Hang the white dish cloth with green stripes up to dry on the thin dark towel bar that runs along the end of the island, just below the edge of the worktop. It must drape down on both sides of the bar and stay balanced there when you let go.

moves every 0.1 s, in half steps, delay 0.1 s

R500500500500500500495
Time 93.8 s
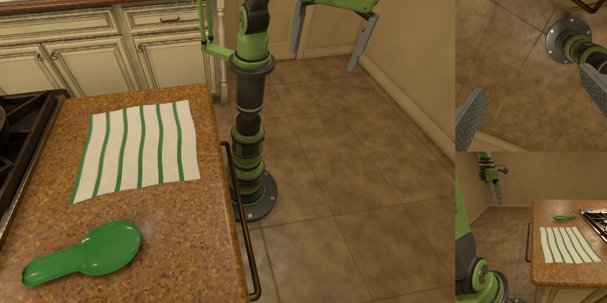C551 R540563358500600500420500559104

R483510494
R454526487500500500488
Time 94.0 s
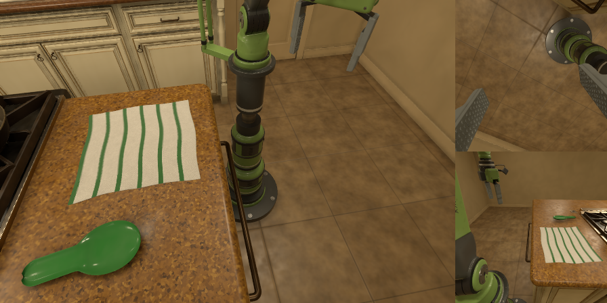C551 R540563358500600500419500559100

R423546479
R404558473500498500492
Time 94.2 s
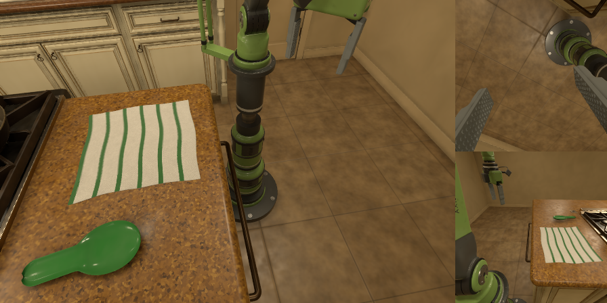C551 R535566357500600500420500559092

R394562470
R390564468500498500492
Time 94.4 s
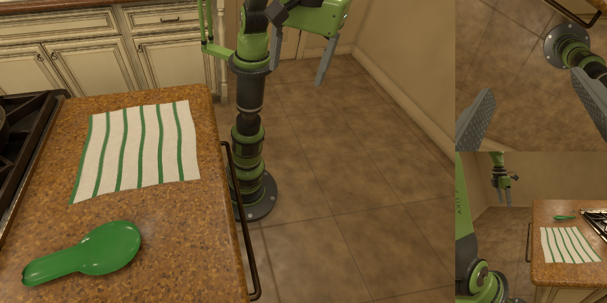C551 R526571354500600500419500559084

R392562469499498502500
R390564468499498502492
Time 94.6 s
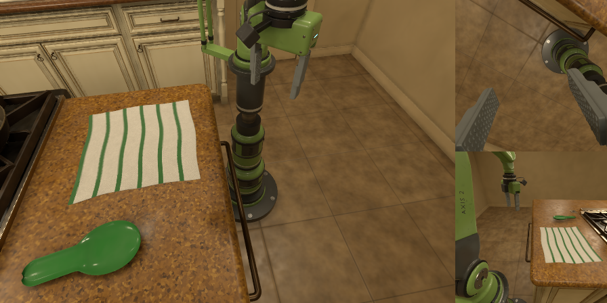C551 R516577351501600500419500558077

R392564469499498502500
R390564468500498500492
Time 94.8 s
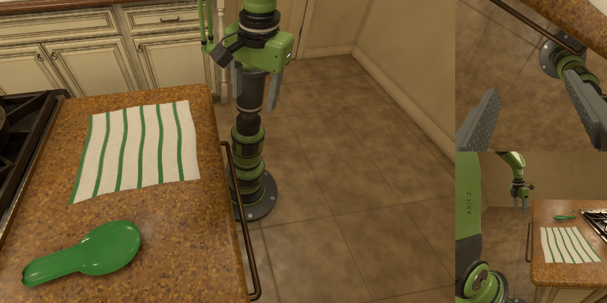C551 R505583349500600500418500558069

R390564468
R390564468499498502492
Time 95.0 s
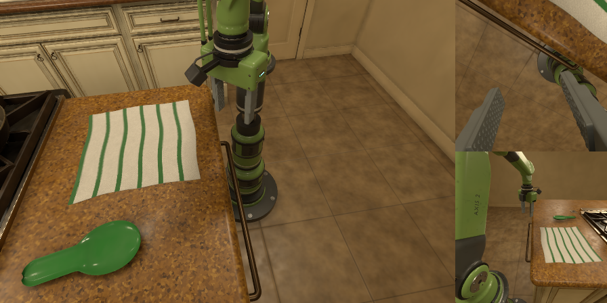C551 R495589346501600501418500557062

R390564468
R395562468499498502495
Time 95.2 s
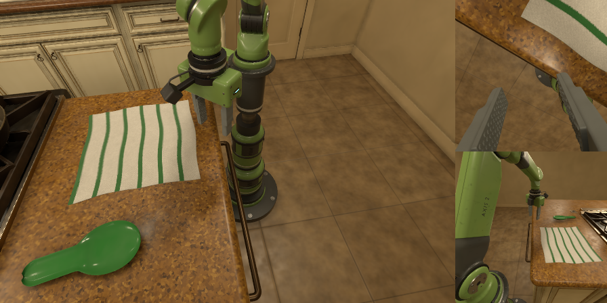C551 R485596343501600501418500557054

R401558470
R416550475
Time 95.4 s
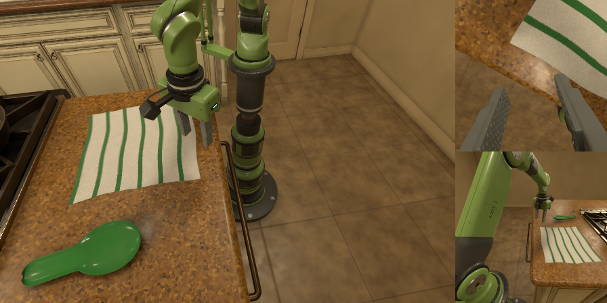C551 R475601340500600501417500556050

R442534483
hold
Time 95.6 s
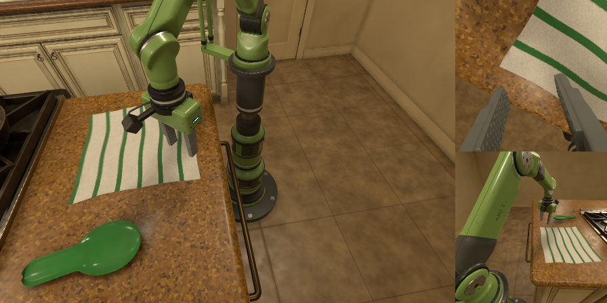C551 R467606338500600501417500556050

hold
R500500500
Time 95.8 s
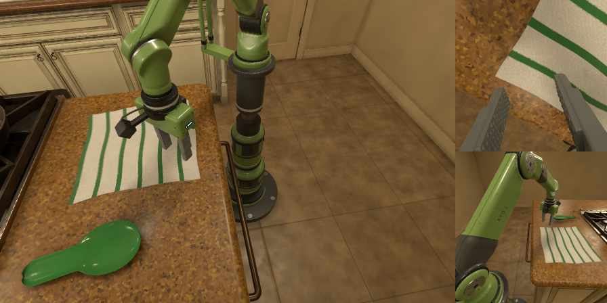C551 R465607337500600500417500556050

R500500500
R500506500
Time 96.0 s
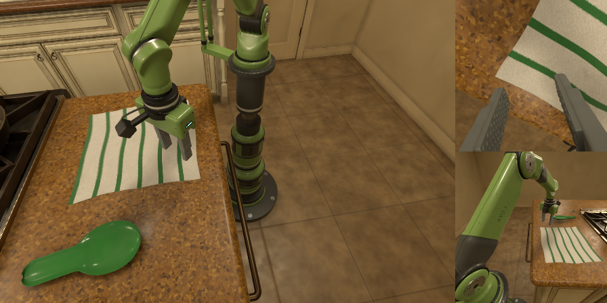C551 R465607337500600500417500556050

R503532499500498500500
R503560497
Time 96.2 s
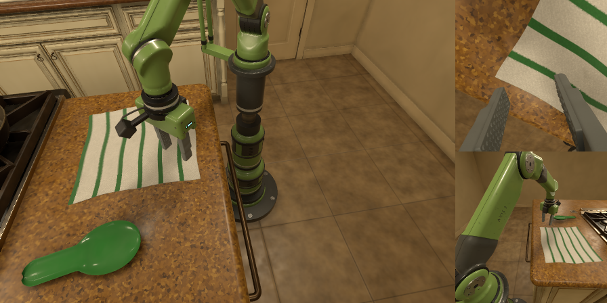C551 R465608337500600500417500556050

R503572497
R503566499
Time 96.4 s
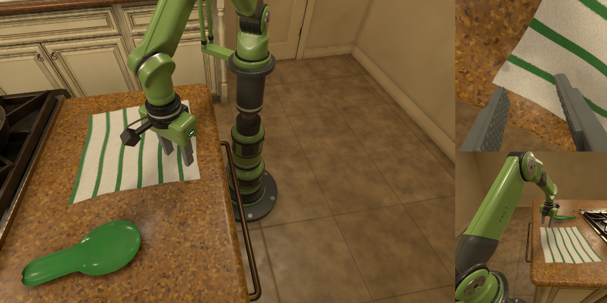C551 R466614337500600501417500555050

R503554499
R502542501
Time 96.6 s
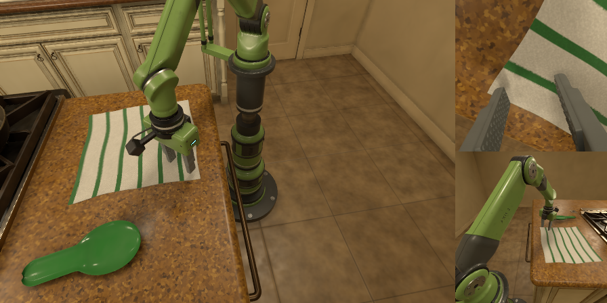C551 R466620337500600501417500555050

R500526500
R500512500500500500488
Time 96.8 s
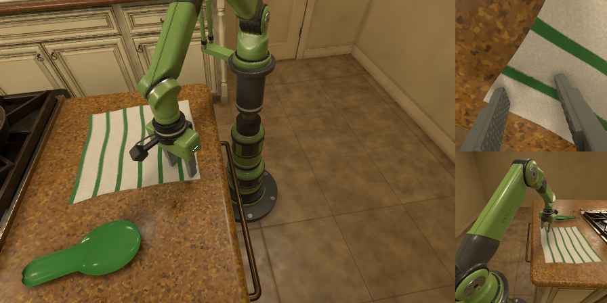C551 R466624336500600500417500555049

R499512502
R499514502500500500490
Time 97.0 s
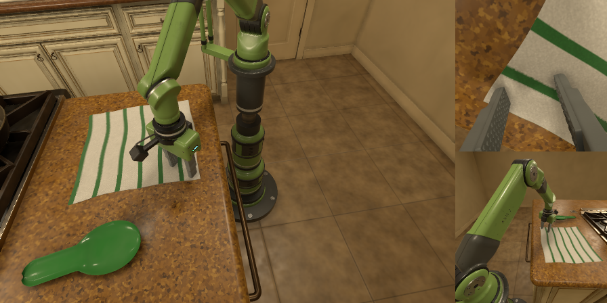C551 R466624336500600500417500555048

R499514502500500500490
R499514502502500501490
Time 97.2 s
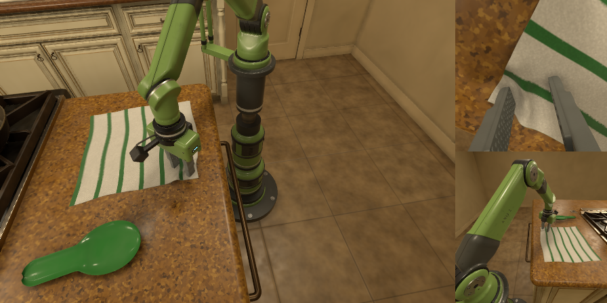C551 R466624336500600499417501555038

R499516502502500501490
R499518502502500501490
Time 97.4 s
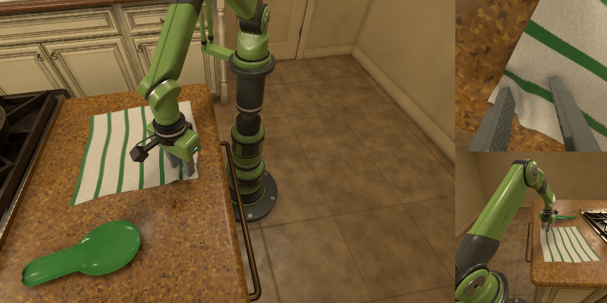C551 R466624336500600500417500555038

R499520502
R501520504502500501490
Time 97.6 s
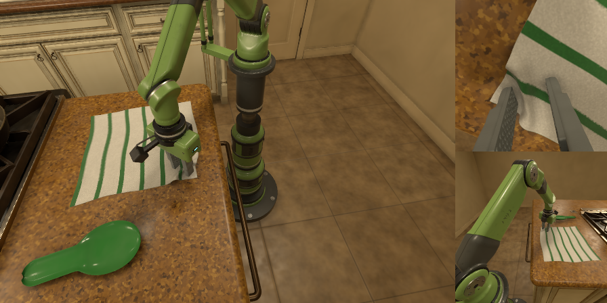C551 R466625336500600500417500556028

R501518504502500501490
R501516504502500501490
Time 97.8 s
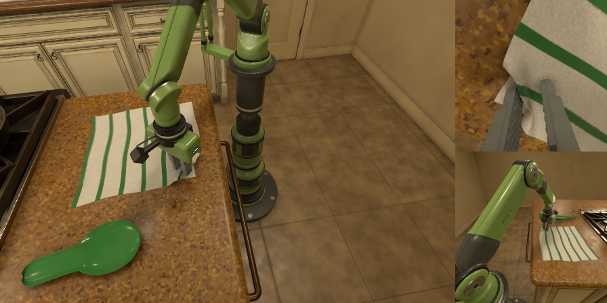C551 R466625336500600499417500555019

R501514504502500501491
R499512504502500501494
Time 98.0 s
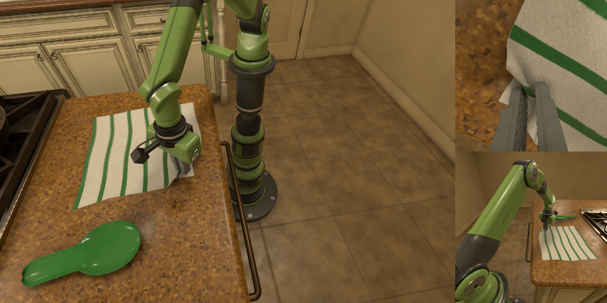C551 R466625336500600500417500555009

hold
hold
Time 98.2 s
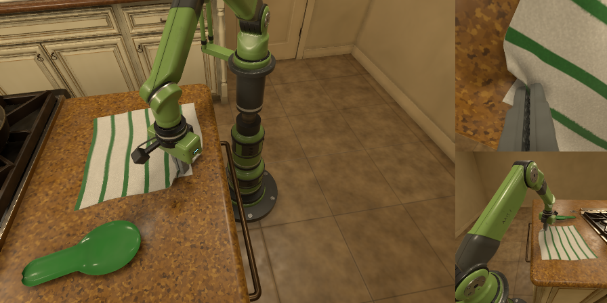C551 R466626336500600500417500556003

R502478501500498500500
R504446499500494500500
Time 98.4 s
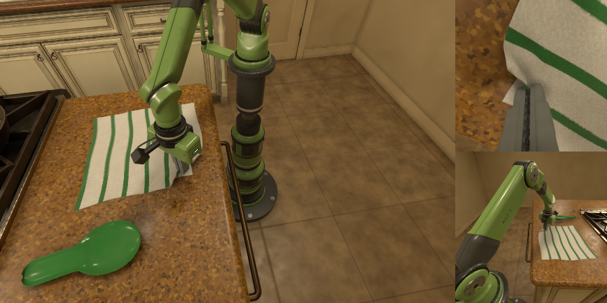C551 R466626336500600500417500556003

R506408496500492500500
R508390496500490500500
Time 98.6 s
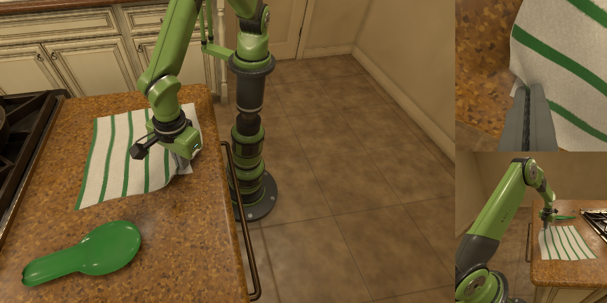C551 R466620336500600500416500554003

R508380494500490500500
R508378496500490500500
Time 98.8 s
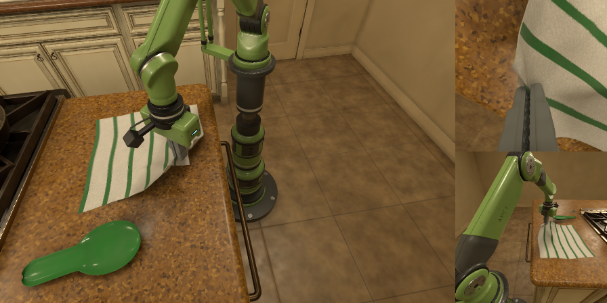C551 R467609336500600500414500551003

R508382494502490501500
R508382496502490501500
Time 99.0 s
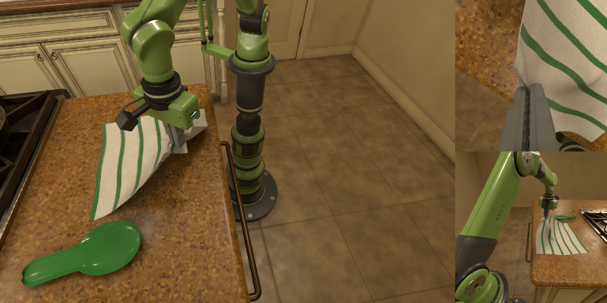C551 R468597335500600499412500548003

R510382495500490500500
R514380496500488500500
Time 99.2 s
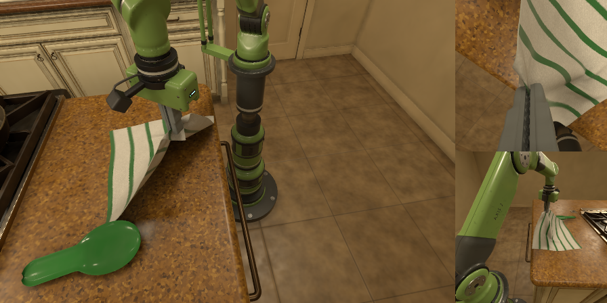C551 R469586335500600500411500545003

R528388497501482498500
R545394498503476499500
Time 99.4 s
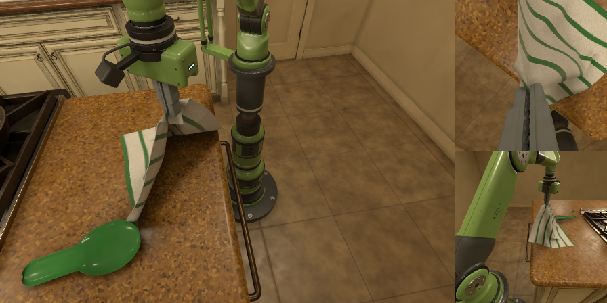C551 R470575335500600500409500542003

R567406501500470500500
R585422505500466500500
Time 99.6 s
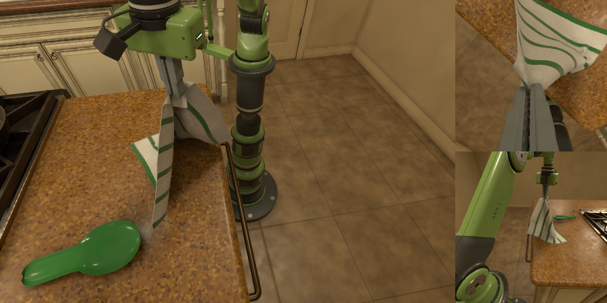C551 R474565334500600500406500534003

R601436508500460500500
R607448508502458501500
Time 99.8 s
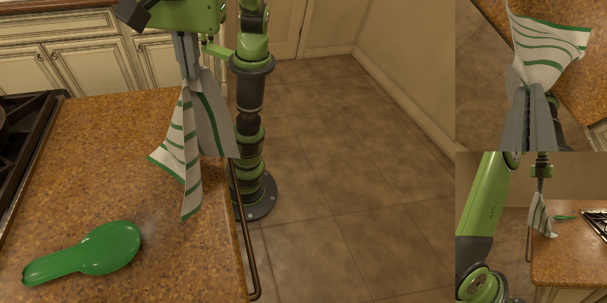C551 R483558335500600499403500523003

R609454508502456501500
R609458508501456498500
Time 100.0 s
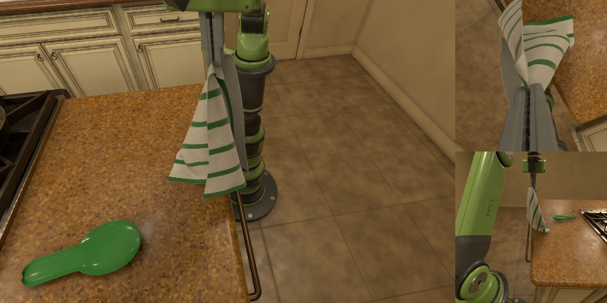C551 R493553336499600500400499509003

R592462507501462498500
R574470505501470498500
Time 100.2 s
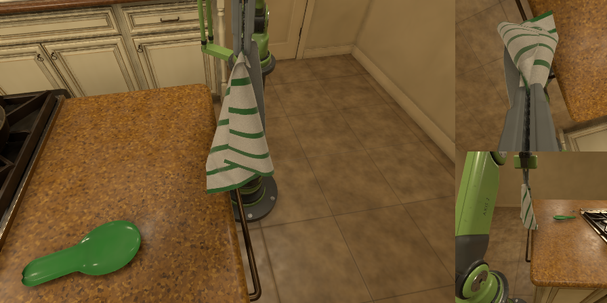C551 R503549336500600500400500495003

R543484504500484500500
hold
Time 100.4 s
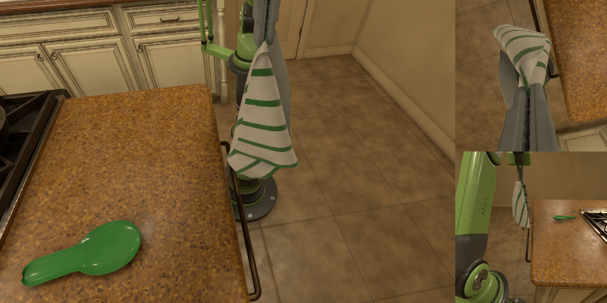C551 R509547337500600500401500486003

hold
hold
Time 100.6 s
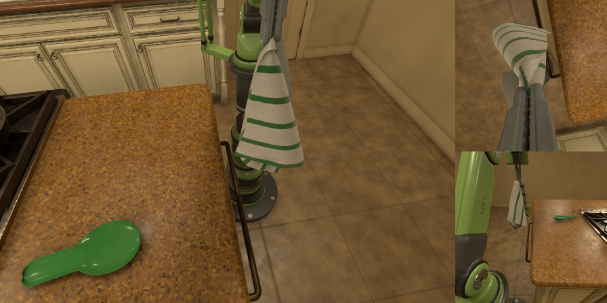C551 R511546337500600500401500485003

hold
hold
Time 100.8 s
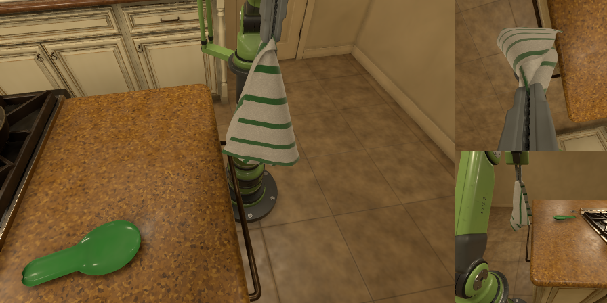C551 R511546337500600500401500485003

hold
hold
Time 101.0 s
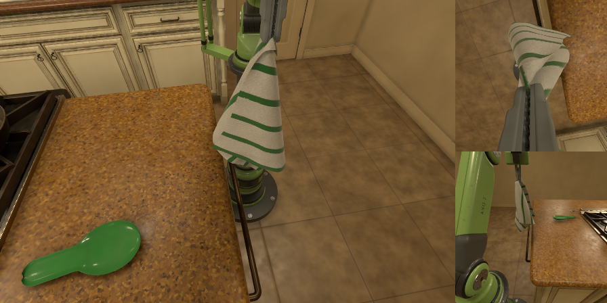C551 R511546337500600500401500485003

hold
hold
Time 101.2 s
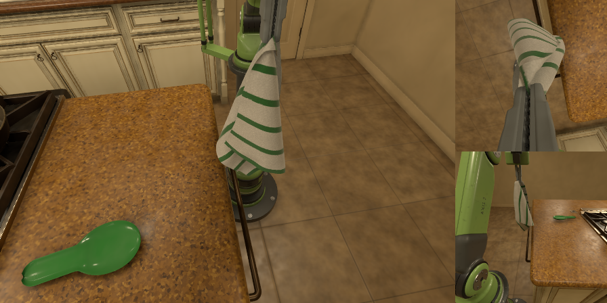C551 R511546337500600500401500485003

hold
hold
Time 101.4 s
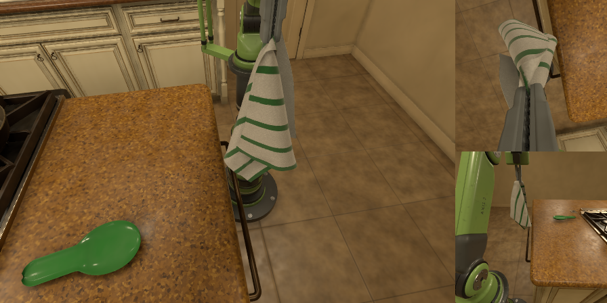C551 R511546337500600500401500485003

hold
hold
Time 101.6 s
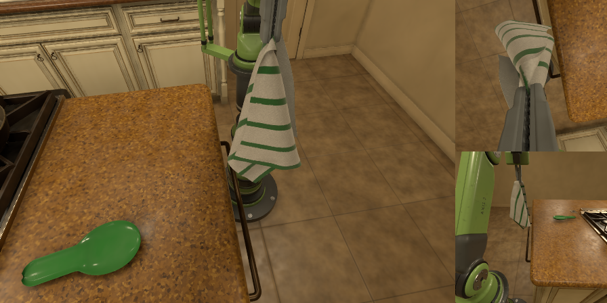C551 R511546337500600500401500485003

hold
hold
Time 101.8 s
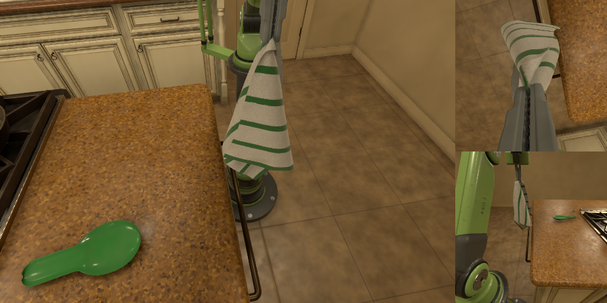C551 R511546337500600500401500485003

hold
hold
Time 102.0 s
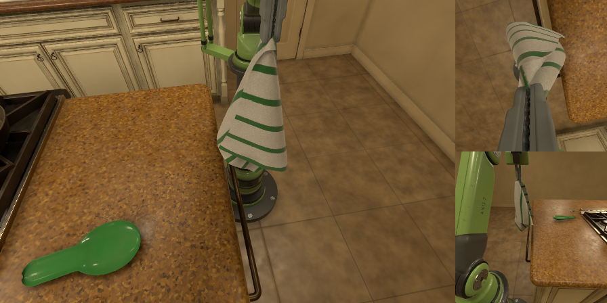C551 R511546337500600500401500485003

hold
hold
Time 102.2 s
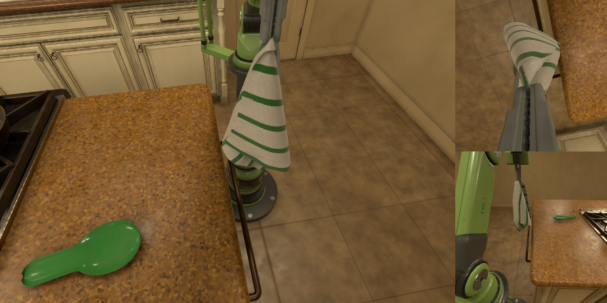C551 R511546337500600500401500485003

hold
hold
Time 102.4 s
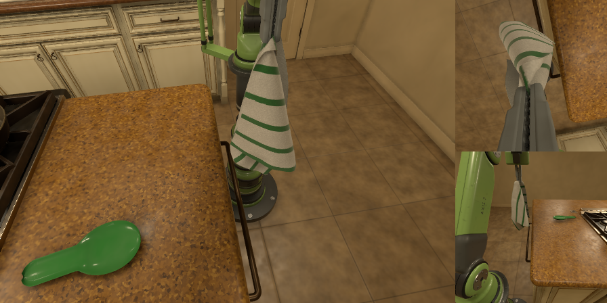C551 R511546337500600500401500485003

hold
hold
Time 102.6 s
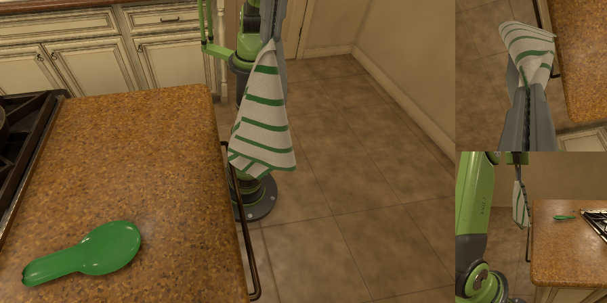C551 R511546337500600500401500485003

hold
hold
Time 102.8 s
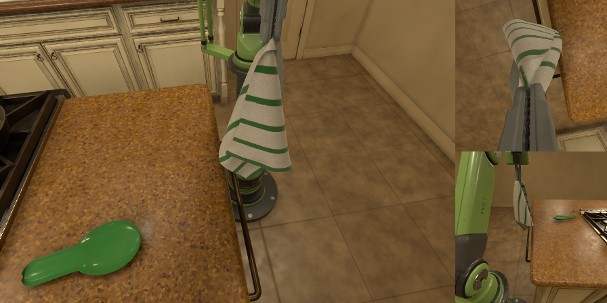C551 R511546337500600500401500485003

hold
hold
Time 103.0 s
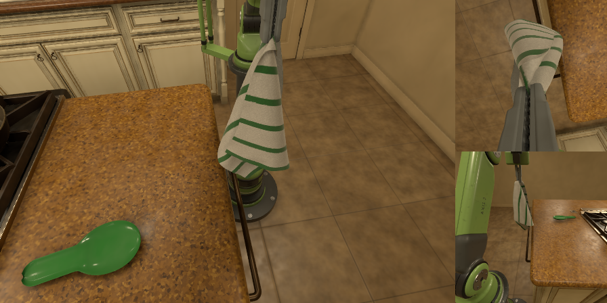C551 R511546337500600500401500485003

hold
hold
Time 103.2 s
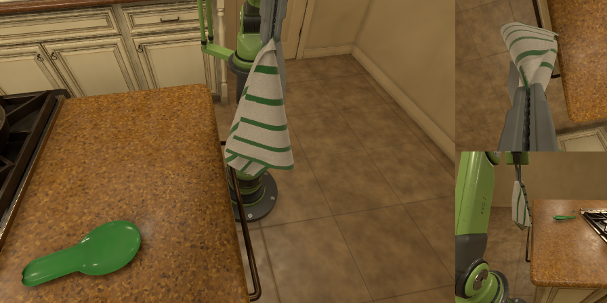C551 R511546337500600500401500485003

hold
hold
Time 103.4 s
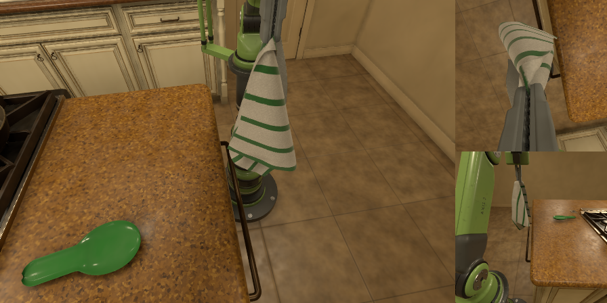C551 R511546337500600500401500485003

hold
hold
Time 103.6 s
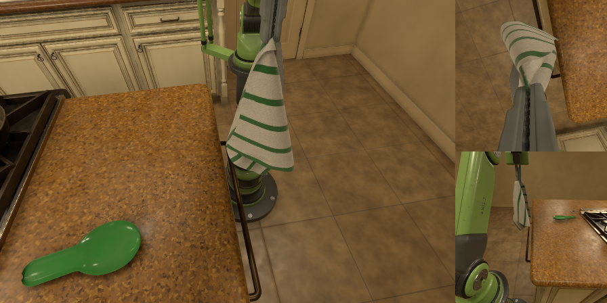C551 R511546337500600500401500485003

hold
hold
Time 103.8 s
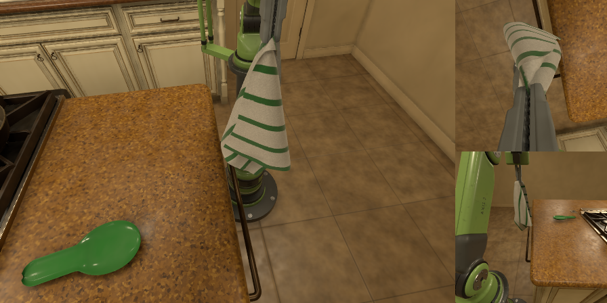C551 R511546337500600500401500485003

hold
hold
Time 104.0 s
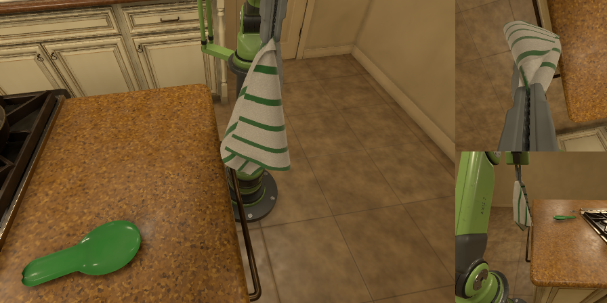C551 R511546337500600500401500485003

hold
hold
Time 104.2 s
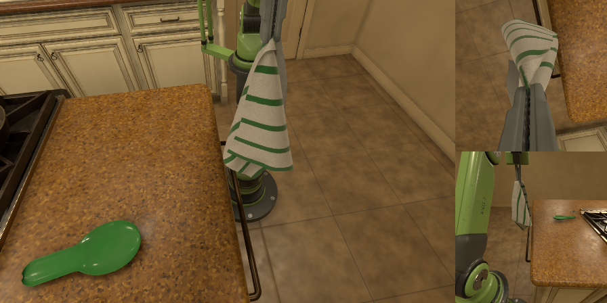C551 R511546337500600500401500485003

hold
hold
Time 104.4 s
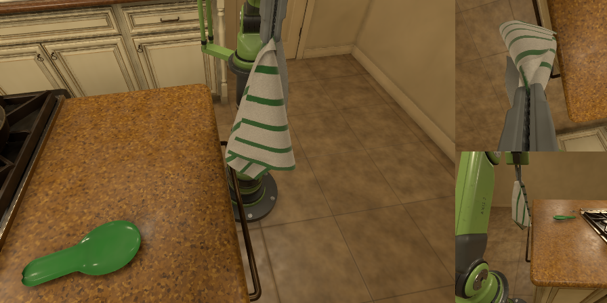C551 R511546337500600500401500485003

hold
hold
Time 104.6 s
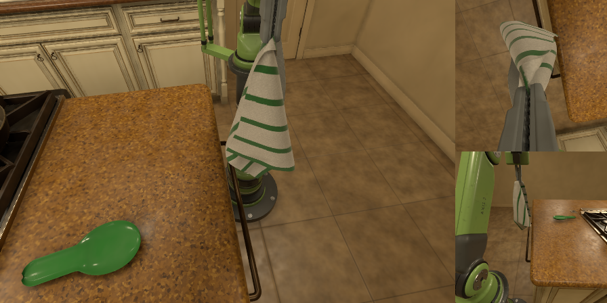C551 R511546337500600500401500485003

hold
hold
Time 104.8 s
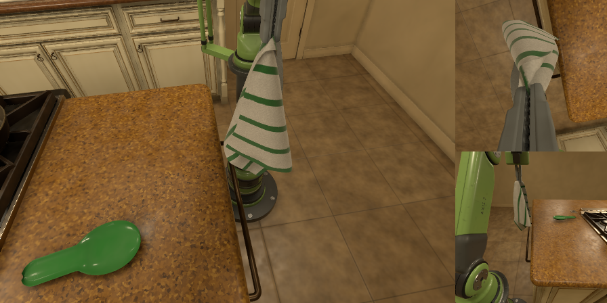C551 R511546337500600500401500485003

hold
hold
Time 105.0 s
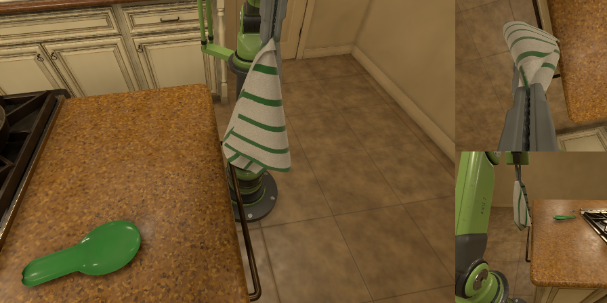C551 R511546337500600500401500485003

hold
hold
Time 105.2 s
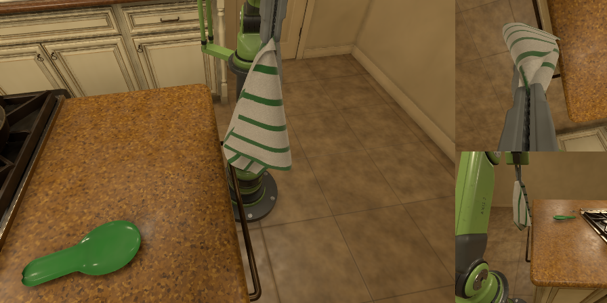C551 R511546337500600500401500485003

hold
hold
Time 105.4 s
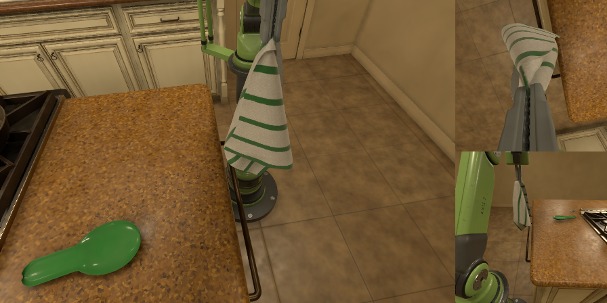C551 R511546337500600500401500485003

hold
hold
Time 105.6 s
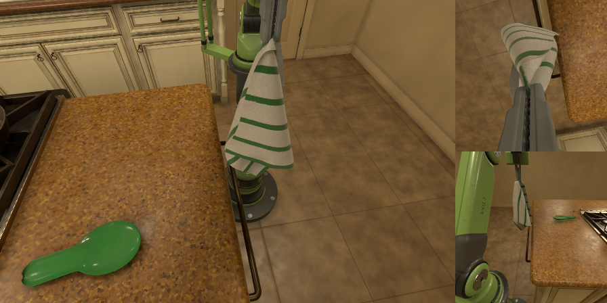C551 R511546337500600500401500485003

hold
hold
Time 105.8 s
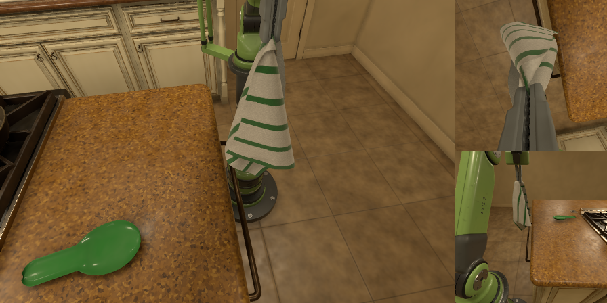C551 R511546337500600500401500485003

hold
hold
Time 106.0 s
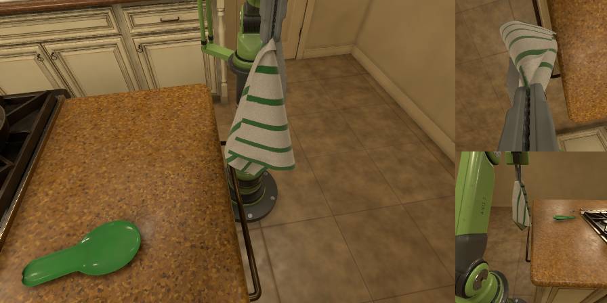C551 R511546337500600500401500485003

hold
hold
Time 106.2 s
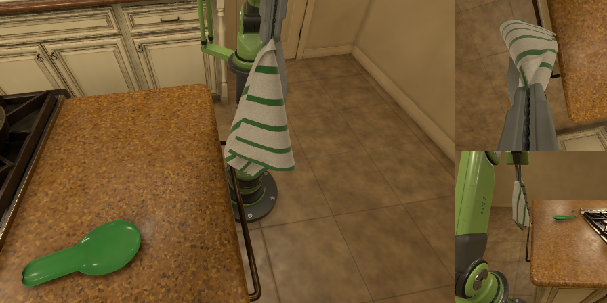C551 R511546337500600500401500485003

hold
hold
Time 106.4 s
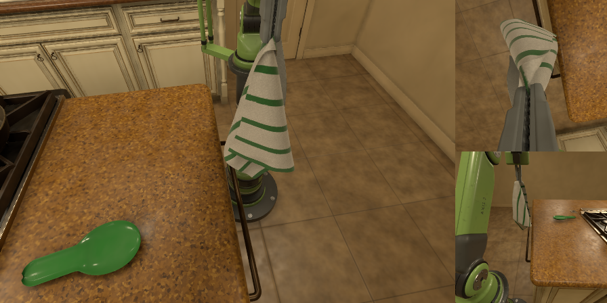C551 R511546337500600500401500485003

hold
hold
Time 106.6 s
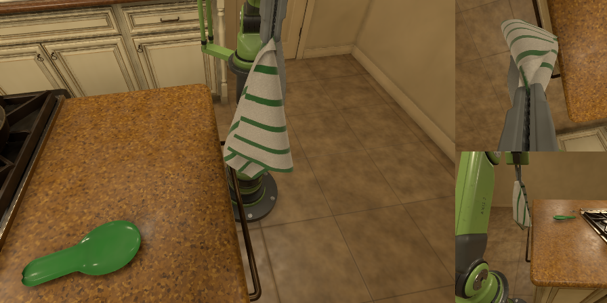C551 R511546337500600500401500485003

hold
hold
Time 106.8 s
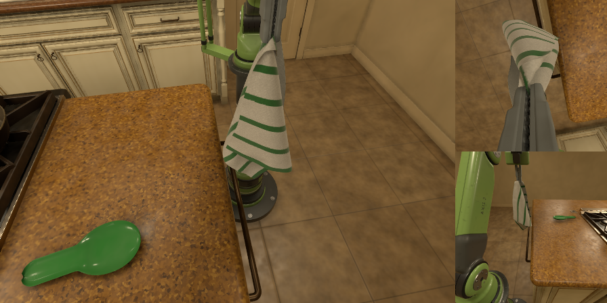C551 R511546337500600500401500485003

hold
hold
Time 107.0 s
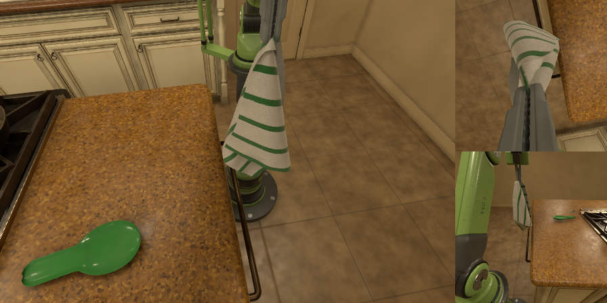C551 R511546337500600500401500485003

hold
hold
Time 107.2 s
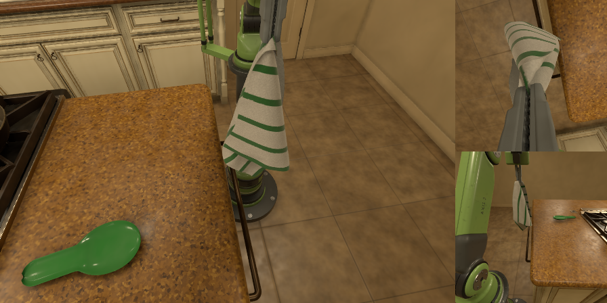C551 R511546337500600500401500485003

hold
hold
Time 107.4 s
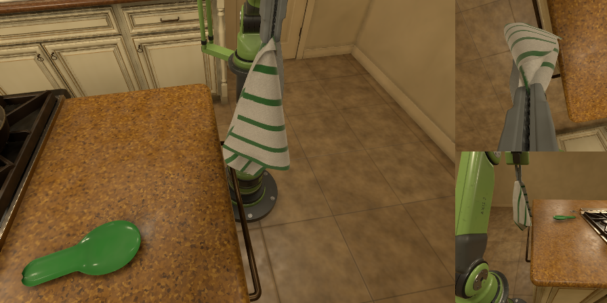C551 R511546337500600500401500485003

hold
hold
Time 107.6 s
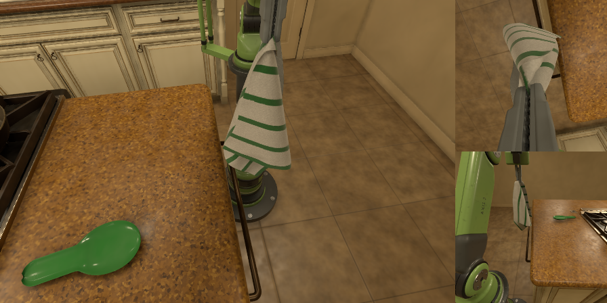C551 R511546337500600500401500485003

hold
hold
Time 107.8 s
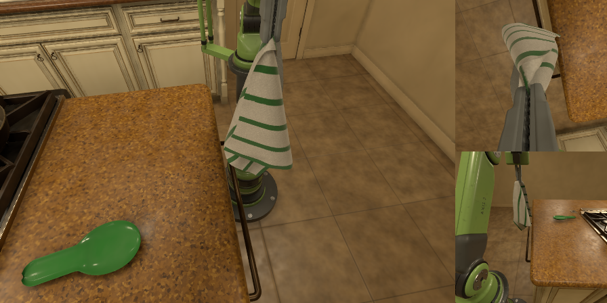C551 R511546337500600500401500485003

hold
hold
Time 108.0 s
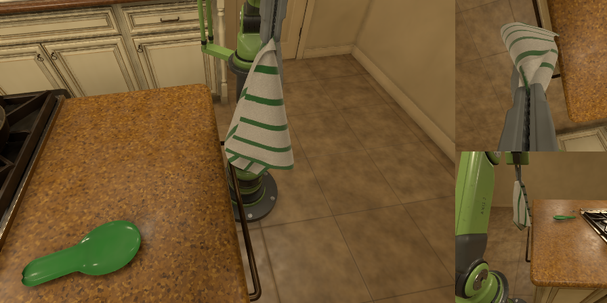C551 R511546337500600500401500485003

hold
hold
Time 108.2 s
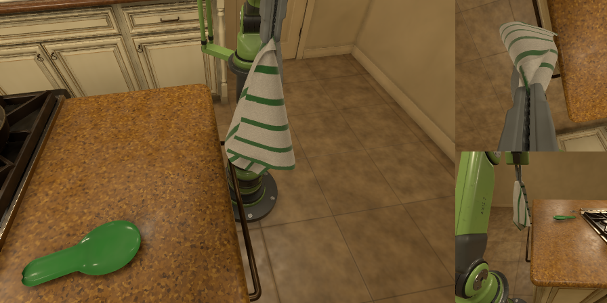C551 R511546337500600500401500485003

hold
hold
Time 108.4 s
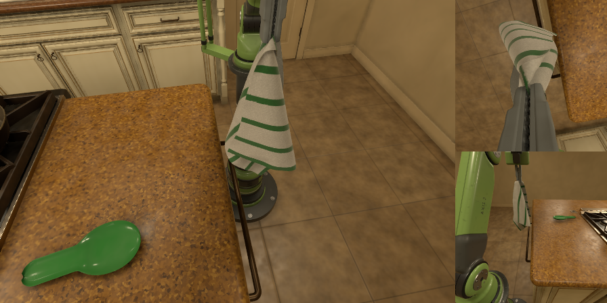C551 R511546337500600500401500485003

hold
hold
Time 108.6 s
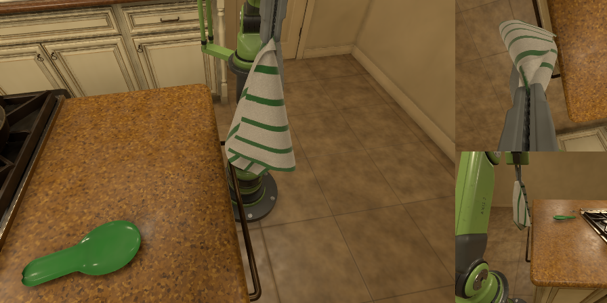C551 R511546337500600500401500485003

hold
hold
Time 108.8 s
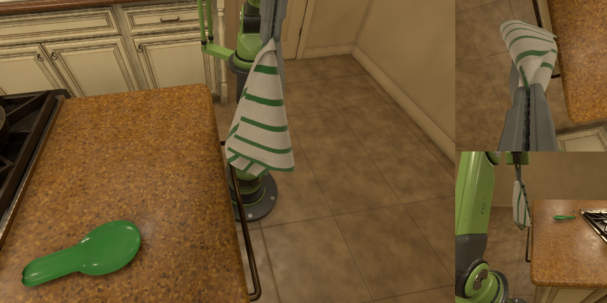C551 R511546337500600500401500485003

hold
hold
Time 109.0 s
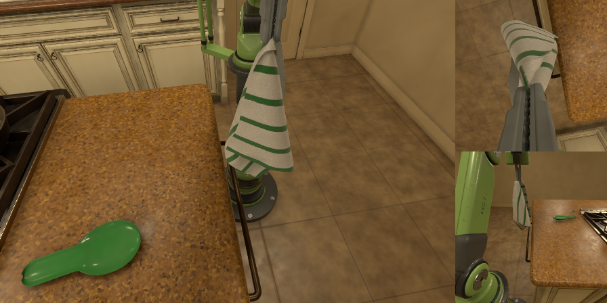C551 R511546337500600500401500485003

hold
hold
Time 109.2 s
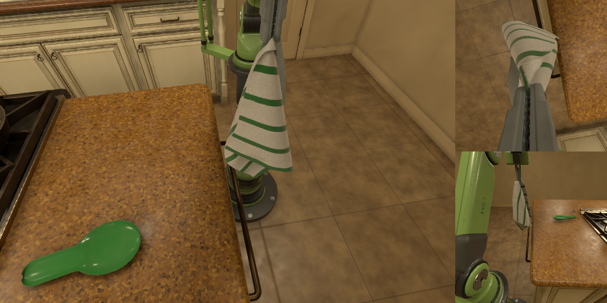C551 R511546337500600500401500485003

hold
hold
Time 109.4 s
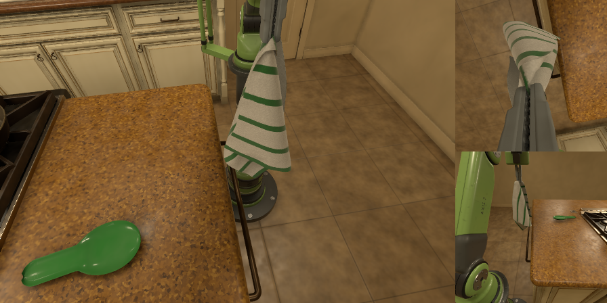C551 R511546337500600500401500485003

hold
hold
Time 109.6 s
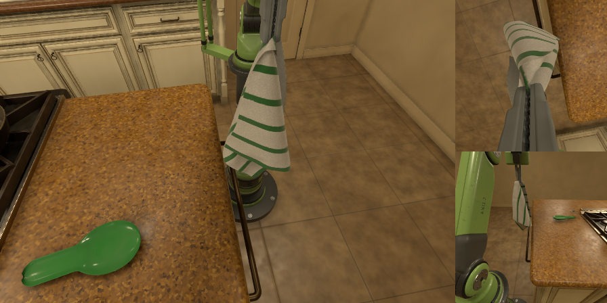C551 R511546337500600500401500485003

hold
hold
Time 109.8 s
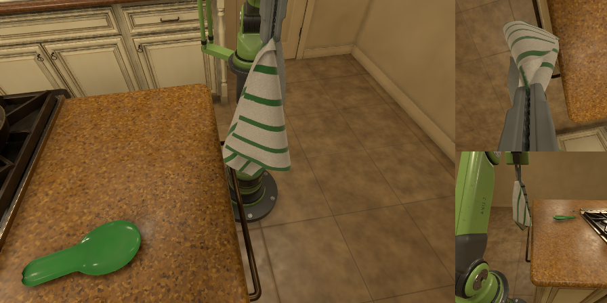C551 R511546337500600500401500485003

hold
hold
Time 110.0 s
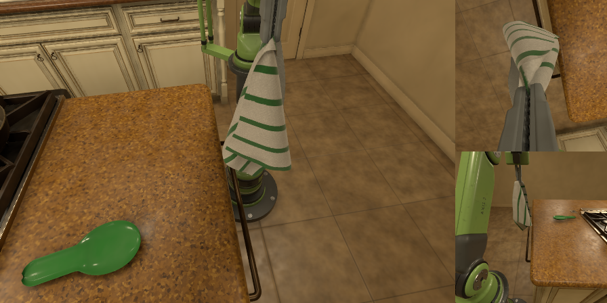C551 R511546337500600500401500485003

hold
hold
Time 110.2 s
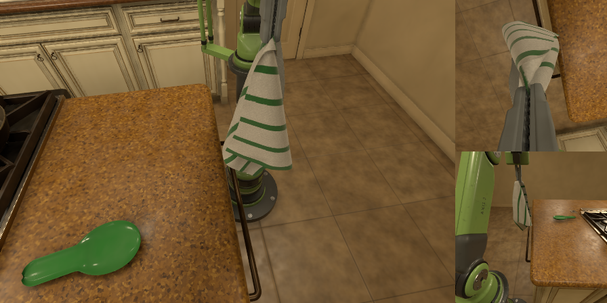C551 R511546337500600500401500485003

hold
hold
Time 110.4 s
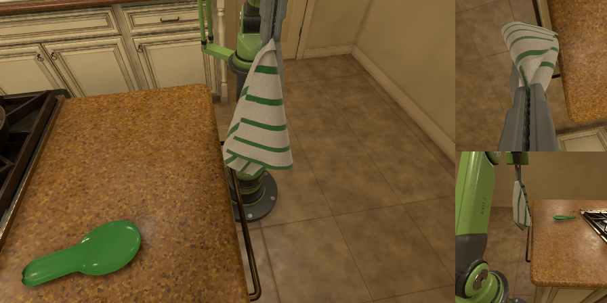C551 R511546337500600500401500485003

hold
hold
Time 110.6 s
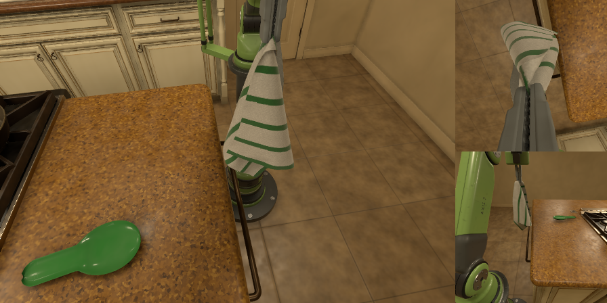C551 R511546337500600500401500485003

hold
hold
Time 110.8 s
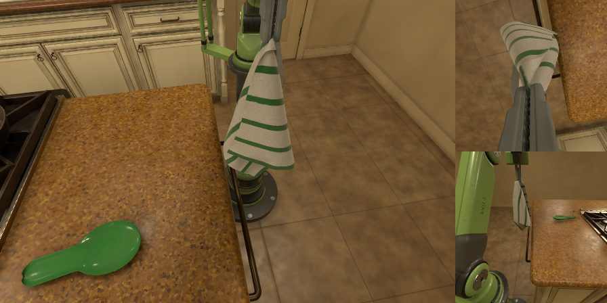C551 R511546337500600500401500485003

hold
hold
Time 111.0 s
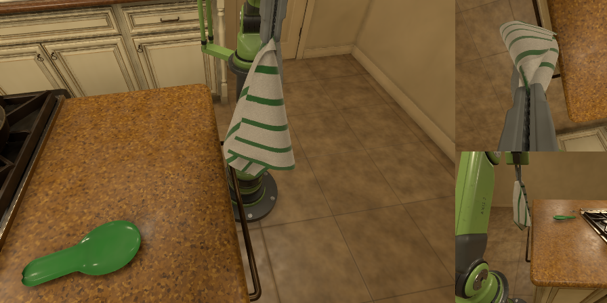C551 R511546337500600500401500485003

hold
hold
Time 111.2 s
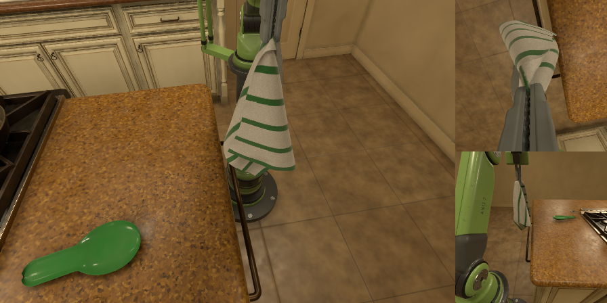C551 R511546337500600500401500485003

hold
hold
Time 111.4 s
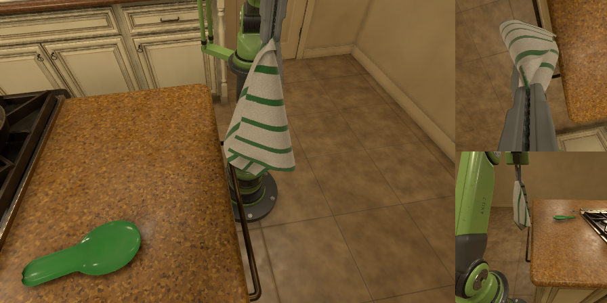C551 R511546337500600500401500485003

hold
hold
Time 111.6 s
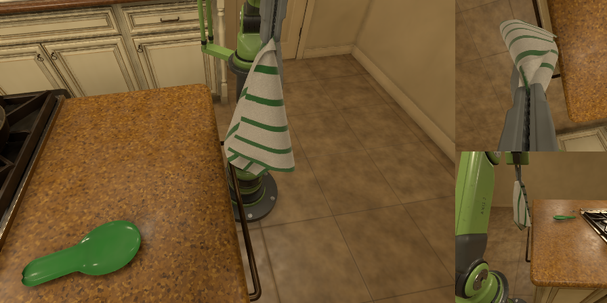C551 R511546337500600500401500485003

hold
hold
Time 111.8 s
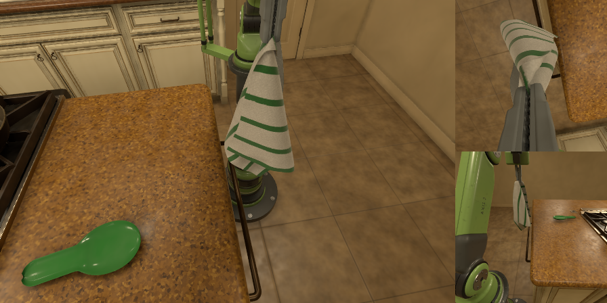C551 R511546337500600500401500485003

hold
hold
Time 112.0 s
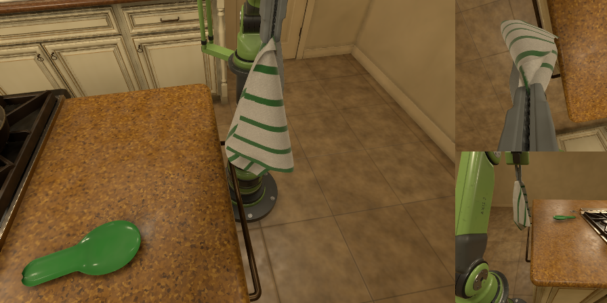C551 R511546337500600500401500485003

hold
hold
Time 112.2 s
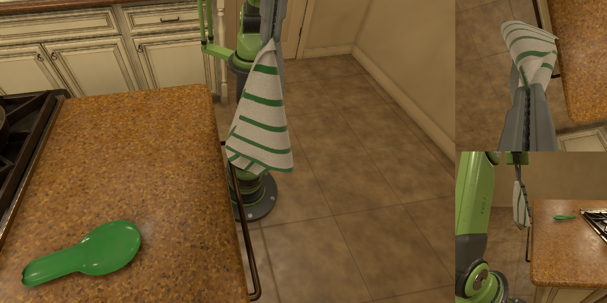C551 R511546337500600500401500485003

R492502499500526500500
R484504499500552500500
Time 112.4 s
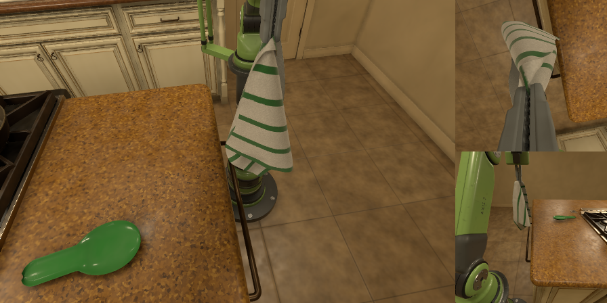C551 R511546337500600500401500485003

R478506497500570500500
R478508497500570500500
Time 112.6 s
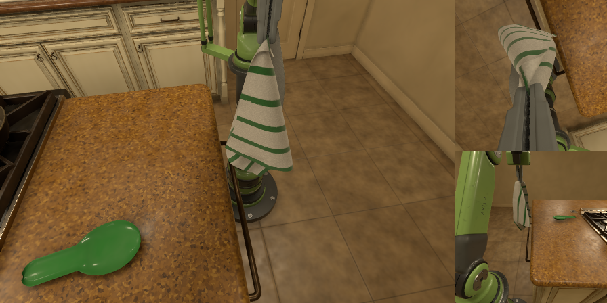C551 R509547337500600500400500505003

R478508497500570500500
R477506499500570500500
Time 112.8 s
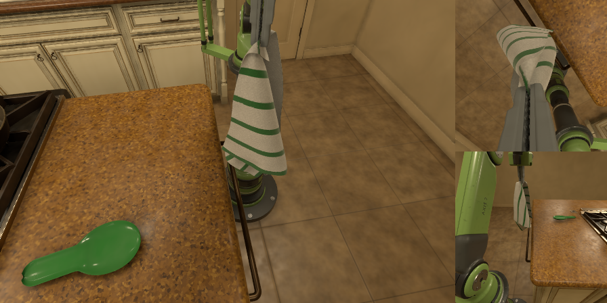C551 R507548336500600500404500528003

R477506499500570500500
R477506499500570500500
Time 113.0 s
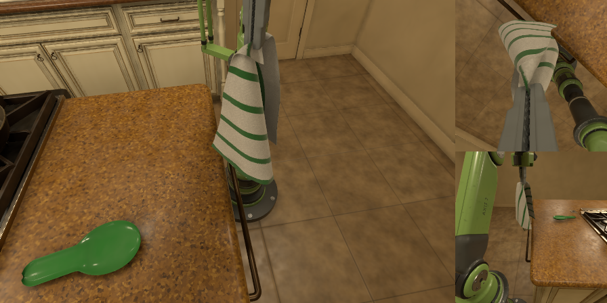C551 R504548336500600500413500549003

R478506497500570500500
R480504498500566500500
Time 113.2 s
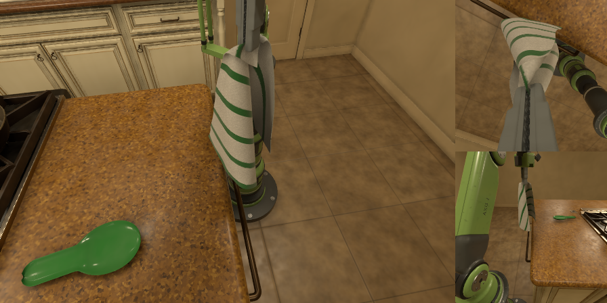C551 R502549336500600500426500567003

R485504499500544500500
R494502500500520500500
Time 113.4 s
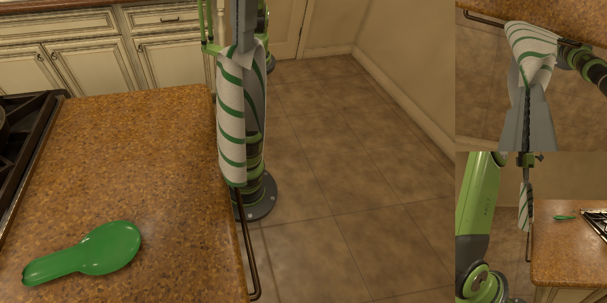C551 R501549336500600500442500581003

hold
hold
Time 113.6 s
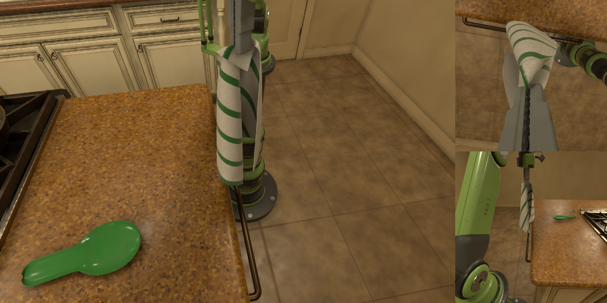C551 R500549336500600500445500584003

R500500500500500500500
hold
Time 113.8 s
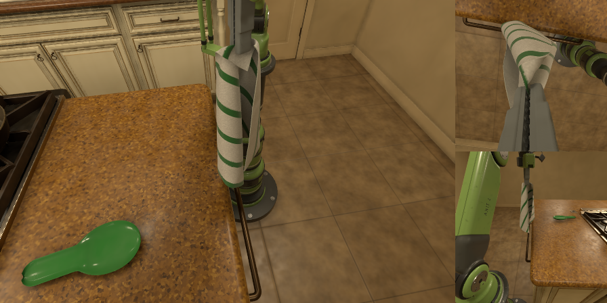C551 R500549336500600500445500584003

hold
hold
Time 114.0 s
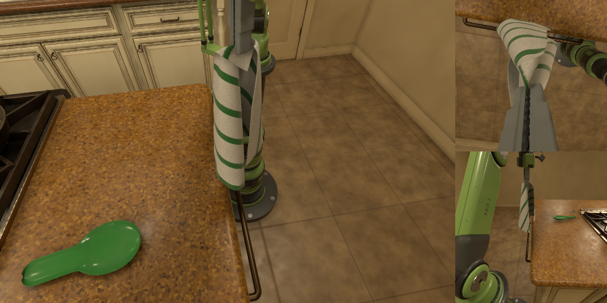C551 R500549336500600500446500584003

hold
hold
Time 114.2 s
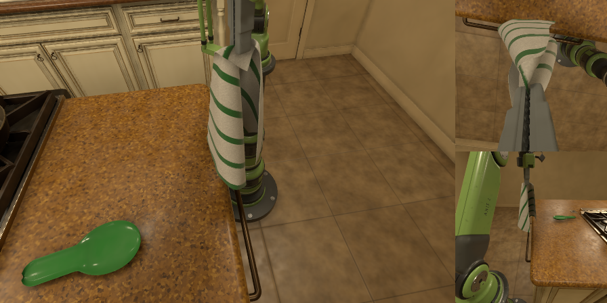C551 R500549336500600500446500584003

hold
hold
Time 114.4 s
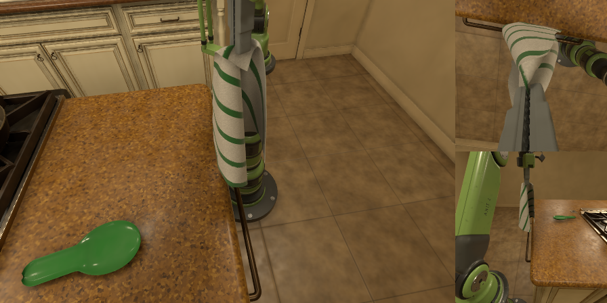C551 R500549336500600500446500584003

hold
hold
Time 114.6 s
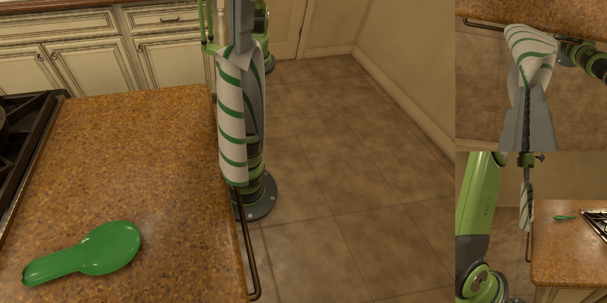C551 R500549336500600500446500584003

hold
hold
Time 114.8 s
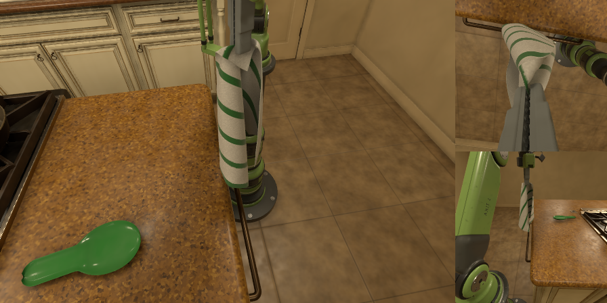C551 R500549336500600500446500584003

hold
hold
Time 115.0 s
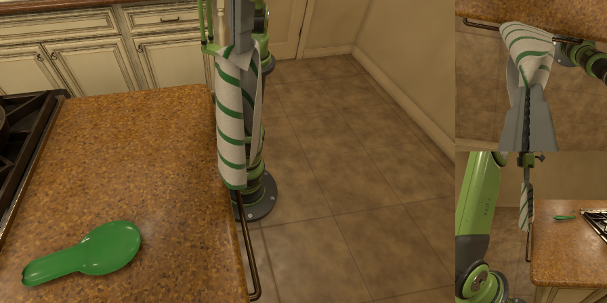C551 R500549336500600500446500584003

hold
hold
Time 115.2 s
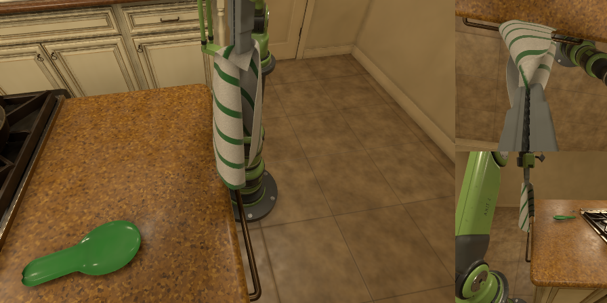C551 R500549336500600500446500584003

hold
hold
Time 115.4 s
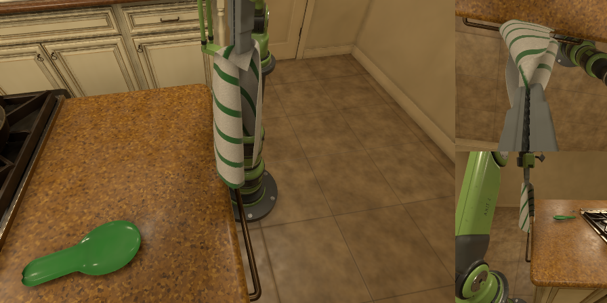C551 R500549336500600500446500584003

hold
hold
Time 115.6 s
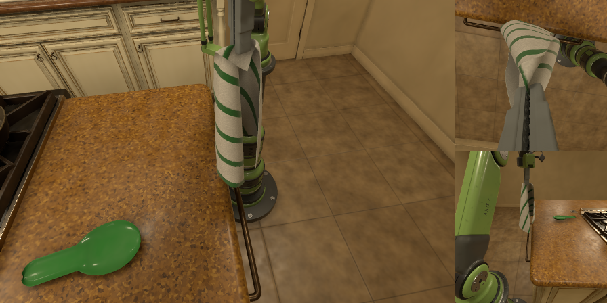C551 R500549336500600500446500584003

hold
hold
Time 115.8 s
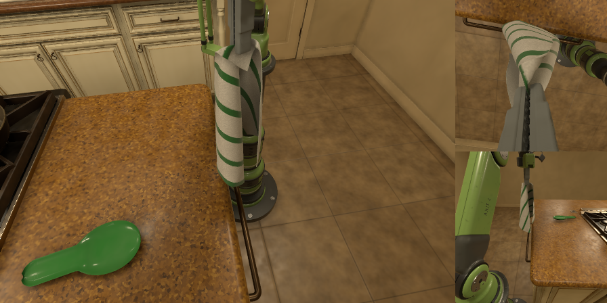C551 R500549336500600500446500584003

hold
hold
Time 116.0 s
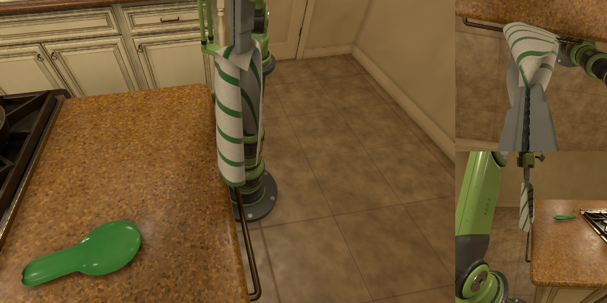C551 R500549336500600500446500584003

hold
hold
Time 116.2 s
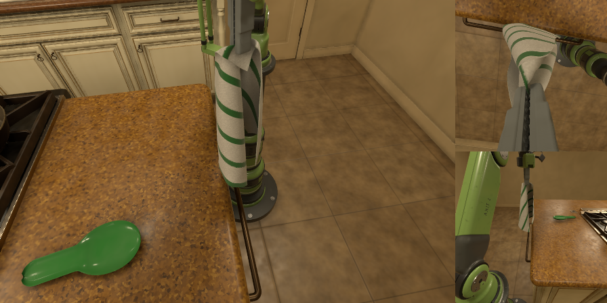C551 R500549336500600500446500584003

hold
hold
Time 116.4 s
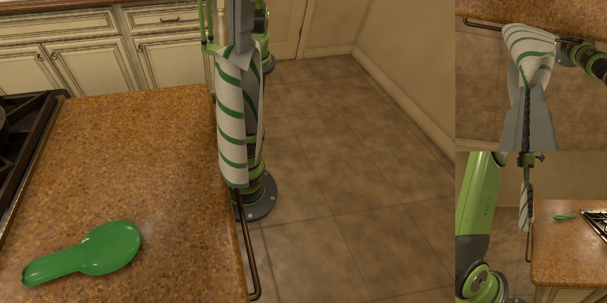C551 R500549336500600500446500584003

hold
hold
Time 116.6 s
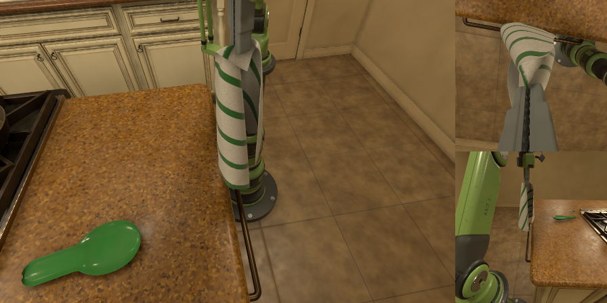C551 R500549336500600500446500584003

hold
hold
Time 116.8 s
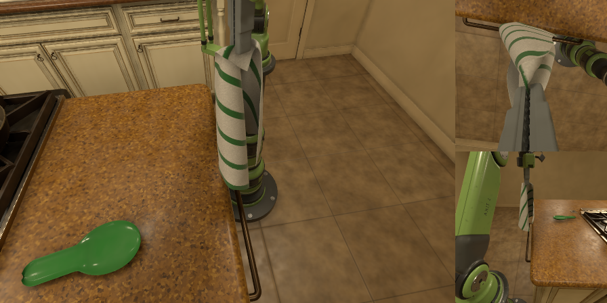C551 R500549336500600500446500584003

hold
hold
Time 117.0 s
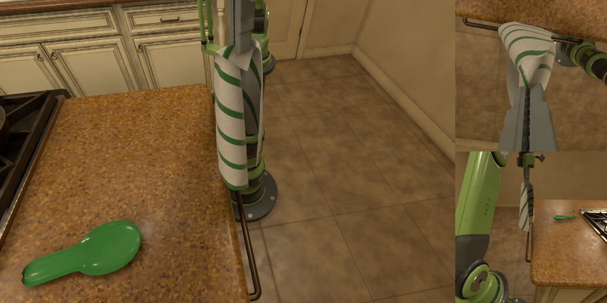C551 R500549336500600500446500584003

hold
hold
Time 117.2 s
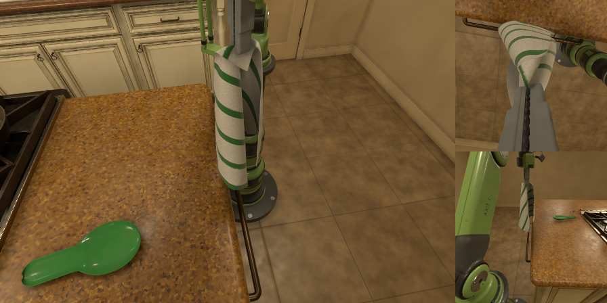C551 R500549336500600500446500584003

hold
hold
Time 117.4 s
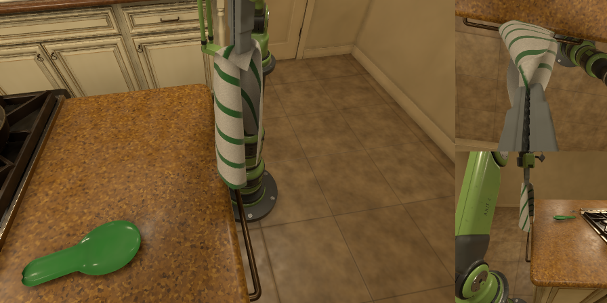C551 R500549336500600500446500584003

hold
R484520497
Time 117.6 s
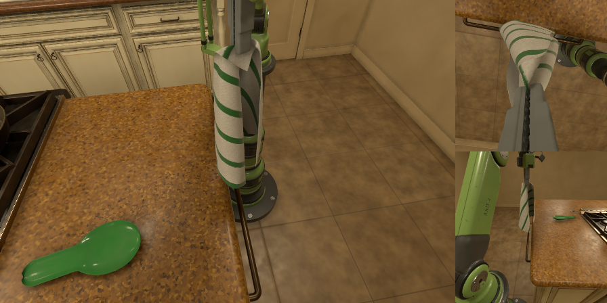C551 R500549336500600500446500584003

R467542491
R457562490
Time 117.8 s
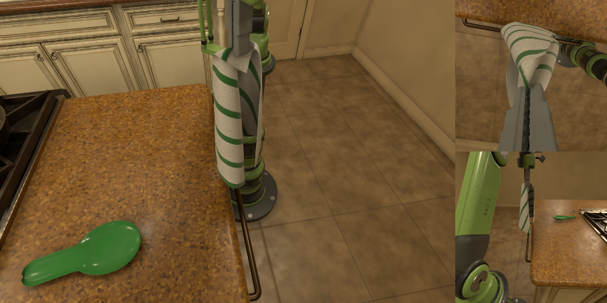C551 R498551336500600500445500584003

R461570489
R473576493
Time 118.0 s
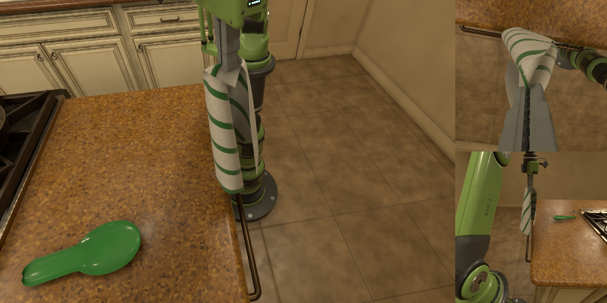C551 R494557335500600500445500584003

R482582496
R494584498
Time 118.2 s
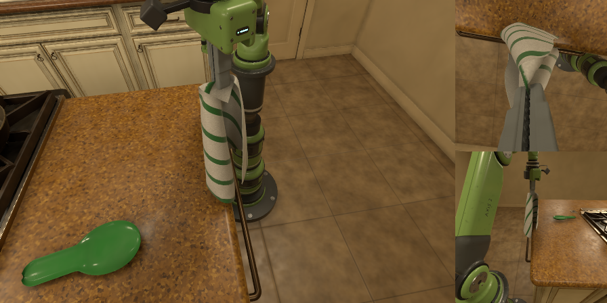C551 R492565334500600500445500584003

R498584499
R502584501
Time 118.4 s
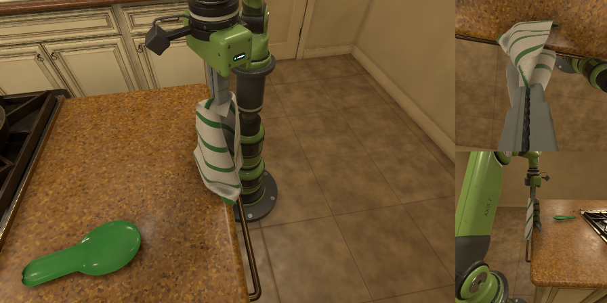C551 R491573334500600500445500584003

R504586501
R504586501
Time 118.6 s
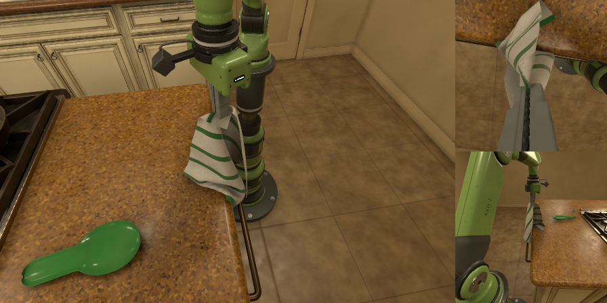C551 R492581334500600500446500584003

R504586499
R504586501
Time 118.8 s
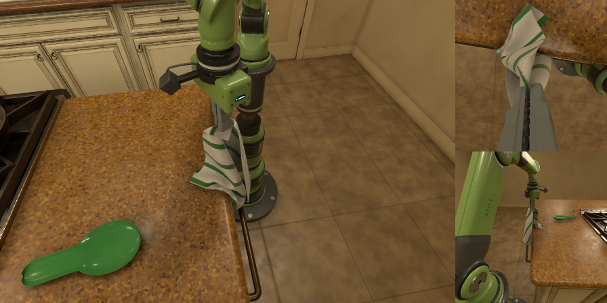C551 R492589334500600500446500584003

R506588502
R506590502
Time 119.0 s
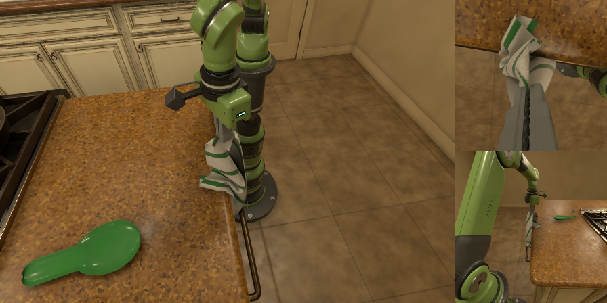C551 R492597334500600500445500584003

R508590501
R512590502
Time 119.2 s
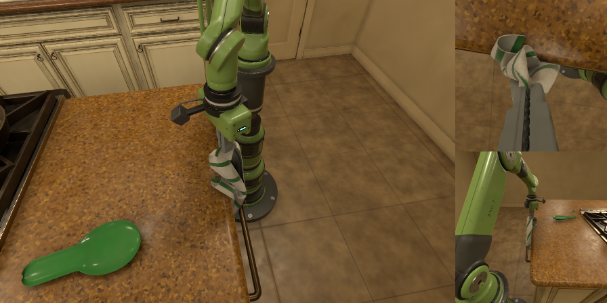C551 R493606334500600500446500584003

R520588502
R536582505
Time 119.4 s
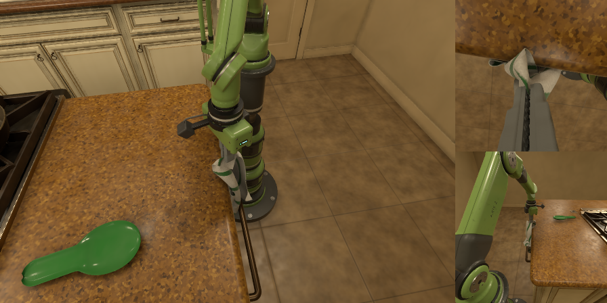C551 R494615334500600500445500584003

R552576509
R572562513
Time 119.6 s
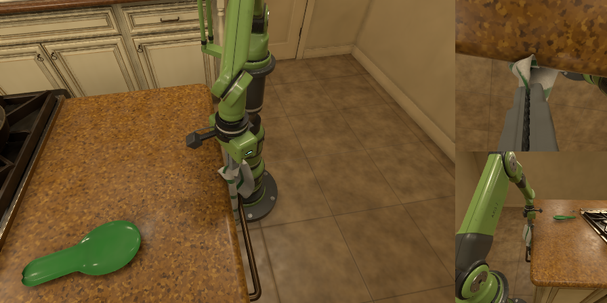C551 R498622335500600500446500584003

R582550514
R588546514
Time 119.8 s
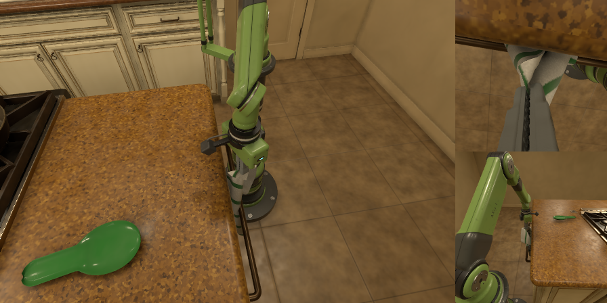C551 R505628336500600500445500584003

R586550513
R582558512
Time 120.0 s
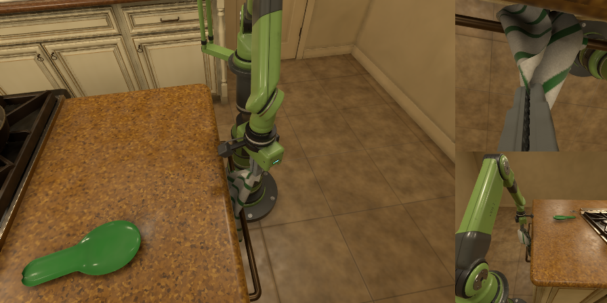C551 R513633337500600500445500584003

R578568513
R570580512
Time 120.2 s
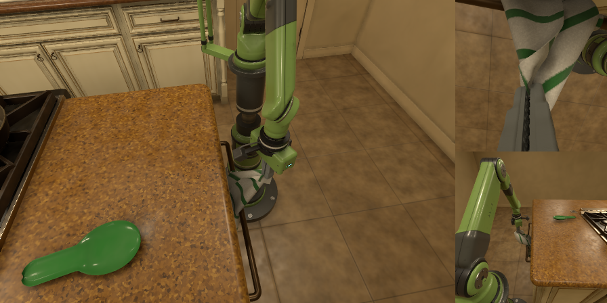C551 R521638338500600500445500584003

R560590511
R542598507
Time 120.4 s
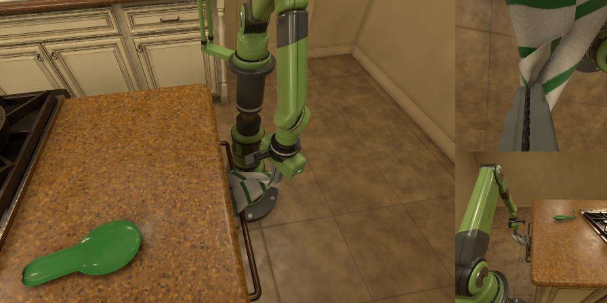C551 R527646340500600500445499584003

R525600502
R504600499
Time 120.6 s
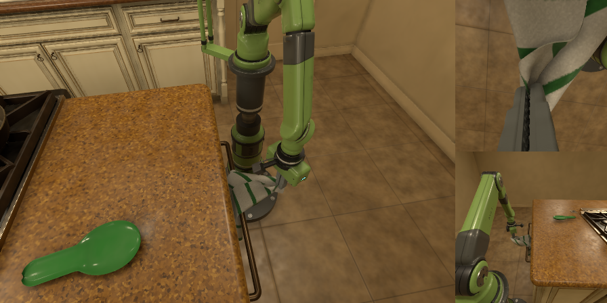C551 R531655340500600500445499584003

R490598497
R484590499
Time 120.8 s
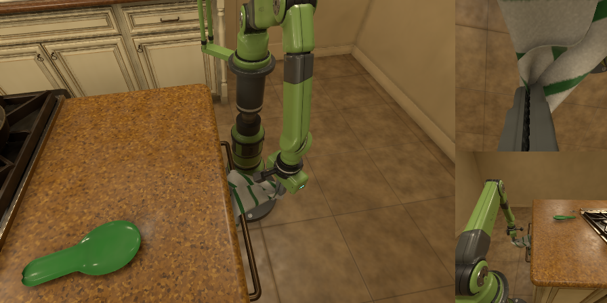C551 R531665340500600500445499584003

R484576497
R490544499
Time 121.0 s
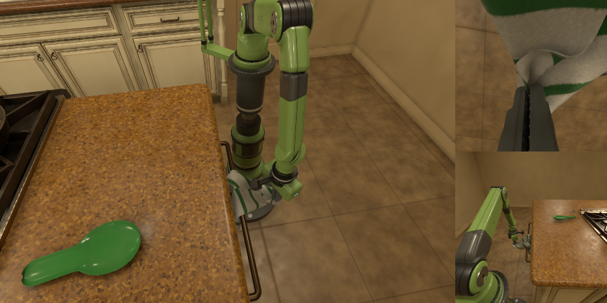C551 R530673340500600501446499584003

R496520499
R500502500
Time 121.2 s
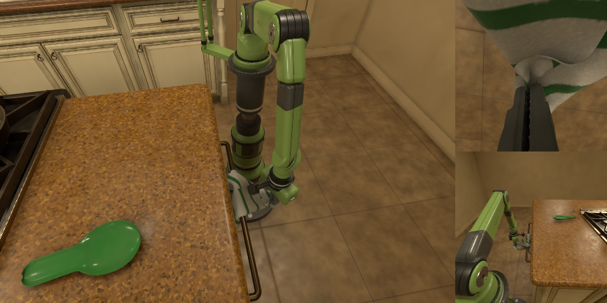C551 R529677340500600500446500584003

hold
hold
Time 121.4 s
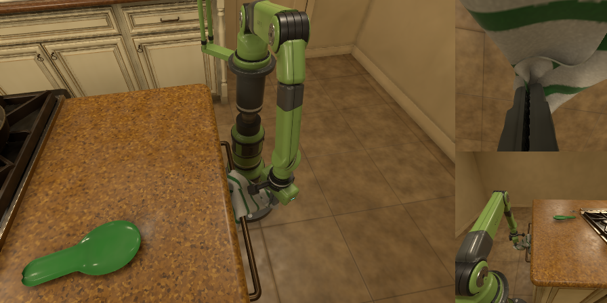C551 R529677340500600500445500584003

hold
hold
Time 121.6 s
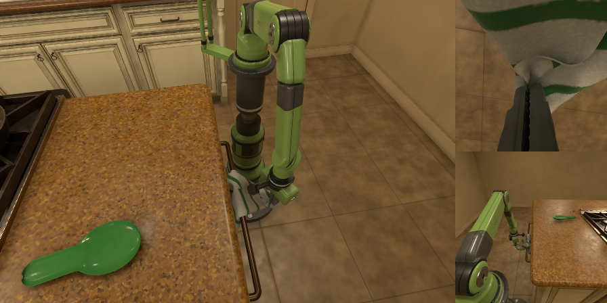C551 R529677340500600500445500584003

hold
hold
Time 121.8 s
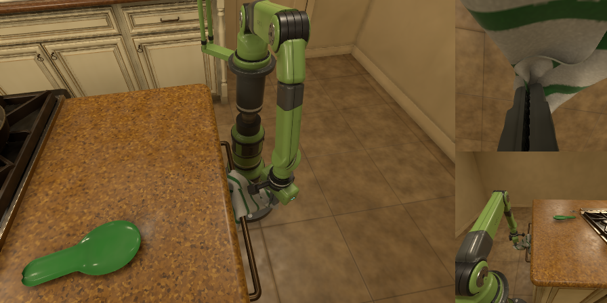C551 R529677340500600500445500584003

hold
hold
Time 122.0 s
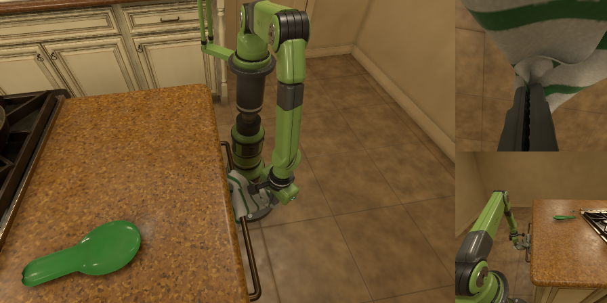C551 R529677340500600500445500584003

hold
R500500500500500500535
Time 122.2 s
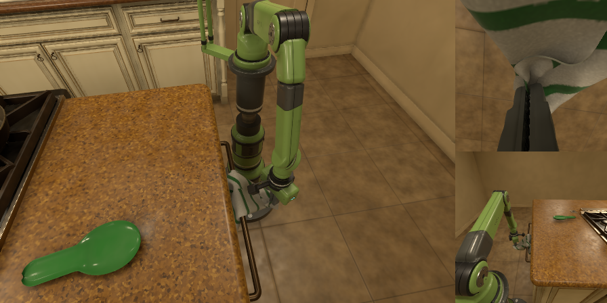C551 R529677340500600500445500584003

hold
hold
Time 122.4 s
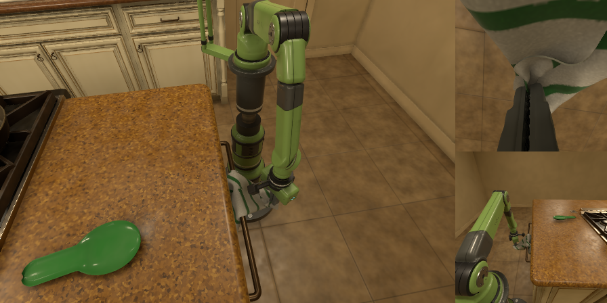C551 R529677340500600500445500584003

hold
hold
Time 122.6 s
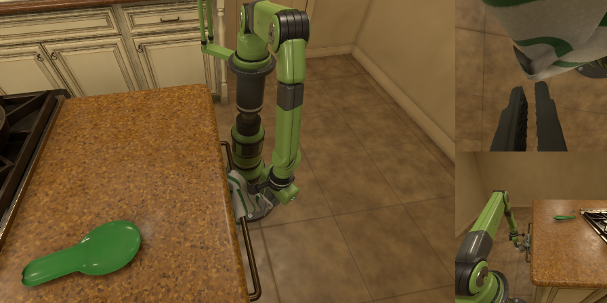C551 R529677340500600500445500584017

hold
hold
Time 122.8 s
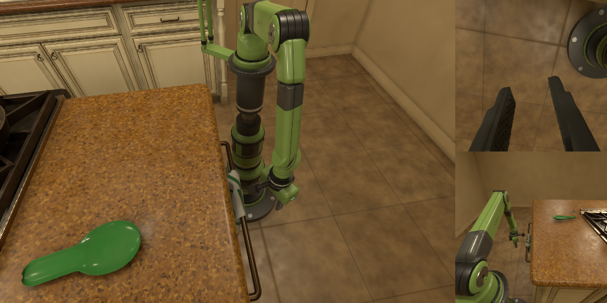C551 R529677340500600500445500584038

hold
R500498500500500500510
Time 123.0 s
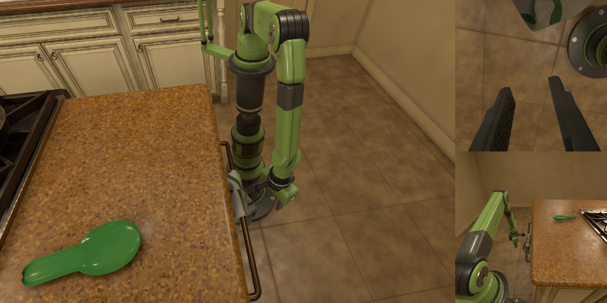C551 R529677340500600500445500584038

R500476500
R500450500500500500523
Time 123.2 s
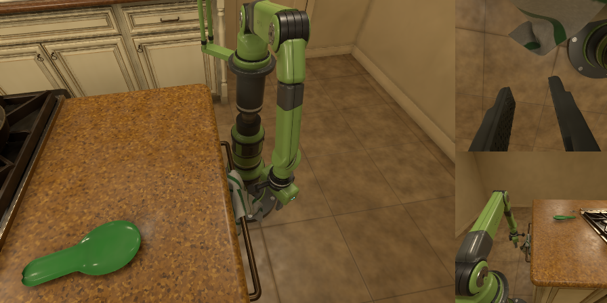C551 R529677340500600500445500584038

R504424499
R510414501500500500534
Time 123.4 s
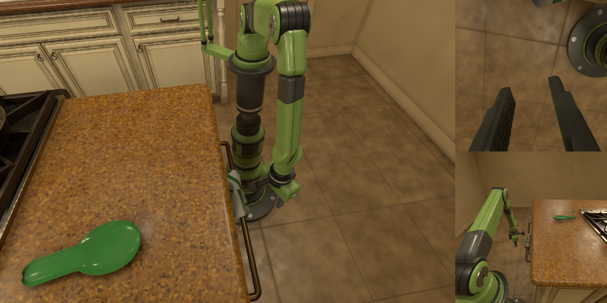C551 R529672340500600500445500584038

R518408504
R522406505500500500540
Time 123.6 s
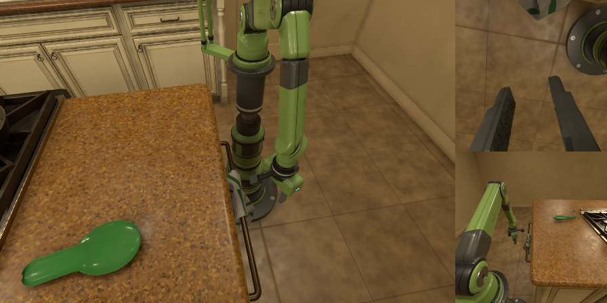C551 R530663340500600500445500584040

R528406505500500500538
R530410506502500501532
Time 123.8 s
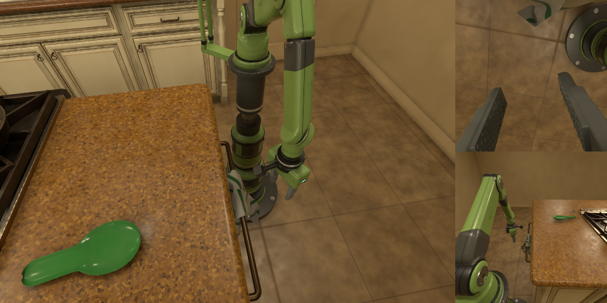C551 R532654340500600499445501584065

R528420503
R522432503
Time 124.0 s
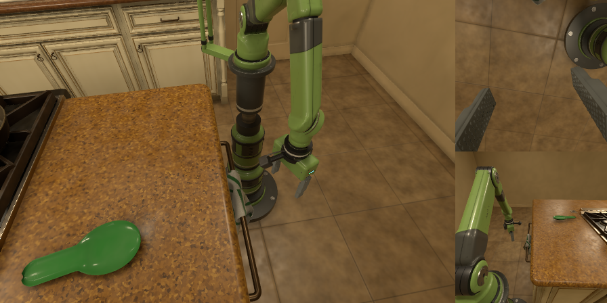C551 R535646341500600500445500584090

R514458502
hold
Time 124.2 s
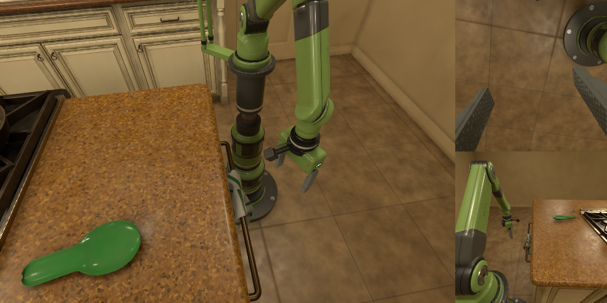C551 R537640341500600500445500584090

R502498501
hold
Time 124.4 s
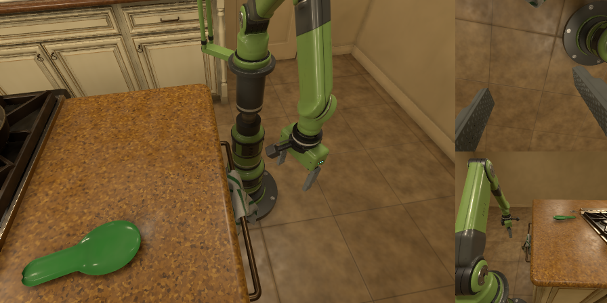C551 R537638341500600500445500584090

hold
hold
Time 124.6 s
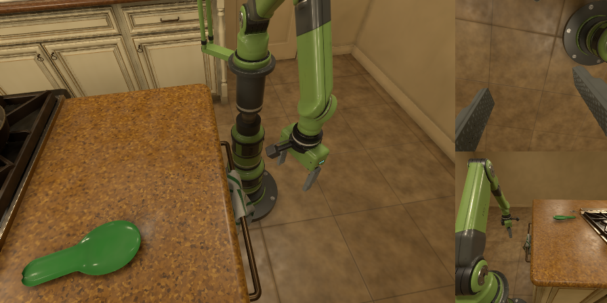C551 R537638341500600500445500584090

hold
hold
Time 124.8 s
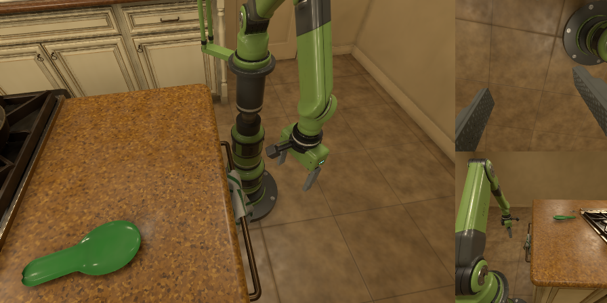C551 R537639341500600500445500584090

hold
hold
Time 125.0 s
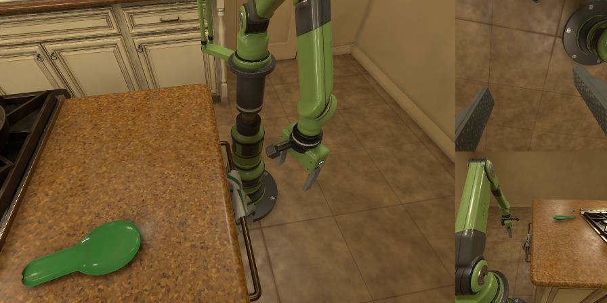C551 R537639341500600500445500584090

hold
hold
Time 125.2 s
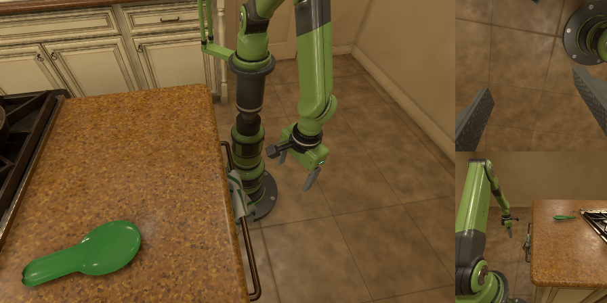C551 R537639341500600500445500584090

hold
hold
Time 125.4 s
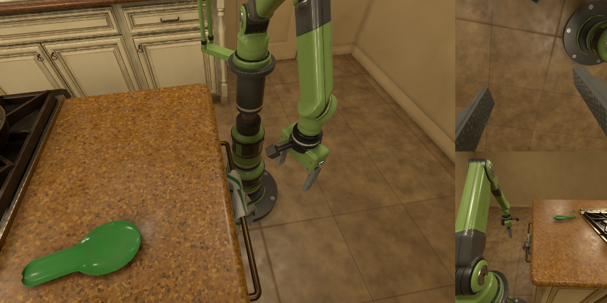C551 R537639341500600500445500584090

hold
hold
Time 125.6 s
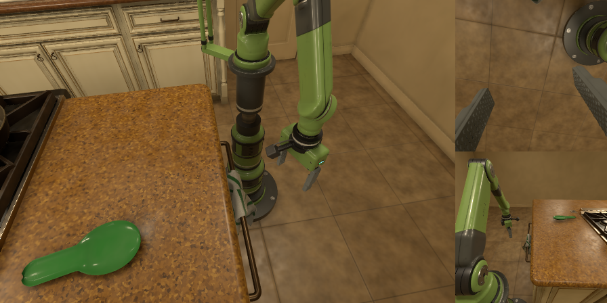C551 R537639341500600500445500584090

hold
hold
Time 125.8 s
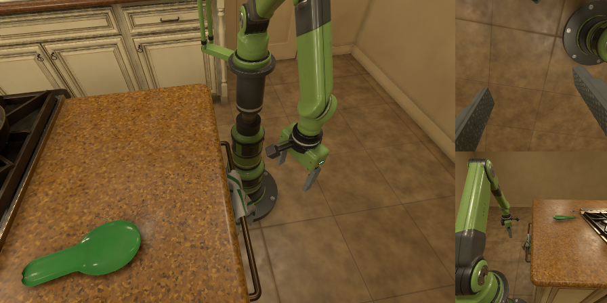C551 R537639341500600500445500584090

hold
hold
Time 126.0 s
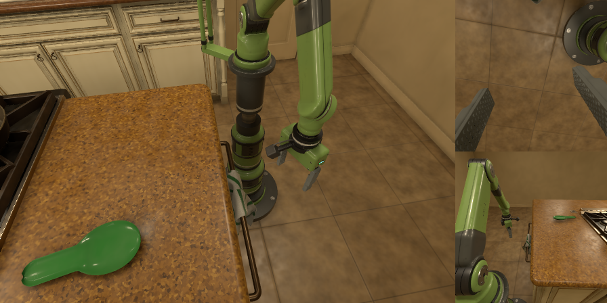C551 R537639341500600500445500584090

hold
hold
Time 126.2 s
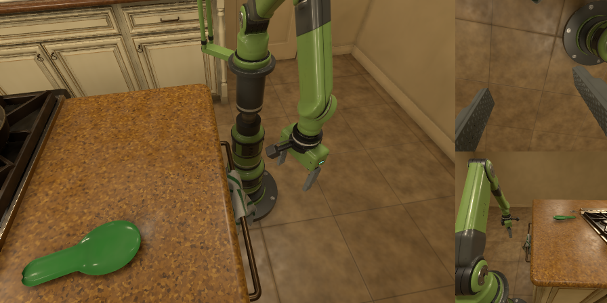C551 R537639341500600500445500584090

hold
hold
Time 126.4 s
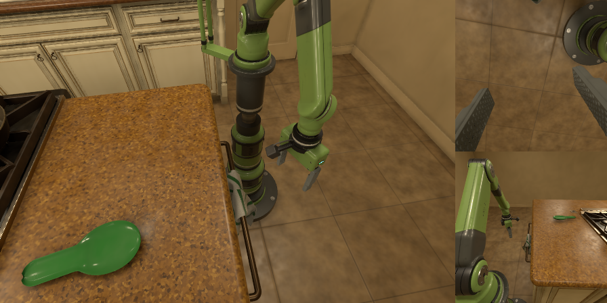C551 R537639341500600500445500584090

done
